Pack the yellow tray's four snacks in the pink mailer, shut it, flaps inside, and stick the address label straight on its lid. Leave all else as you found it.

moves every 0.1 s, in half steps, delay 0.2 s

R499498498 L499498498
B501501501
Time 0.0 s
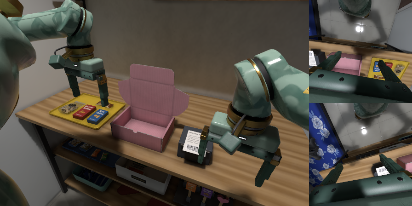C530 R543579312500600500412500548110e576538249 L452562364500600500413501549110e381522363

B505503504
B509506507
L499502503 B512510511
R498500501 B516512514
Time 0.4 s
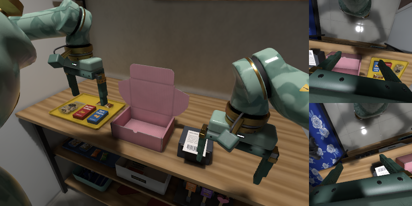C530 R541579316500600500411500546110e576537253 L449562367500600500412500547110e379522364

B518513515
B518514515
B518514515
B517512514
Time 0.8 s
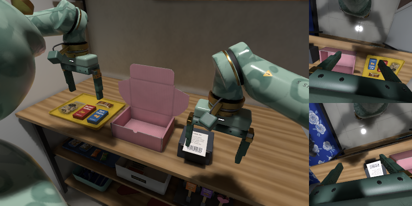C530 R536580331500600500409500542110e573538269 L442563377500600500410500543110e372522371

B514510512
B511508509
B506505506
hold
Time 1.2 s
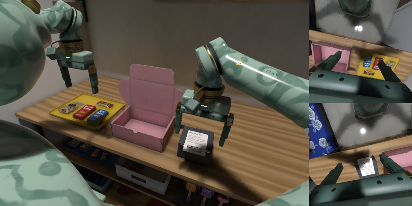C530 R532580341500600500408500539110e571538281 L437563384500600500408501540110e366522377

hold
hold
hold
hold
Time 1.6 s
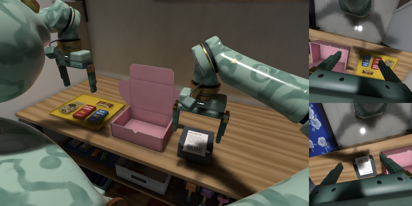C530 R532579342500600500408500539110e571537283 L436562384500600500408501540110e366522377

hold
R495502496501502509460 L497514514500500500462
R488506493503506519460 L494532530
R481508493508512533460 L493552548500498500500
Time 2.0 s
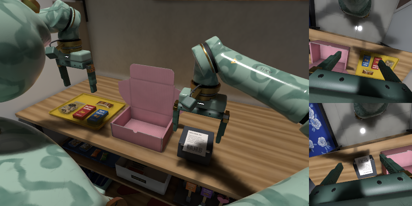C530 R531580341498600500408498540101e571538282 L436564386500600500408500540089e365523377

R474504493510518544460 L492564560
R472496497510522548462 L489570567502498499500
R471486503510526551500 L489570570502496499500
R472476509510528551500 L489572570
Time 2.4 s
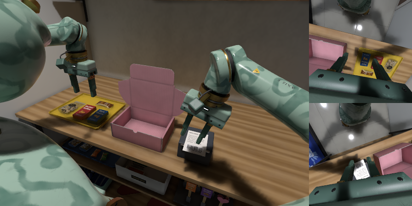C530 R525580340465593510421465551030e575548274 L434579400500600500408500538072e365533382

R478470514511528550500 L490572569
R484464520509530547500 L490570569502498499500
R490460521507528543500 L491566566
R495466518506522534500 L491554552503498501500
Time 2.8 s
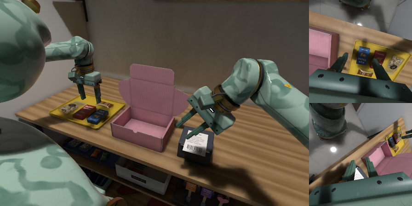C530 R521573344439575527451438562030e576554265 L431595415500600499407501536072e366544385

R499476513505516526500 L494536535503498501500
R499486506 L499516517
hold
hold
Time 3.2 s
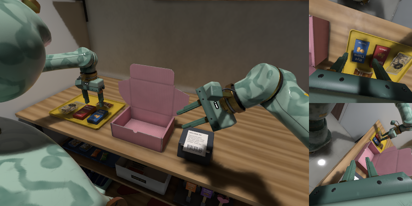C530 R520569346432564535467431564030e576556262 L430602422500600500407500536072e368550387

L499498498
hold
hold
hold
L499496498
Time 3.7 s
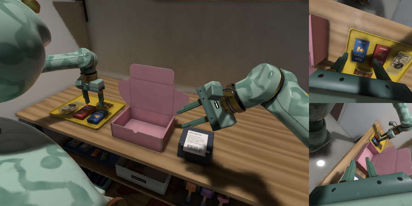C530 R520569347432564535467431564030e576556262 L430602422500600500407500535072e367550386

hold
R499498498
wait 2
L500522500
L498546501
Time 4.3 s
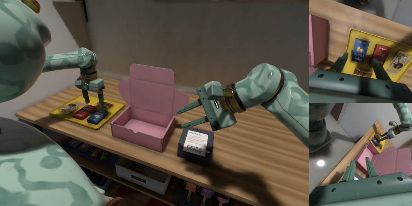C530 R520569346432564535467431564030e576556262 L430601422500600500407500535072e367550386

L498564501500498500500
L498572501
L500564500
L500546500
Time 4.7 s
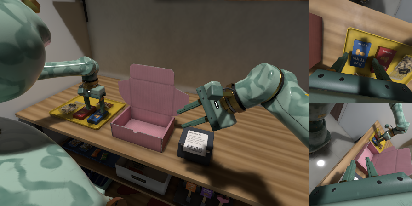C530 R520569346432564535467431564030e576556262 L430615422500600500406500535072e367557387

L499524498
hold
hold
L502498499500500500478
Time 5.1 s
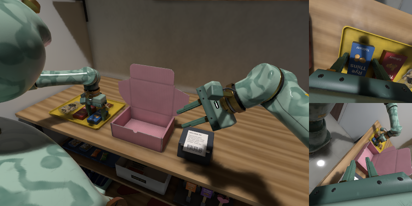C530 R520569346432564535467431564030e576556262 L430621422500600500406500535072e367560387

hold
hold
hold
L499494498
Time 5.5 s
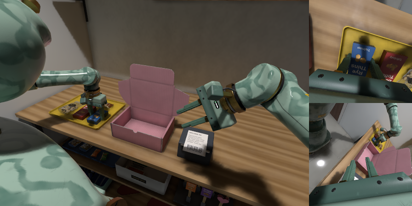C530 R520569346432564535467431564030e576556262 L430621422500600500406500535051e368560387

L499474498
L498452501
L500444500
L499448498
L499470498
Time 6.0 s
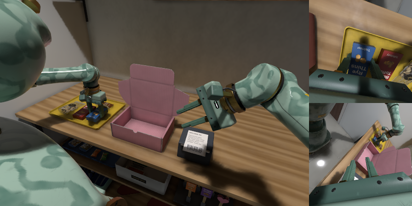C530 R520569346432564535467431564030e576556262 L430614422500600500406500535053e367556387

L499490498
hold
hold
R497490502501506509500 L514482493
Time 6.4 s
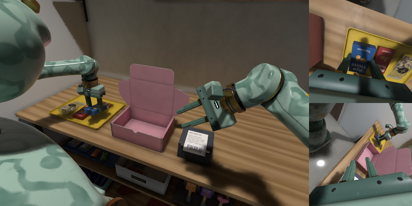C530 R520569347432564535467431564030e576556262 L430609422500600500406500535051e367554387

R496478508502510518500 L535466484
R500464514504516528500 L557456474
R502452521504522536500 L576456466
R507446524503524541500 L589468460500502500500
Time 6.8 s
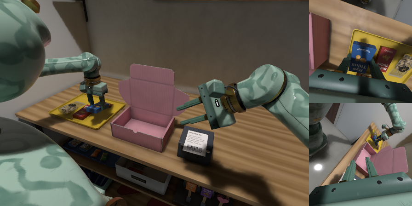C530 R520565349427555541481426565030e576557260 L437603419500600500406500535051e373550388

R513440527504526545500 L594484457
R519438528504528545500e498502479 L596494456500502500500
R526440528502528547500e498498482 L596496456
R532440527502528547500 L596498456501502497500
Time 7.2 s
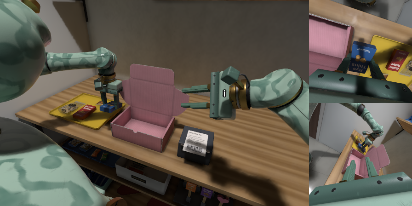C530 R523553355423530556518425564030e576558256 L458599410499600500407499536051e389546388

R535440527501526545500 L596500456501504497500
R539442527499526546500 L596500456
R542446527499526546500 L597498458502504499500
R543450525498524544500 L598500456
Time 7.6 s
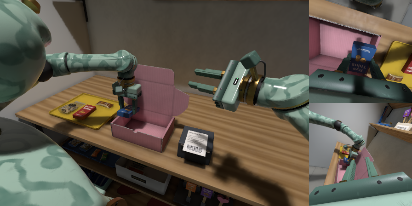C530 R530540361430504571554438557030e576559253 L479599401500600500407500538051e409545385

R540454521499522542500 L592508458
R534468516499518534500 L572538471499502498500
R523478509498512523500 L546568486
R509488506499506510500 L522580497
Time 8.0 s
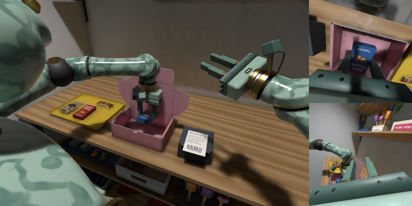C530 R539531366444486582578459547030e576559252 L498602393499600499408500539051e428548377

L507574503
L499558503
L498542501502500499517
L498522501
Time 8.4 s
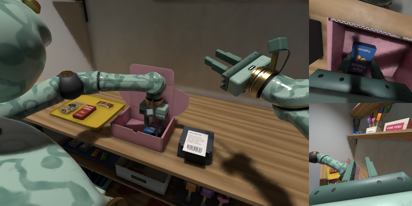C530 R541530367447484583581462545030e576560252 L501619392500600499408500540051e431558376

hold
hold
L499498498
hold
hold
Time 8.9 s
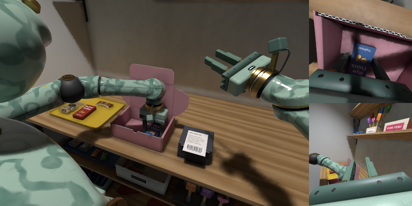C530 R540530367447484583581462545030e576560252 L501621393500600500408500540068e431560376

R506494501500502507500 L499474498
R512486504500506514500 L499448498
R522480507498510523500 L498420501
R531476511498512530500 L492406503500500500510
R537476512496514534500 L462424515
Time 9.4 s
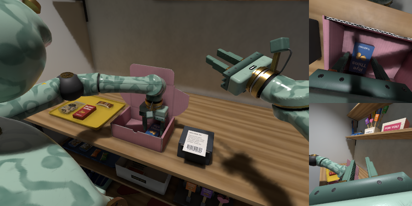C530 R543527368452480586586471541030e576560252 L501611393500600500408500540068e431554376

R539480512494514535500 L429454530
R541482511494516535500 L407480540
R544488512495516537500 L401496542498498501500
R545492511493516536500 L398502541
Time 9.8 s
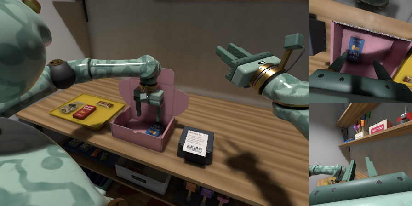C530 R552523371468473591595496532030e576560252 L488599398501600501408500540078e417547382

R545498511493514536500 L399504543498498501500
R543500507493514536500 L397504544
R543508507490516535500 L397504544
R544510505489516534500 L396504542501498502500
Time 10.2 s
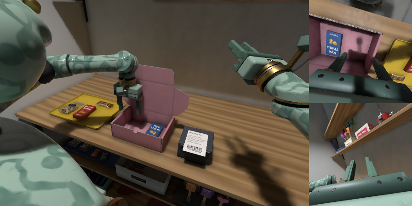C530 R561523373484471594595521523030e576560252 L469600407501600500408501538078e397547388

R544516505489514534500 L398504541
R541522504489514534500 L399502543498498501500
R540526502487516535500 L400502545498498501500
R537528502486516533500 L399502543
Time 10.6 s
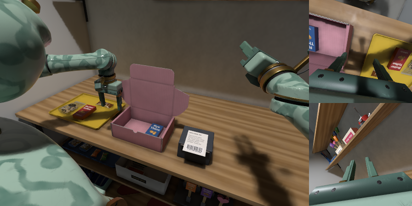C530 R572527374504478598587549508030e575558251 L444601417501600500407500537078e378549388

R534532501486514533500 L399502540501498502500
R531534499485514532500 L401502542
R527536497485512529500 L407502540500498500500
R518528495488510522500 L426500533
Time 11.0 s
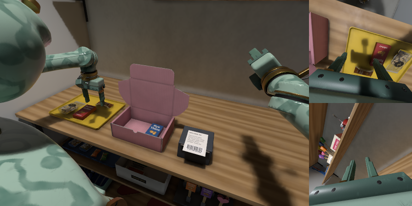C530 R579533375517489598574568494030e575557251 L425601425500600500407500536078e363551385

R512520497491506516500 L446500524
R506510498496504508500 L472500512
hold
R499498498500500500500
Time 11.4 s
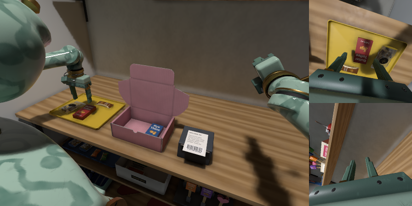C530 R583539374524501597562577484030e575557251 L410602432501600500407501536078e357553383

hold
hold
hold
hold
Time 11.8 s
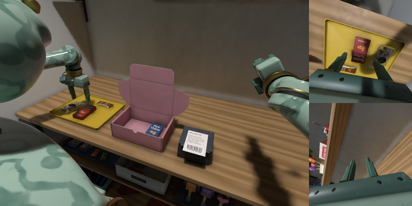C530 R583539374524501597562577484030e575557251 L410602432500600500407500536078e357553383

hold
R500498500
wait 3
L499520498
L499544498500498500500
R499498498 L500564500
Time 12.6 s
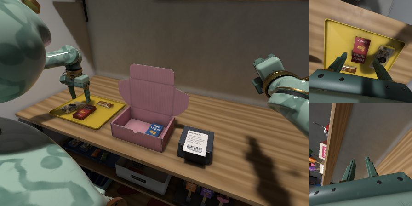C530 R583539374524501597562577484030e575557252 L410602432500600500407500536078e357554383

L500572500
L499564498
L499548498
L500524500
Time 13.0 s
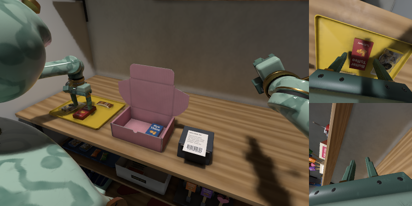C530 R583539374524501597562577484030e575557251 L410618432500600500406500535078e357561384

L500506500
hold
L499498498500500500476
hold
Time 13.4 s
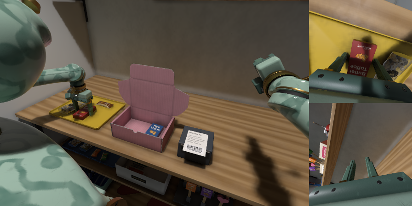C530 R583538374524501597562577484030e575557251 L410621432500600500406500535078e357562383

hold
hold
L500496500
L500474500
L499452498
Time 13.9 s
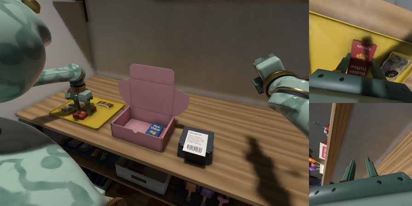C530 R583539374524501597562577484030e575557251 L410621432500600500406500535055e357562383

L499444498
L499448498
L500468500
hold
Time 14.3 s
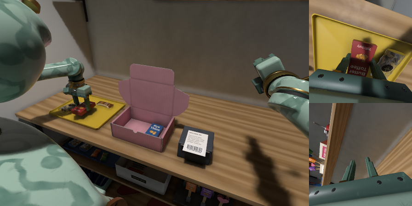C530 R583538374524501597562577484030e575557251 L410610432500600500406500535055e357557383

hold
hold
R503506498496502505500 L513482491
R509516496493506512500 L534466482
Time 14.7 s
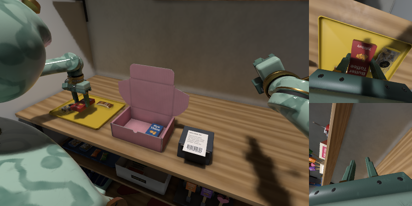C530 R583539374524501597562577484030e575557251 L410609432500600500406500535055e357557383

R514528493491508518500 L557456474
R517538489487510523500 L575456465
R516544487483512525500 L586468460
R513548487480512528500 L591482456500502500500
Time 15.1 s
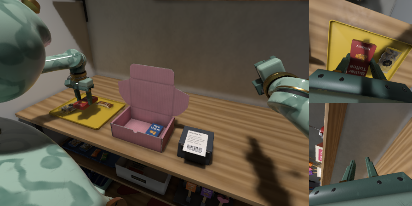C530 R585543373528509595552582477030e575557251 L420602428500600500406500535055e363552385

R509552484478512529500 L594494454
R507552481479512526500 L596496456500504500500
R502552477478512524500 L594498454
R499552477476512525500 L594498454
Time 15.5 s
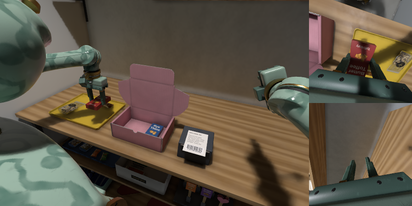C530 R588556369534531589529586458030e575557251 L442599418500600500407500537055e377548388

R495552474474510527500 L593500455499502498500
R490552471474508527500 L594500457499504498500
R486552468475508524500 L596500456
R484550465473508525500 L591506456502502499500
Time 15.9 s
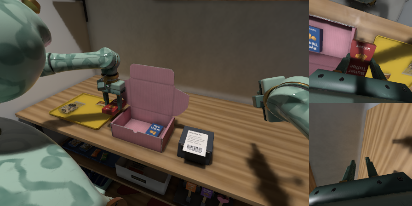C530 R587568364532553578509581441030e575557251 L463599408500600500408500538055e394547388

R480548463472506523500 L568538469502502499500
R476544461472504523500 L543570486
R473540460471504522500 L521578498501502497500
R475536462472504519500 L506572501
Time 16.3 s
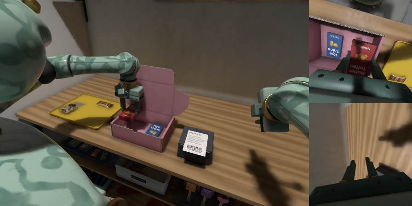C530 R583578356524573564492567427030e575557251 L479607402499600500408499539055e409551386

R479526468478502514500 L498556501
R486516478485500510500 L498540501502500499517
R492508488 L498520501
hold
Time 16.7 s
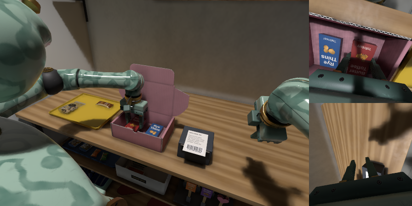C530 R579584349518584552485555418030e575557251 L480619402500600500408500540055e410559386

R499500498
hold
hold
hold
L499476498
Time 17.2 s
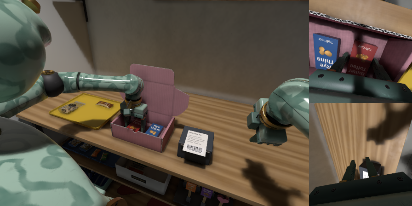C530 R578585348516585550484553416030e575557251 L480621402500600500408500540072e409560386

L499446498
L497418499
L492406503500504500486
L462424515498522501500
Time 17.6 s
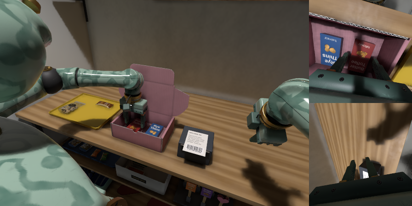C530 R579585348516585550484553417030e575557251 L479608402500600501408500540072e409553386

L426454530499540503500
L406480539501550502500
L399492540500554500500
R499498498 L398498541498556501500
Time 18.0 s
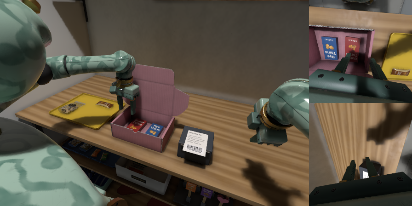C530 R578585349516585550484553417030e575557251 L466599408500600501421500562058e397549388

L400500545499558503500
L409502551501558502500
L423504558501556502500
L442504567501556502500
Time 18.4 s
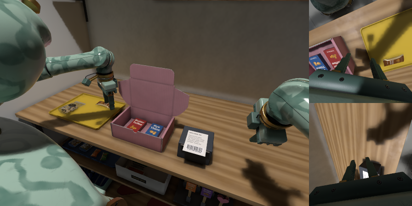C530 R578585348516585550484553417030e575557251 L443599419501600501459499591058e379554389

L457504576501556502500
L470506582502556503500
L481508587504556502500
L485506589503556501500
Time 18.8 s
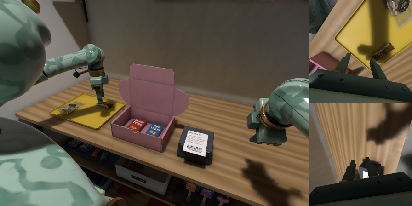C530 R578585348516585550484553417030e575557251 L435600436500600501501499600058e380559389

L484506588503554501500
L486506574504546502500
L490504554506534501500
L495500529506520501500
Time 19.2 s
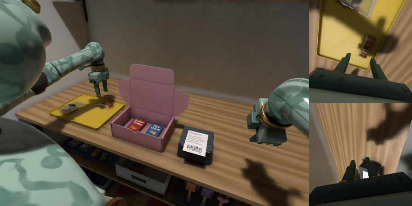C530 R578585349517585550484553416030e575557251 L431602452501600500535500594058e397559389

hold
L501498504
hold
hold
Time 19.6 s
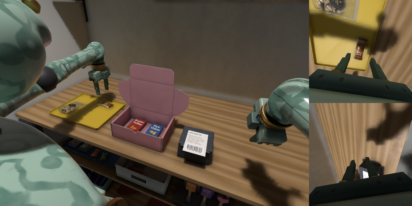C530 R578585349516585550484553416030e575557251 L431602455501600502543498590058e403556388

hold
hold
L499520496
L501546494500498500500
L501566494
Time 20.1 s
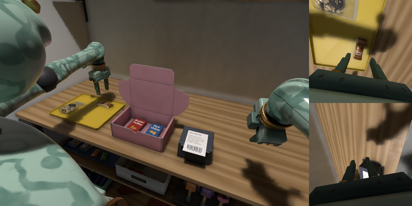C530 R578585348516585550484553417030e575557251 L431604455500600502543498590058e402558388

L503572493
L499564496
L499548498
L500524500
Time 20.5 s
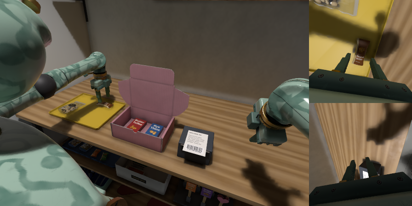C530 R578585348516585550484553416030e575557251 L431619454500600502542498591058e399566388

hold
L499498498
L499498498500500500468
hold
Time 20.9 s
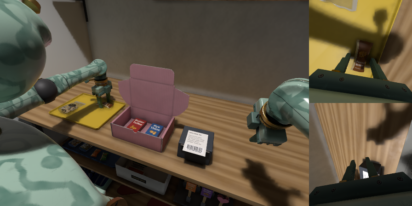C530 R578585348516585550484553417030e575557251 L431622454500600502542498591058e399568388

hold
hold
hold
hold
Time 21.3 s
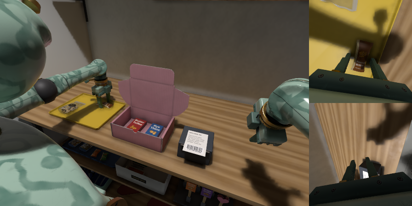C530 R578585348516585550484553417030e575557251 L431622454500600502542498591058e399568388

L499498498500500500497
L499498498500500500490
L500496500500500500497
L500474500500500500506
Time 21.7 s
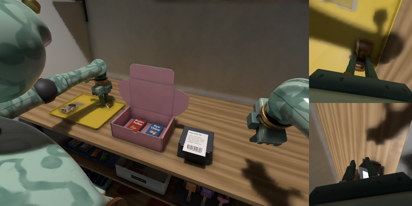C530 R578585348516585550484553417030e575557251 L431622454500600502542498591017e399568388

L499452498
L499444498
L499448498
L499470498
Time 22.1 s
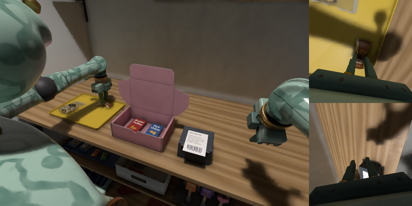C530 R578585348516585550484553417030e575557251 L431614454500600502542498591023e399564389

hold
hold
hold
hold
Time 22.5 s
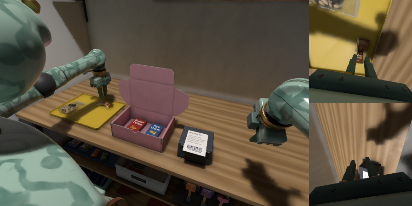C530 R578585348516585550484553416030e575557251 L431610454500600502542498591023e399562389

L500512500500500500521
L500528500
L502540499
L500544500
L500540500
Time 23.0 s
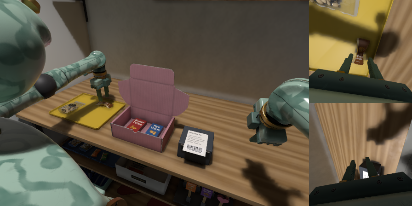C530 R578585348516585550484553417030e575557251 L431614454500600501542499591044e400565388

L500528500
L499514498
L499504498
hold
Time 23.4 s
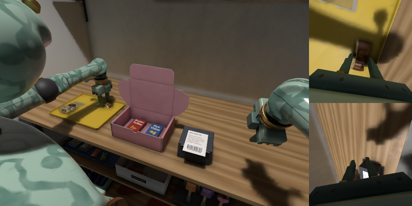C530 R578585348516585550484553416030e575557251 L431622454500600501542499591044e400568388

hold
L500498500500500500477
hold
hold
hold
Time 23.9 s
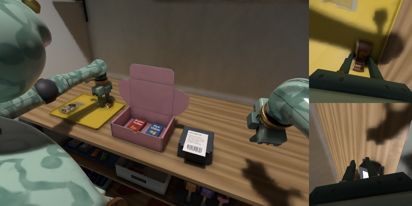C530 R578585348516585550484553417030e575557251 L431622454500600501542499591026e400568388

L499496498500500500496
L499484498
L499470498
L499460498
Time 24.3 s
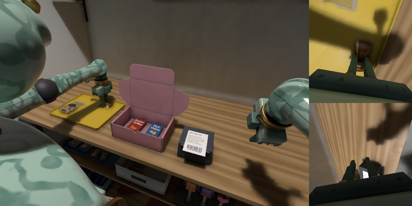C530 R578585348516585550484553416030e575557251 L431622454500600501542499591018e400568388

L499456498
L500460500
L501468497
L499480498
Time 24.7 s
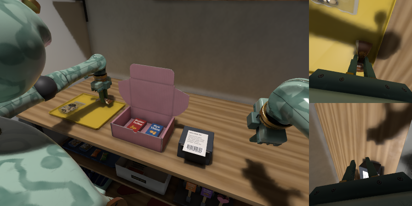C530 R578585348516585550484553417030e575557251 L431613454500600502542498591017e400564388

hold
hold
hold
L499476496500498500500
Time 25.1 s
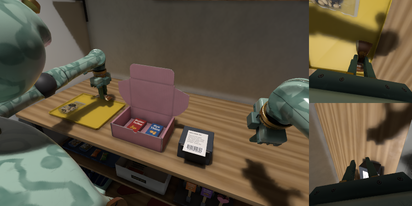C530 R578585348516585550484553416030e575557251 L431610454500600501542499591017e400562388

L501454487500492500500e481480503
L507448464501478497500
L510454438499462498500
L510472421499452498500
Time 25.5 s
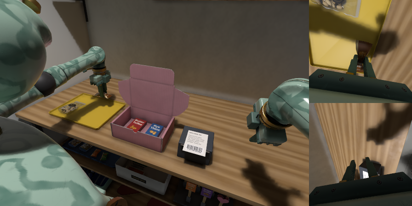C530 R578585348516585550484553417030e575557251 L432604452500600502538498593017e394560389

L513490415499446498500
L515500411497444499500
L520500410496444501500
L532500411496446501500
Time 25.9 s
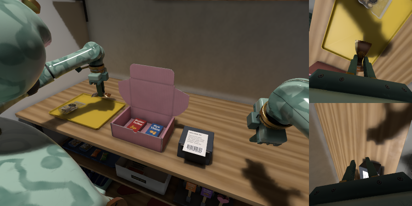C530 R578585348516585550484553417030e575557251 L435599436500600504502496600017e379560389

L547500416497446499500
L567500427497450499500
L583500438497456499500
L593498445499460498500
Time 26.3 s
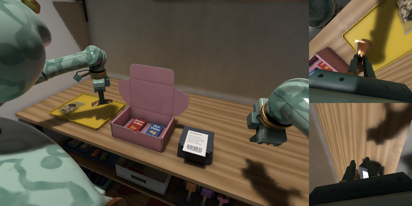C530 R578585348516585550484553417030e575557251 L445599417499600503458497591017e380555389

L595498451499464498500
L597498455499466498500
L597500455499466498500
L596500456502466499500
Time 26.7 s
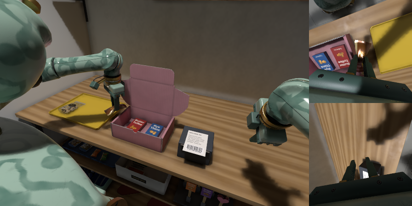C530 R578585348517585550484553416030e575557251 L466599406498600501434498575017e397551388

L597498458502466499500
L598498456501466497500
L596502456501468497500
L587518461501472497500
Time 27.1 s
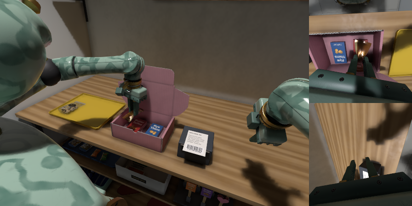C530 R578585348517585550484553416030e575557251 L487599397498600501417498556017e418548382

L572540471502476499500
L544558487502484499500
L518566498
L502560503501500497500
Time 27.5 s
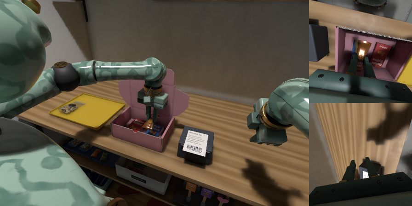C530 R579585348516585550484553416030e575557251 L503607391497600501408497540017e434552374

L499544503501502497538
L500522500
hold
hold
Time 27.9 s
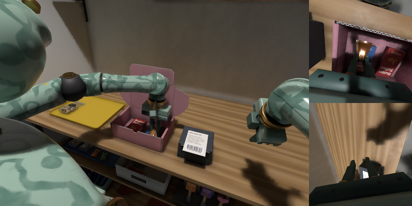C530 R578585349516585550484553416030e575557251 L503617391498600501408498540038e434558374

hold
hold
hold
L499496498
L499476498
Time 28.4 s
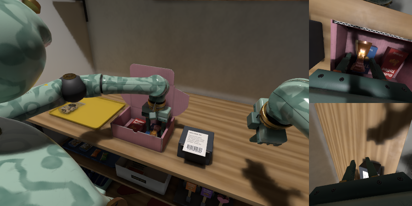C530 R578585348516585550484553417030e575557251 L503617391498600501408498540055e434558374

L498450501
L489426505
L475416509500500500531
L443442523
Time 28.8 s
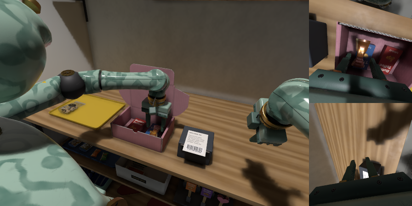C530 R578585348516585550484553417030e575557251 L502605392499600501408498540056e433552375

L414478537
L400498545
L397500544498500501500
L399500543
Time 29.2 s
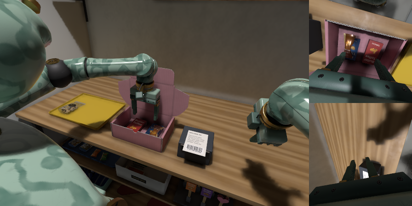C530 R578585349516585550484553416030e575557251 L484600400499600501408499540086e416548383

L400502545
L398504546
L397504544498502501500
L399502543
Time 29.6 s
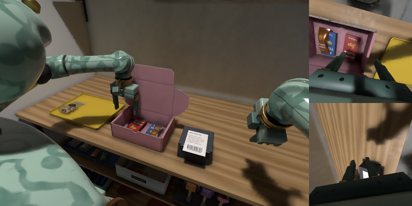C530 R578585348516585550484553417030e575557251 L465600409499600501408499540086e396548388

L400502545
L400502545
L399502543
L400502545
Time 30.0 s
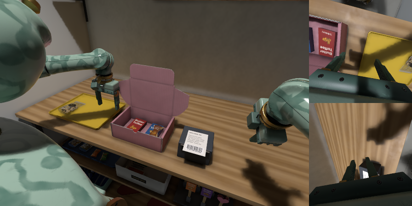C530 R578585348516585550484553417030e575557251 L443601418499600501409499541086e378550389

L400502545500500500500
L402502544
L402500544
L400500545
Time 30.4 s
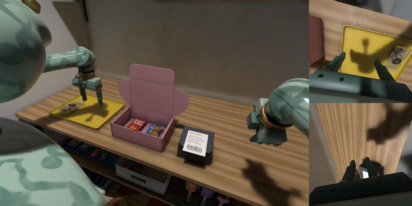C530 R578585348516585550484553417030e575557251 L421601428500600500409500541086e363553386

L400502545500502500500
L402502544
L408500542
L426500533
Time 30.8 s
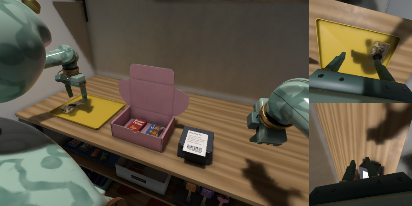C530 R578585348516585550484553417030e575557251 L399602438501600500409500542086e354555382

L448500523
L472498512
L492498503
hold
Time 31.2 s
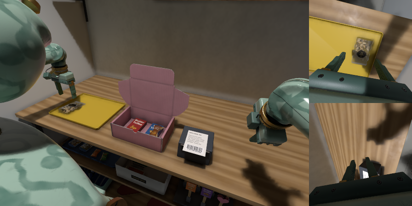C530 R578585348516585550484553417030e575557251 L387602443500600500409500542086e351556381

hold
hold
hold
L498520501
L498544504
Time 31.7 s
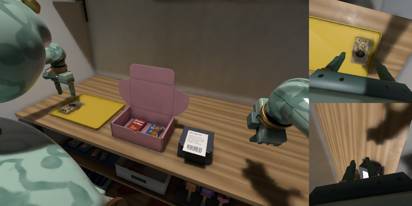C530 R578585348516585550484553417030e575557251 L387602443500600500409500542086e351556381

L498564504
L499572503
L499562503500502500500
L500546500
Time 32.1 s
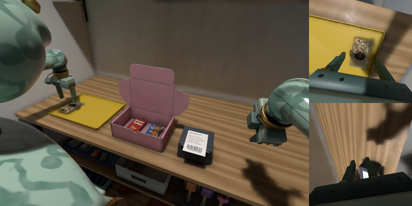C530 R578585348516585550484553416030e575557251 L387615444500600500409500542086e352561381

L499524498
hold
L499500498
L499500498500500500460
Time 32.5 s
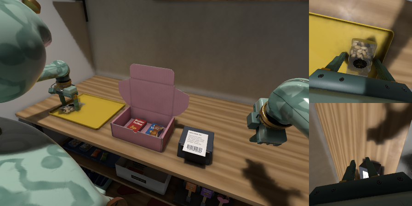C530 R578585348516585550484553417030e575557251 L387621444500600500410500543086e352564381

hold
L500498500
hold
L500494500
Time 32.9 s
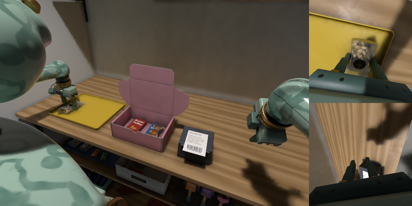C530 R578585348516585550484553417030e575557251 L387622444500600500410500543047e352564381

L499474498
L499452498
L499442498
L502448499
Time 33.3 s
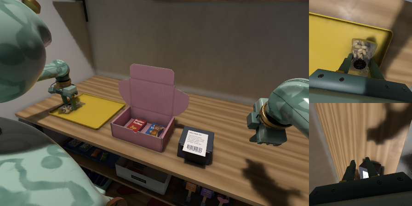C530 R578585349516585550484553416030e575557251 L387618444500600500410500543047e352562381

L500470500
hold
hold
hold
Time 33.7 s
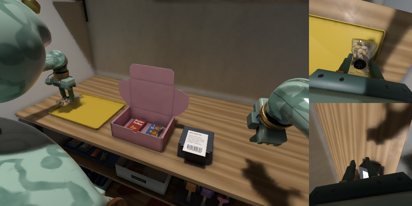C530 R578585348516585550484553416030e575557251 L387609444500600500410500543047e352559381

L501498497
hold
L503494498
L518482491
L537468480
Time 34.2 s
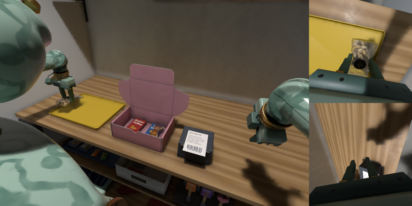C530 R578585348516585550484553417030e575557251 L387609444500600500410500543047e352559381

L558454469500504500500
L573450461500514500500
L579460457500530500500
L580476454500542500500
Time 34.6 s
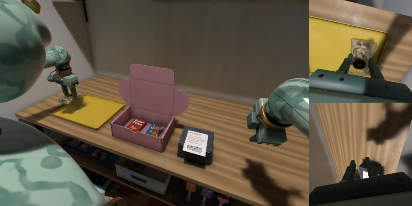C530 R578585348516585550484553417030e575557251 L397602439500600500411500545047e354555382

L574488456498550501500
L568494457497554499500
L568498457499554498500
L566500459500554500500
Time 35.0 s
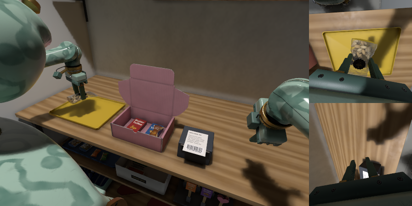C530 R578585348516585550484553416030e575557251 L416597429500600500434500575047e360554385

L568500457500554500500
L572500457500554500500
L579498457500554500500
L587498454499550498500
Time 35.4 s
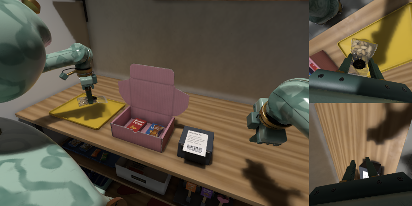C530 R578585348516585550484553416030e575557251 L429597421500600501465499594047e368555387

L593500455499546498500
L595500459500540500500
L596498460500536500500
L598498459500536500500
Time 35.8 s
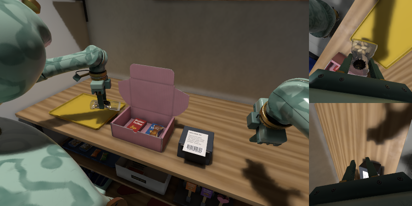C530 R578585348517585550484553416030e575557251 L448598412500600500502500600047e384556389

L598498459500534500500
L593506463501532497500
L579530471501528497500
L560554482502520499500
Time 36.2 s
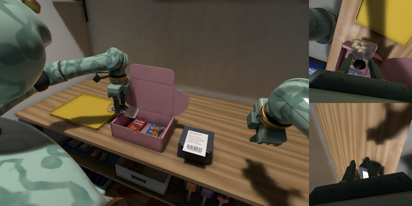C530 R578585348517585550484553416030e575557251 L470598403499600500528501596047e403557388

L532566493502510499500
L508564502
L498552504
L498536501501500497538
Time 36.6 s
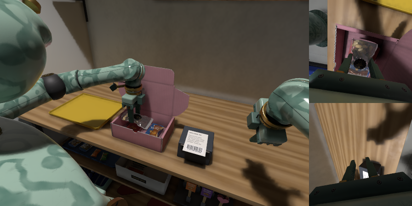C530 R578585348516585550484553416030e575557251 L481611400499600500540500592047e411566386

L499518498
L499504498500498500500
hold
hold
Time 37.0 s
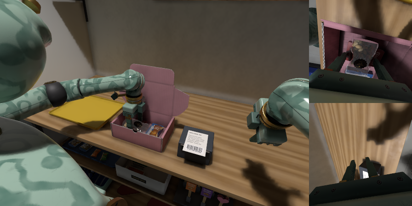C530 R578585348516585550484553417030e575557251 L481616400500600500540500592085e410569385

hold
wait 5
R483492514496500508500 L498478501
R466482532494502516500 L498454501
R447472550489502524500 L496430501
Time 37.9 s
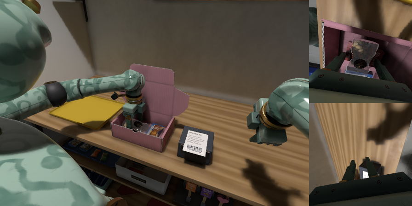C530 R577584350514586549483551416030e576556253 L480615400500600500539500592085e410568386

R434466560487502528500 L489414502498500497460
R427462567487502530500 L473412513495500489460
R425460569486502533500 L453420524491500482460e439478514
R425460569486502533500 L442428531489500476475
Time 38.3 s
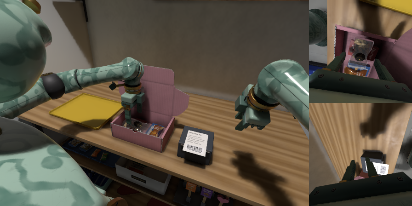C530 R566579360500591543473541413030e575552273 L479600401502600499539500592070e407558387

R425460569487502530500 L440432533488500474500
R427460567487502530500 L439432531489498476500
R429462571486502533500 L440432533489498476500
R436480574487502535500 L442434539488500474500
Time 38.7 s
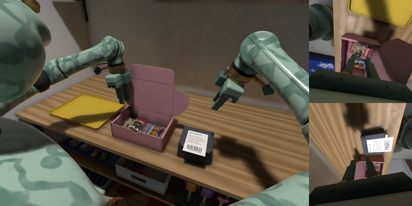C530 R550570376479592532464523410030e569545294 L467584408520598492539500592030e390556389

R446502574486504533500 L450440548487500473500
R466518561489504527500 L481460565488498474500
R483524540495502518500 L509482578490498478500
R496518519 L521498565493500486500
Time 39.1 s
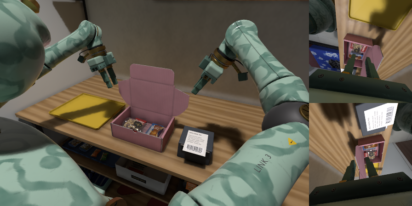C530 R537569393455586522458501409030e557544313 L455570420541589482538500592030e383554389

L520504544496500491500
L512504521
R501498497500500500500
hold
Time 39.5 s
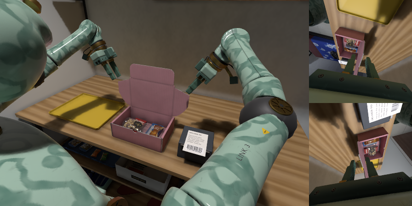C530 R536571396452585522458499409030e555546315 L459570431549585478539502592030e393553389

hold
R494510502 L507510496
R489524505 L513520494
R485534510 L517530493
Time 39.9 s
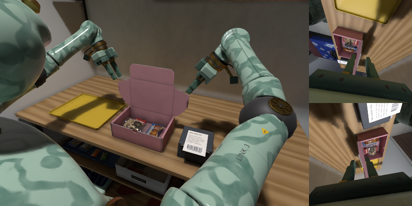C530 R536572396452585522458499409030e555546316 L459571430549585479538501592030e393553389

R484536508 L519534490
R484532508500502500500 L518530491
R489524505500502500470 L513522494500500500470
R494514502 L507510496
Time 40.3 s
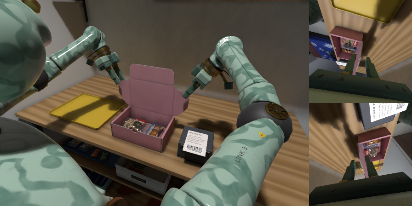C530 R533579398452585521458499409030e555550316 L463578429548585479538501592030e393558389

hold
L499500498
R499498498500502500500 L499500498500498500500
R497498495503512501500 L498500494502488499500
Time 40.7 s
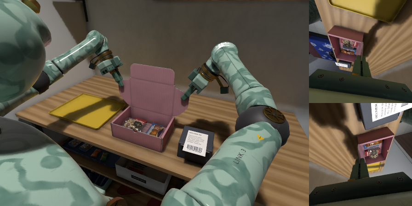C530 R532582398452585522457499410002e555552317 L464580429548585479538501592002e394559389

R496498491503524501500 L495500489502476499500
R491498487503538501500 L496500483502462499500
R490498485501548502500 L497500481502450499500
R486498483498556501500 L499500477499442498500
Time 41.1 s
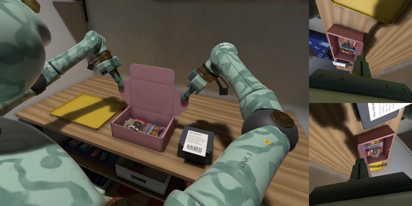C530 R531582397456585529446500416002e560552310 L464580427551585486526500597002e386562389

R483498485498562501500e523476458 L501500476499438498500
R480498484498564501500 L501502473500438500500
R477500484498564501500 L503502472502436499500
R475502483501566502500 L507504471503434498500
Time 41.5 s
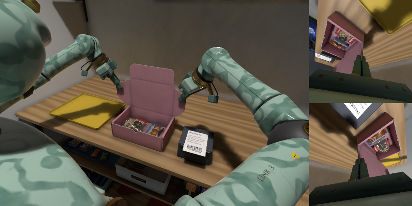C530 R528582394473584546415501447002e566548301 L464580423553584511481499598002e375563389

R473504484503566501500 L509504470503434498500
R472504490503564501500 L511506473502436496500
R473506492504560502500 L511506476504440495500
R473508492507554503500 L511508476506444494500
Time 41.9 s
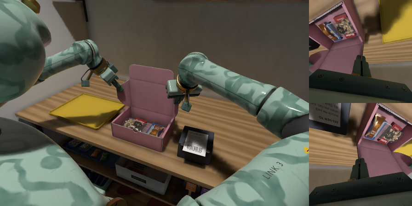C530 R523582391500582558400503496002e564540302 L465580417542582539435498576002e375558389

R475512490508548502500 L509512477509450492500e543484503
R478514488511540502500 L506514477508460490500
R480518487513532501500 L502516477509470489500
R483522482516520499500 L497522478514482488500
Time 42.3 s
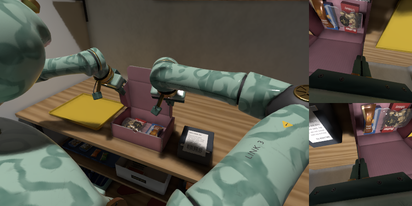C530 R518583390524576561407501536002e557533308 L468581412528576559410499543002e383553389

R487528477520508494500 L493526476519492490500
R489536476523502492500 L491534475522496490500
R489542476525500491500 L488538474524500489500
R491544479524500489500 L490540478524500489500
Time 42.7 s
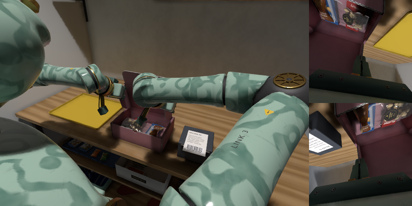C530 R514587385536559572412496547002e555534311 L467586406528560575405504532002e384556389

R493544483522500490500 L492540481523500487500
R497542488519500492500e500556522 L494536487519500490500
R497536492514500493500e505564516 L496530491514502493521
R501526497507500496500 L498520497
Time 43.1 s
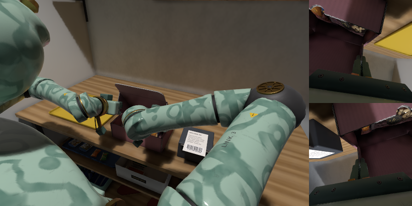C530 R512593380539542582411494546002e553542316 L465592402533541585406506533002e384566389

L500508500500500500500
hold
L500498500498500501500
L493492490492500503500
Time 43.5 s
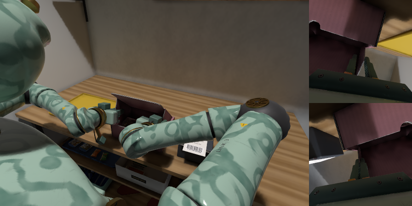C530 R512596380540534585411493545002e554548317 L464596401534536587406506534023e384569389

L486484478487500506500
L482474466482500509500e504470502
L478470464477500508510
L471478481462504494500
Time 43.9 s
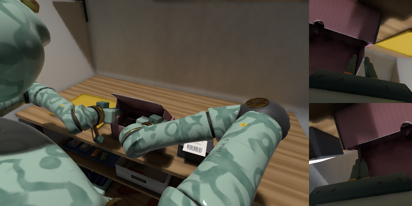C530 R512596380540534585411493545002e554548317 L462592396533545583406506534023e383565389

L463488503450506478500
L458490513446508469500
L461488514446510466500
L469486511444510465500
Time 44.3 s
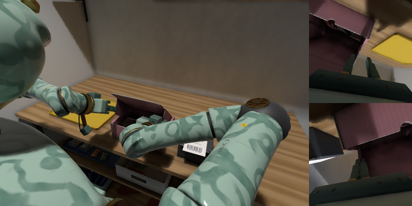C530 R512596380540534585411493545002e554548317 L454589395543565563410529532033e364564386

L479482509444510465500
L493480504445510464500
L506480498444508465500
L509480496444508465500
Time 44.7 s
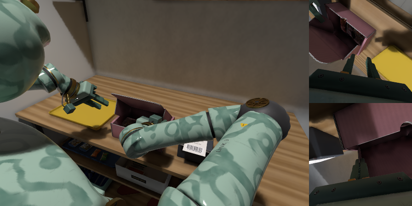C530 R512596380540534585411493545002e554548317 L450586396561571535421558521033e345566377

L511478495444508465500
L511476498446508466500
L511474498446510466500
L509474499444510465500
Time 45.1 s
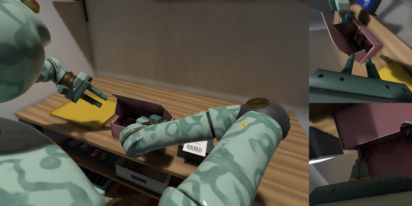C530 R512596380540535585411493545002e554548317 L452581395580560502440580496033e341569374

L509474499444508465500
L509474499445508467500
L507474500447508468500e518552498
L506476498454508470500e524562496
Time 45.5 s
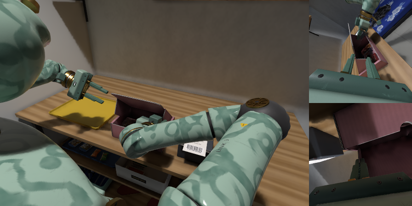C530 R512596380540535585411493545002e554548317 L453576395592533477461585464033e343576373

L504482499464506478500e524558493
L503490501480504487500e517536496
Le508514497
hold
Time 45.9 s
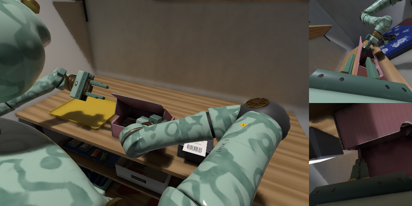C530 R512596380540535585411493545002e554548317 L454571395594506466474576441033e347587372

hold
hold
hold
hold
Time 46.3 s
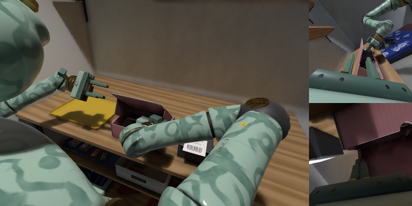C530 R512596380540535585411493545002e554548317 L454571395594505466474576440033e347587372

L502502499
hold
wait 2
L512502497e511512502
L525504491e524524503
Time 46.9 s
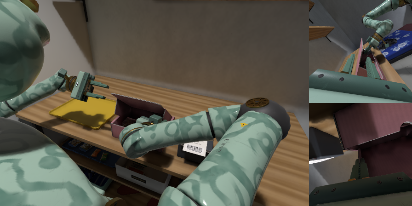C530 R512596380540535585411493545002e554548317 L455571395594505466474576440033e347588372

L536506486e531530503
L539504486502500499500e534528504
L534504487e528520506
L527504490502498499466
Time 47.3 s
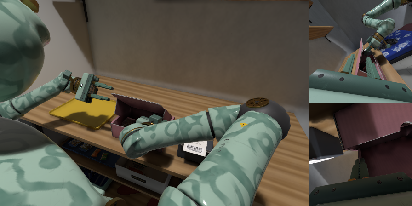C530 R512596380540535585411493545002e554548317 L462572392594504465474576440033e354593373

L516502495
hold
hold
R501506502496500501522
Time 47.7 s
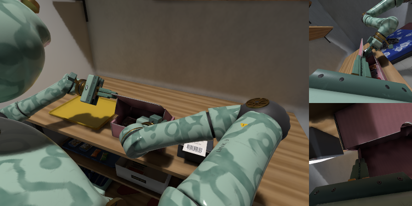C530 R512596380540535585411493545002e554548317 L465573391594505466475576441002e356595374

L500500500500500500500
hold
hold
R499498498498500501500
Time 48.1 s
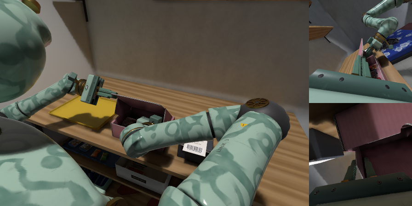C530 R512597380540536584411493545024e554548317 L465573391594504466475576440002e356595374

R497492488494500502500e509506492
R494482473489500505500e516508485
R489474462481500508500
R487470458477498508500 L499500498502500499500
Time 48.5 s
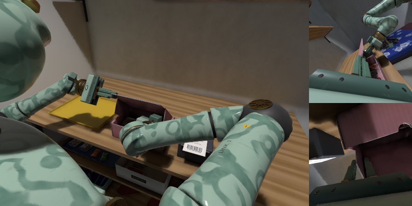C530 R511595377539541583411494545024e556549315 L465573391594504466475576441002e356595374

R507470464471482500500 L499502498509500496500
R533476471470466491500 L498506494522500490500
R548478475470458487500 L499512491538500485500
R546474479470456487536 L496516491552500477500
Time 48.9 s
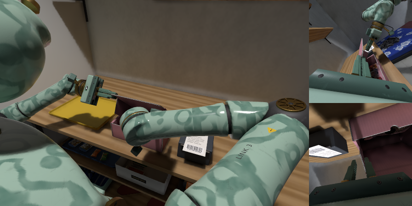C530 R513590369529557577406502534024e564543303 L465574390594504466478582447002e356596373

R536468488470456487500 L497522492565500471500
R524462501470456487500 L498526494574500467500
R515456512470456487500 L498532497581500466500
R508452516470456487500 L499534498584500464500
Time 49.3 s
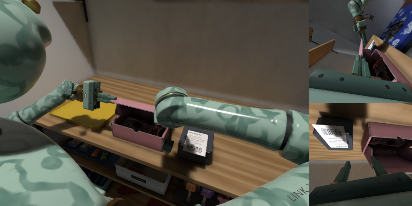C530 R522582367510574566402517495060e571542285 L464580389595500467499600497002e358606368

R505450518470456487500 L501536502586500463500
R503452519470456487500 L503536505584500464500
R494456521470456487500 L504530507574498467500
R478462522470456487500 L506524508563498472500
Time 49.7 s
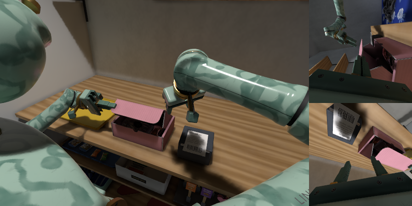C530 R523572372498588548411521459060e569536288 L464588389594496466524580555002e366617360

R448476523473460489500 L504518509551500479500
R421492526476464489500 L502512506537500483500
R408500527476468489500 L499510498
R404502525479470490500 L495510489497500499500
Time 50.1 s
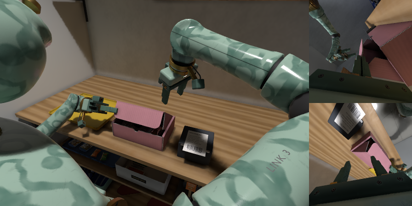C530 R513568376494595530427516434060e558529303 L465591391593495464533555577002e373621358

R404504525480472492500 L491508479475500509500
R404504525480472492500 L489504476454500518512
R405502527480470492500 L490490478437500528500
R411502525483472492500 L493472483418502535512e453466519
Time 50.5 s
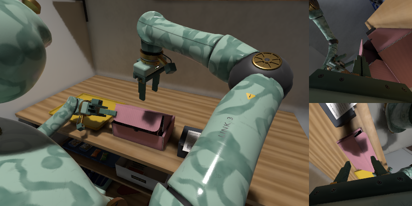C530 R492568383496599512445508417060e539525320 L464593388594495466528569567014e368622355

R431502519487478494500 L497450495404502540500e457446540
R453500512492486496500 L499438506407500540500
R477500505496492498500 L484458513440500525500
L466486520479500512474
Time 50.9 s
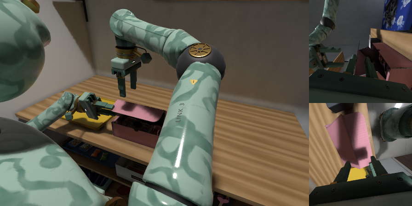C530 R476569387500600500461500408060e520525330 L463582387595500468500600503026e358611363

R499500498 L462506544502502513500
L470514570512504521500
L485524589513504530500
L499528597513502534500
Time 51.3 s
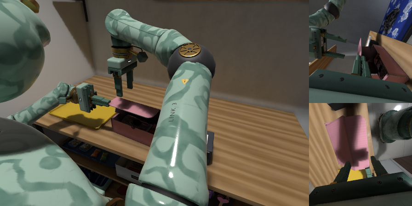C530 R476569387500600500461500408060e519525331 L456583396594509466491600502002e355603368

L519532593515502538500
L535536585517502539500
L554542570515500538500
L569546557515500533500
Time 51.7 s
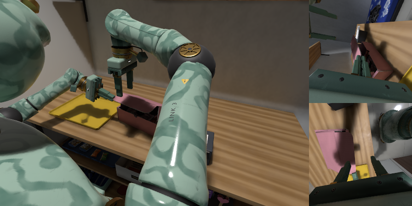C530 R476569387500600500461500408060e519525331 L459589416587536465467593513003e368590381

L574544550514500532500
L571542546514502532500
L556534535512500526500
L540524521508500519500
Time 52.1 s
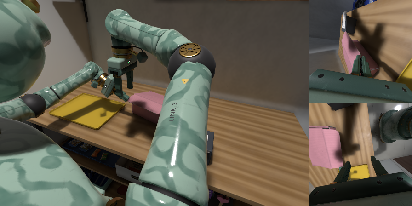C530 R476569388500600500461500408060e519525331 L475599429574559468446581524004e391580387

L521512510
hold
L502502499
L502502499
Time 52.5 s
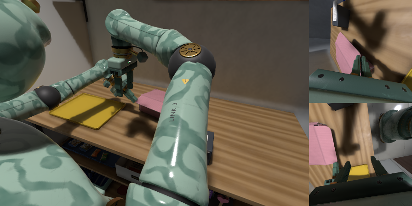C530 R476569387500600500461500408060e519525331 L478602431571564470441577525004e401575387

hold
hold
hold
hold
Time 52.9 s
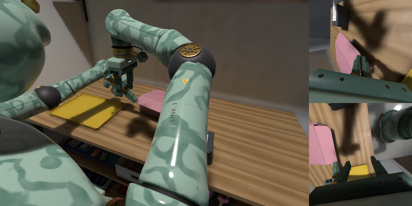C530 R476569387500600500461500408060e519525331 L479602431571564470441577525004e401575387

L497500492
L495500484500498500500
L488500472500496500500
R499498498 L482500459498496501500
L477500448498494501500
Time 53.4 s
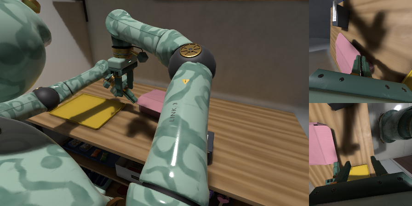C530 R476569388500600500461500408060e519525331 L478602428571564472441577525004e395579387

L475500440498494501500
L470500433497494499500
L470500429497494499500
L470498429497496499500
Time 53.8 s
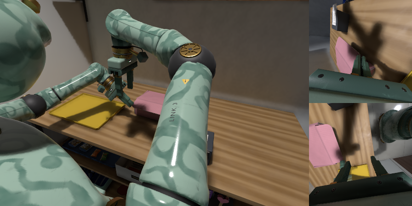C530 R476569388500600500461500408060e519525331 L473602418572565475439576522003e379586385

L478496445497496499500
L490496473
L497498492500502500500
L500500500500502500500
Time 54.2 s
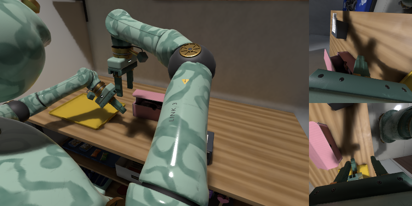C530 R476569387500600500461500408060e519525331 L468602405573564478438577519000e369588382

hold
L501498497
hold
L500498500500500500536
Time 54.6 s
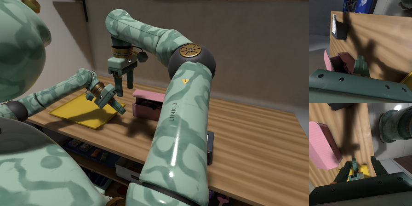C530 R476569388500600500461500408060e519525331 L468602405573564477439577519000e369588382

L501492512498500489500
L504482524496500476500
L505474533494500466500
L505470537492500462500
L505470540492500459500
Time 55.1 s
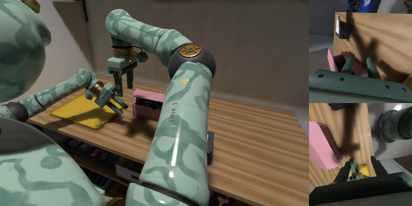C530 R476569388500600500461500408060e519525331 L469599410582552475451586517036e370592380

L503470541491500458500
L503468541491500458500
L506468542492498459500
L522472536493498464500
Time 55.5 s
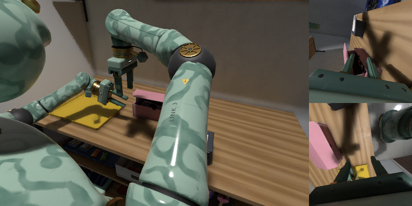C530 R476569388500600500461500408060e519525331 L469592419593522472480597511036e375597379

L539476527493500471500
L550484510495500482500
L552492495
L546496489
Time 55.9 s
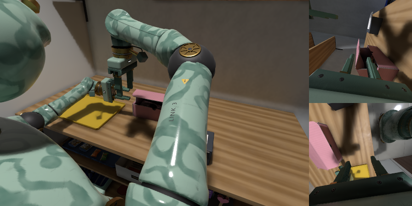C530 R476569388500600500461500408060e519525331 L475588425596501472501600507036e387598379

L540498488503498501464
L523498492
L508498494500500500500
hold
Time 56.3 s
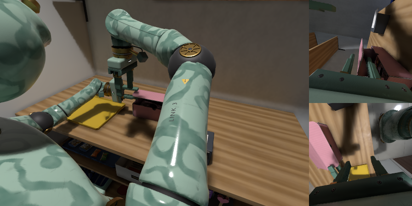C530 R476569388500600500461500408060e519525331 L485587423596500472502600507002e392599379

hold
L497500492
L493502486
L488508474502500499500
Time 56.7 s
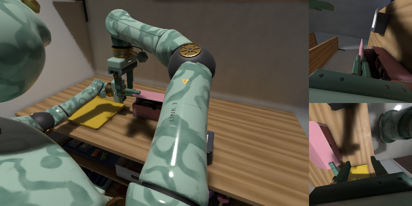C530 R476569388500600500461500408060e519525331 L485587423596500472502600507002e392599379

L483510463503502498500
L478512452506504498500
L475516444506504498500
L472516439503504498500
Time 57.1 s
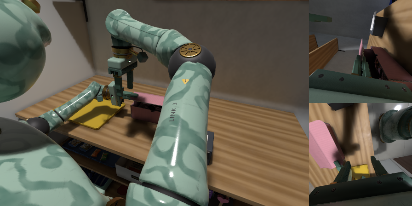C530 R476569388500600500461500408060e519525331 L481589416596500472503599510002e385605375

L471510438503504498500
L472504439502504499500
L472502439
L472500439500506500500
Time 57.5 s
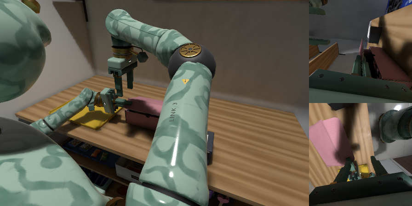C530 R476569388500600500461500408060e519525331 L475592401596499471504599513002e375612368

L473500441
L472498444
L474498446499504498500
L477498451
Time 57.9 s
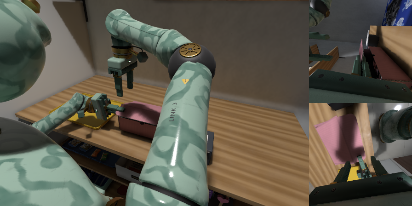C530 R476569388500600500461500408060e519525331 L470592390595500469504599513002e365615362

L482500462500504500500
L486500471
L491498479
L497498488
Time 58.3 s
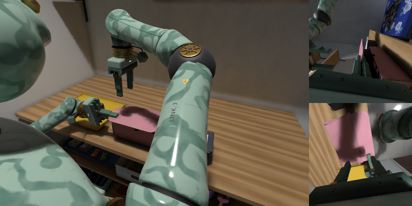C530 R476569388500600500461500408060e519525331 L465592382595500467505599513002e359616358

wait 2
L499500498
hold
L500494500
L502484503497500499500
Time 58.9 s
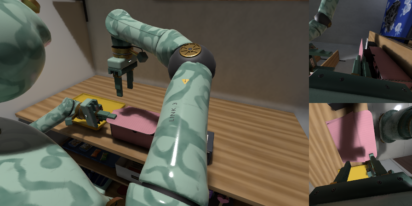C530 R476569387500600500461500408060e519525331 L465592380594500467505599513002e359616357

L505472511
L508464516502500499500
L510460522503500498500
L510458527503500498500
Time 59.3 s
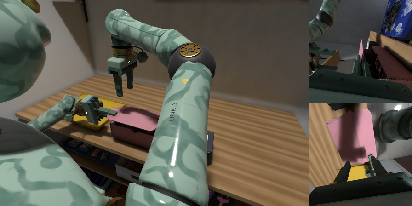C530 R476569387500600500461500408060e519525331 L466587383594500467505599512002e360614361

L512460528505500497500
L513466527505500497500
L512474521503500498500
L508482516
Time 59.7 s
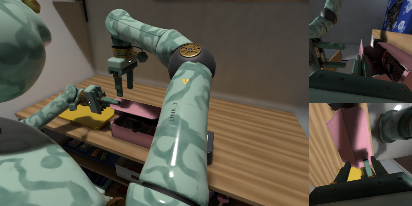C530 R476569388500600500461500408060e519525331 L469579390594499466506599515002e365609367

L504488509
L501494502497498499500
L497500492494498502500
L492506484492500503500
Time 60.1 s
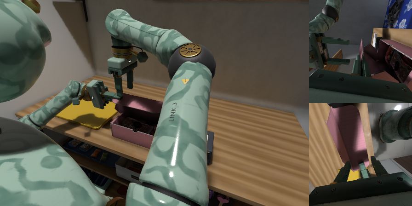C530 R476569388500600500461500408060e519525331 L470577391594499467506599514002e367608369

L491512479491500504500
L490514478491502504526
L493512483494502502500
L497506492
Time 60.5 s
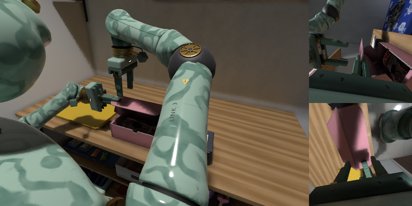C530 R476569388500600500461500408060e519525331 L468579388594500467503600508004e363609367

L499502498500500500500
L499500498
L485498503
L464498512
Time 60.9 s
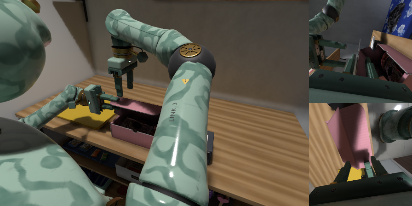C530 R476569388500600500461500408060e519525331 L468580387594499467503600507028e362609366

L443502526499500503500
L428506540502500506500
L444512561505502516500
L480522585508502531472
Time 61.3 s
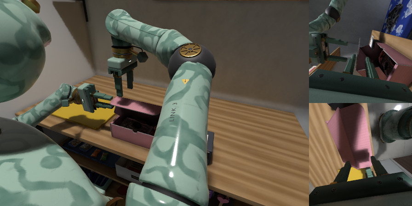C530 R476569388500600500461500408060e519525331 L456581393594502467501600507028e355606365

L510530599512502540500
L525534599513502544500
L540538586512502543500
L559544571513500542500
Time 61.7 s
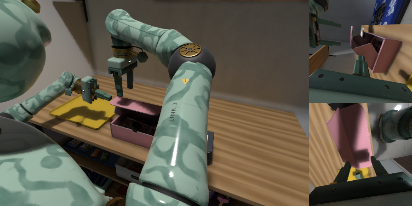C530 R476569388500600500461500408060e519525331 L456587413590528466475596514000e363593378

L575548558514500539500
L579546551513500537500
L570540540511498531500
L552530528508498523500
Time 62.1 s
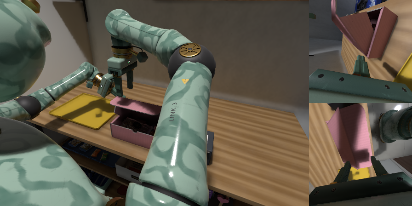C530 R476569388500600500461500408060e519525331 L470597426577554468450584522000e386582386

L530516516505498516500
L512504507
L503500501
hold
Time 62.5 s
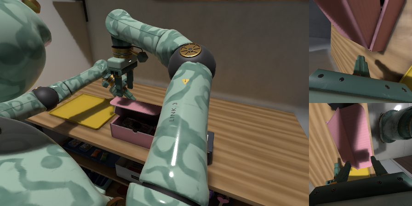C530 R476569388500600500461500408060e519525331 L477601430571564470441577524000e399575387

hold
hold
hold
L499496498
hold
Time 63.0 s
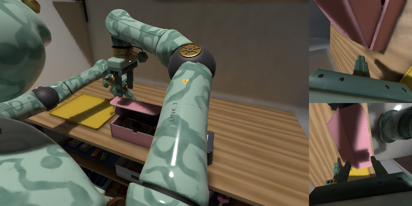C530 R476569388500600500461500408060e519525331 L477602430571564470441577524000e399576387

L501498497
hold
hold
R501518497 L511510491
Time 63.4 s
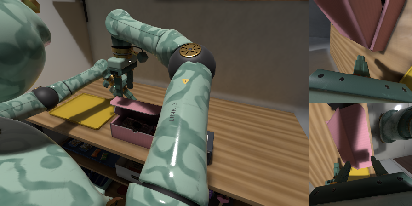C530 R476569388500600500461500408060e519525331 L478601430571564471441577525000e399576387

R501536497 L524524482
R502542499 L537540473
R502538499 L542544465500502500500
R498538489 L528532467
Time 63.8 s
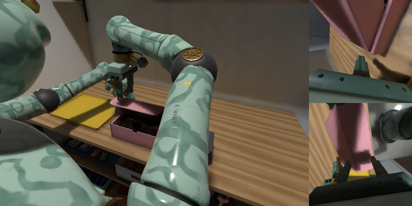C530 R476576387500600500461500408060e521528331 L484608426571564470441577525000e400579386

R493540483503500498500 L510516472
R493536483514500493500 L501506483
R495530489528500488500
R499530498534500487500
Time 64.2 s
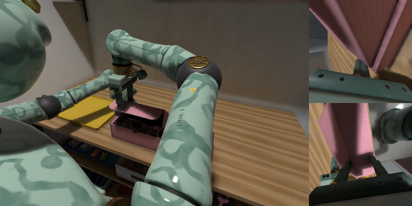C530 R475584385502600505461505408060e525532331 L486612421570564470441576525000e399584385

R504530507534500487500
R508526516521500491500
R511522524
R512518528491500504500
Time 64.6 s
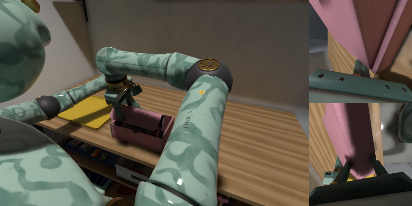C530 R476591387511596527463529412061e529533330 L486611421570564470441577525000e399584385

R512514528479500509500
R511512524479500509500
R509512521487500506500
R506514513495500503500
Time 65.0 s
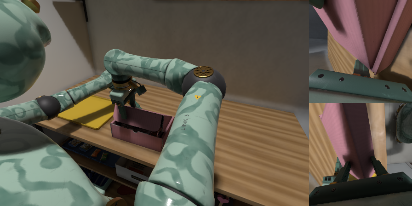C530 R478594392506599514462515409061e526538333 L486612422570564470441577525000e399584385

R503516505500500500500
R500518500507500496500
R501520497511500495497
R498520494512500497496
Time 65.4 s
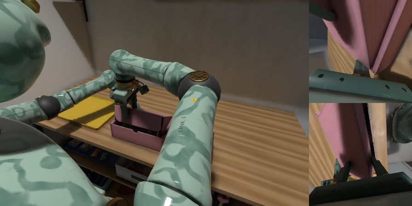C530 R478596393506599514462516409061e526540334 L486612421570564470441577525000e400584385

R496520491511502495500 L499500498
R495520484509502496500
R492518481509500496507
R490504473508500497500
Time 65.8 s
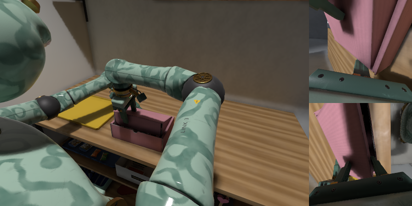C530 R478601391510596525463527411059e529541333 L486612421570564470441577525000e399584385

R489488469506500498500
R488486467509500496500
R487494470513500494500
R489514476509500496500
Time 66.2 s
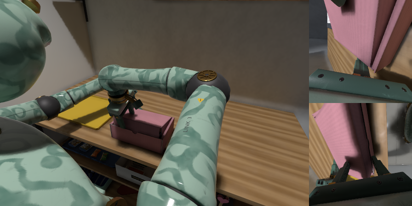C530 R475600384513594533464535414066e530538331 L486612421570564470441577525000e399584385

R492532484505500497500
R495538489 L502500503
R496536491 L502498506
R498530494 L503498508
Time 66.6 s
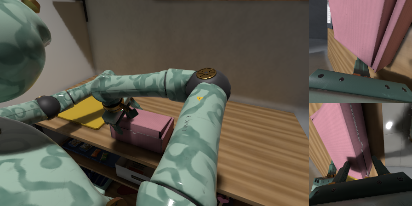C530 R474606381515592536465539415066e529538332 L486612422570564470441577525000e400584385

R498524494 L504498507
R498518497
R499512498
hold
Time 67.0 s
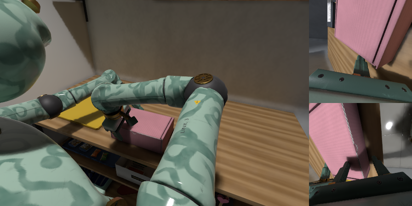C530 R473610381515592537465540415066e529541333 L487611423570564470441577525000e402582385

R500508500
hold
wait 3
L499500503
hold
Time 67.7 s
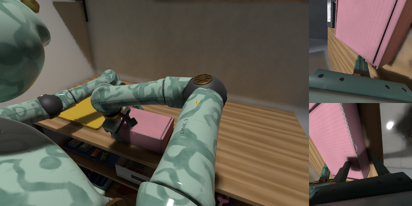C530 R473610381516591537465540416066e529542333 L487612423570564470441577525000e402583385

hold
L500500500
hold
R502504499
R507484496
R518460491499500503486
R544440483507496503500
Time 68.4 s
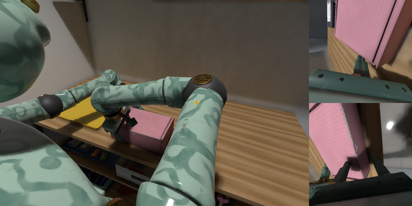C530 R474609380515592536465540415066e530541332 L487612424570564470441577525000e402583385

R569436474511492502500 L497494499
R586446470515490504500 L489480502
R593458467516490506500 L479462509
R597462465518488505500 L468442514503502501500
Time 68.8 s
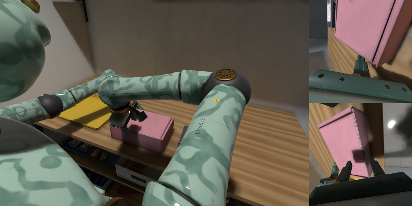C530 R487597376511589544468545417052e546536321 L486610424570564470441577525000e401582385

R598462464519488504500 L462430515504506499528
R598462464521488506500 L468444509513516498500
R597466462521488506500 L478466500522528500500
R595478459524486508500 L488484493527534501500
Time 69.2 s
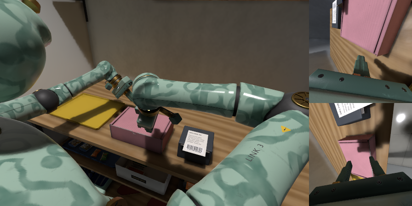C530 R508589368502582557473556421052e567542296 L479598427569566470443575532028e398575387

R592494454530482509500 L494492492527534501500
R581512449534480511500 L496496491527534501500
R570526446537478512500 L496496491527534501500
R555536449537478509500 L496496493524532501500
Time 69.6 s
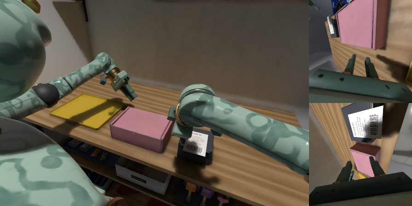C530 R526587359490570570477567430052e576556260 L477595426562572467453567557028e401571387

R544540454534478508500 L496496493523528499500
R534536461529482507500 L497498495522526500500
R524526472523488506500 L495498496520526501500
R520520480518492505500 L497498495520526501500
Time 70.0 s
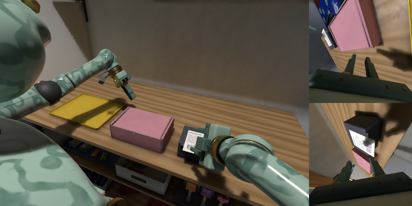C530 R537596348471547583482583447052e570560233 L476595424553578468470553579028e403570387

R514510488511496502500 L497496495524528501500
R504502495 L496496493526532500500
L496496493526534500500
L497496495527534501500
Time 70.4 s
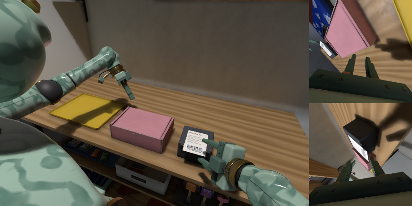C530 R540599345467539586481587454052e568560228 L476594423546584471489537592028e404569387

L497494495527534501500
L496494493527534501500
L494496494529534500500
L497496495526532500500
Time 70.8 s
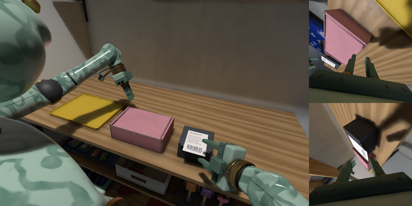C530 R540599345467539586481587454052e568560228 L475593422539589478514518597028e404569387

L498496497523530499500
L498496497522526500500
L498496497513516501500
hold
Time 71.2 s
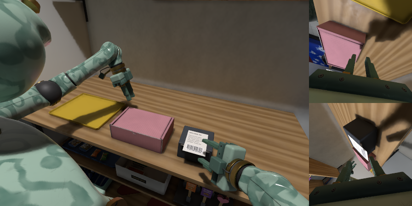C530 R540599345467539586482587453052e568560228 L474593422536592486534501594028e403570387

hold
hold
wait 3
L499498498
hold
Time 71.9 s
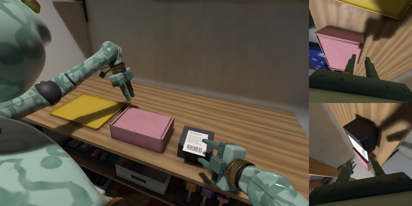C530 R540599345467539586482587453052e568560228 L474592421535593487538498592028e403570387

hold
R494504509 L499500498
R489510519
R486514526
R484514527
R483512525
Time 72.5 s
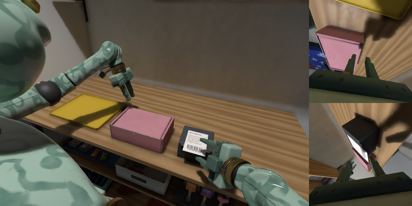C530 R538601349467539586482587453052e570560233 L474593421535593487538498592028e403570387

R486510519
R492504510
hold
hold
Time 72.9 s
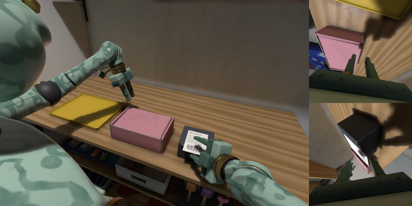C530 R535603353467539586481587453052e572562239 L474593421535593487538498592028e403570387

R500498500500500500460
R500498500500500500460
R499500498500500500460
R499500498500500500481
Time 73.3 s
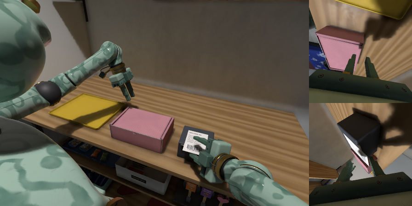C530 R535603353467539586481587453019e573562239 L474593421535593487538498592028e403570387

hold
hold
R500494500
R502476499
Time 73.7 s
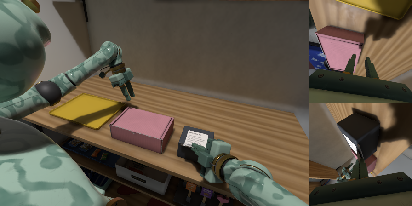C530 R535603353467540586482586453000e573562239 L474593421535593487538498592028e403570387

R502456496
R502440492
R502430492
R499436496
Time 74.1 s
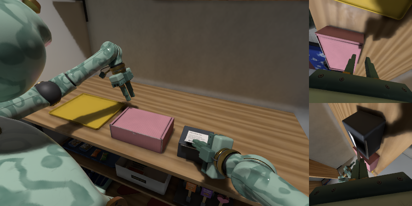C530 R536595352467539586482586453000e572560236 L474593421535593487538498592028e403570387

R498450497
R498472497
R499490498
R500498500
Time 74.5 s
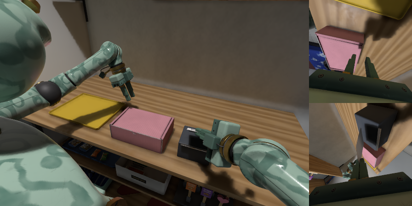C530 R536584352467540586482586453000e571559234 L474593421535593487538498592028e403570387

hold
R497500502
R486498514
R472496530
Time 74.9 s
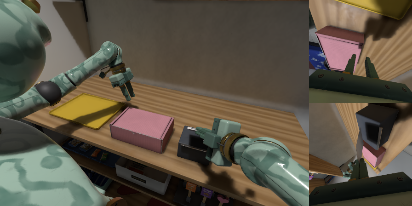C530 R536584352467539586482586453000e571559235 L474593421535593487538498592028e403570387

R455494549
R443494562
R433494566502502499500
R428496565
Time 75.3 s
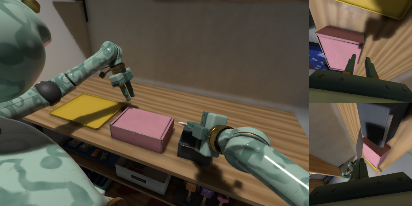C530 R527584362467539586482586453000e575561249 L474593421535593487538498592028e403570387

R423500561
R421502557
R419504551
R417508548502502499500e472522607
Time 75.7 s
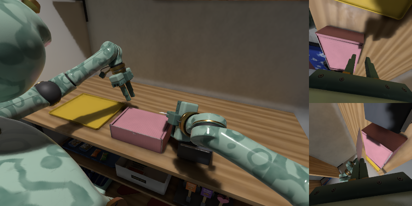C530 R511584376468539586482587454000e575566274 L474593421535593487538498592028e403570387

R415510542
R419512537
R436512526
R455508515502502499500
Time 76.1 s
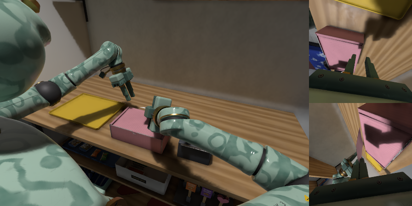C530 R493586386469538587481587455000e568571296 L474593421535593487538498592028e403570387

R477502505
R493500500
hold
hold
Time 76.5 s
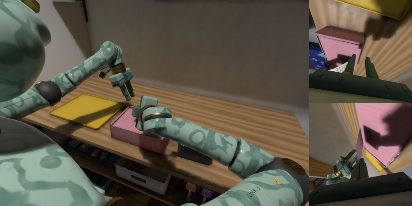C530 R487587388470537588481588456000e564573302 L474593421535593487538498592028e403570387

R503510505 L506500491
R506520508 L513502480
R504520502 L522504468
R498516494 L530504461
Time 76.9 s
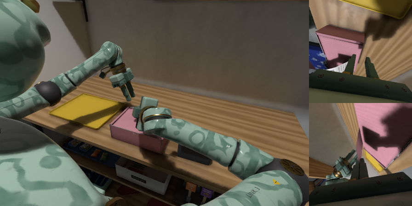C530 R488589389470538588481588456000e564575302 L476593419535593487538498592028e403571387

R494520487498500501500 L536504452
R493526483496500501500 L540506447
R495532484494500502500 L540508447
R494532487492500503500 L538510449501500497500
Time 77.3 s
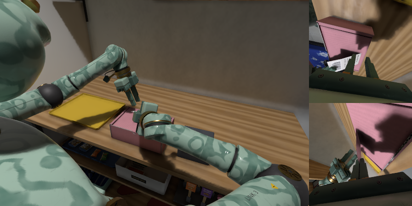C530 R487594387469539587481587455000e564578301 L483594410535593488538498592028e406573386

R494530492492500503500 L531516456
R497528495495500503500 L524522467
R498524497497500502500 L516522477
R501518497496500501500 L510520486
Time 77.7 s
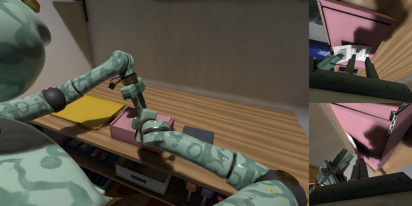C530 R486602385468543585479584450000e564581300 L491599400535593488538497592028e409576384

L503520493
L501522497
L500518500
R500500500500500500512 L500512500
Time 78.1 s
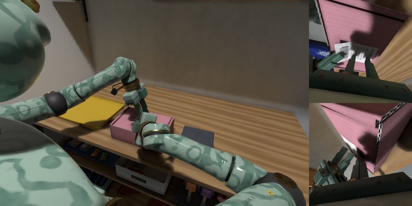C530 R486603385468544584479583449000e564582299 L492603399536593488538497592028e409580383

hold
R499502496
R502498489
R507494478498498501500
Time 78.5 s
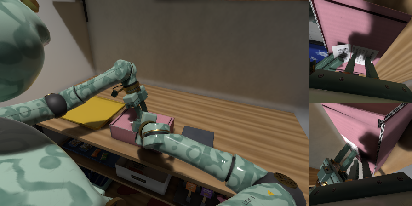C530 R486603385468543584479584449011e564582299 L492604399536593488538497592028e409581383

R518484466502496506500 L498504501
R532470462506492513500
R553460467509488518500
R571454477513484523540 L500502500
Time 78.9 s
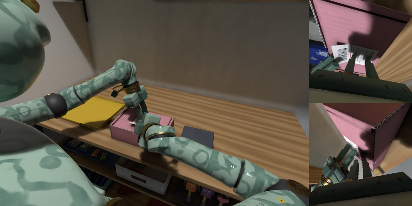C530 R490599379464540584476583450012e568580291 L492604399536593488538497592028e409581383

R582456486513484523540 L499494498
R585462494512486518540 L497484495
R574466499510488515500 L493480486
R565470500509492513500 L490482478
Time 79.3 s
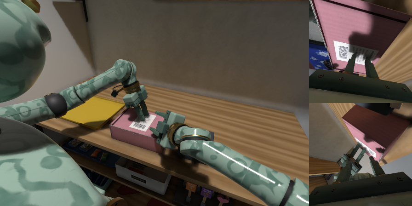C530 R506591376449527582469583454067e575569272 L492603399536593488538497592028e409580384

R559474502508494512500e501418490 L488488474
R550480500506494508500e499446491 L487498470
R539488498503494508500e497466495 L488508467e487518499
R521492498 L490514478
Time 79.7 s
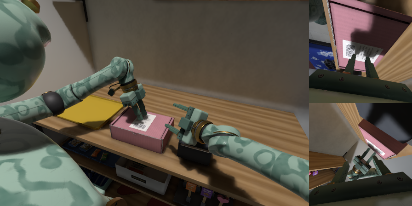C530 R519586376443517580464583457070e576552268 L489601393536593488538497592028e406580385

R504498499 L493516490
L498516497
R500500500 L500512500
R499498498 L500506500
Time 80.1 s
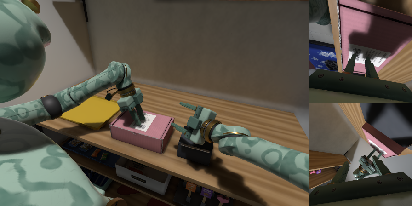C530 R522585376442516580463582457070e576550268 L488604390536593488538497592028e404583384

L499504498
hold
hold
L497480499
L491458501498502501540
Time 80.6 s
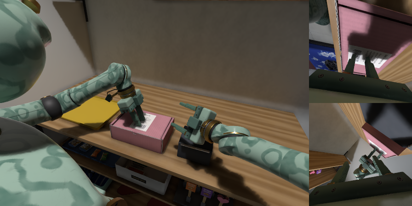C530 R522585376442516580463582457070e576550268 L488605390536593488538497592028e404584384

L464440507500500500540
L435436514500500500537
L417440519
L415448520
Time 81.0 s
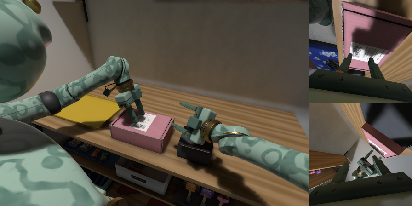C530 R522585376442516580463582457070e576550268 L481593392536593488538497592070e398576387

L430460518e444476506
L450472511e463484503
L474484505e481490500
hold
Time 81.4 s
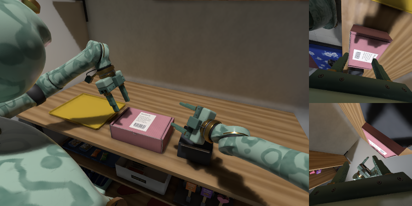C530 R522585376442516580463582457070e576550268 L466585396536592488539497592070e386570389

hold
L499500498
hold
hold
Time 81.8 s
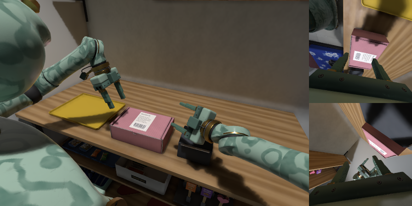C530 R522585376442516580463582457070e576550268 L465584396536593488539497592070e385570389

hold
hold
hold
hold
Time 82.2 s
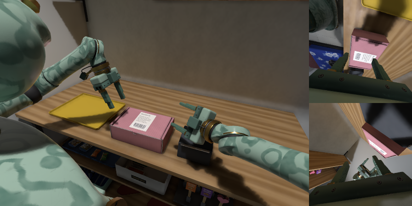C530 R522585376442516580463582457070e576550268 L465584396536593488539497592070e385570389

hold
hold
hold
hold
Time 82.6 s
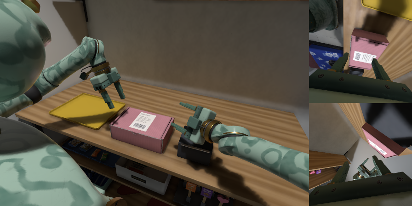C530 R522585376442516580463582457070e576550268 L465584396536593488539497592070e385570389

done
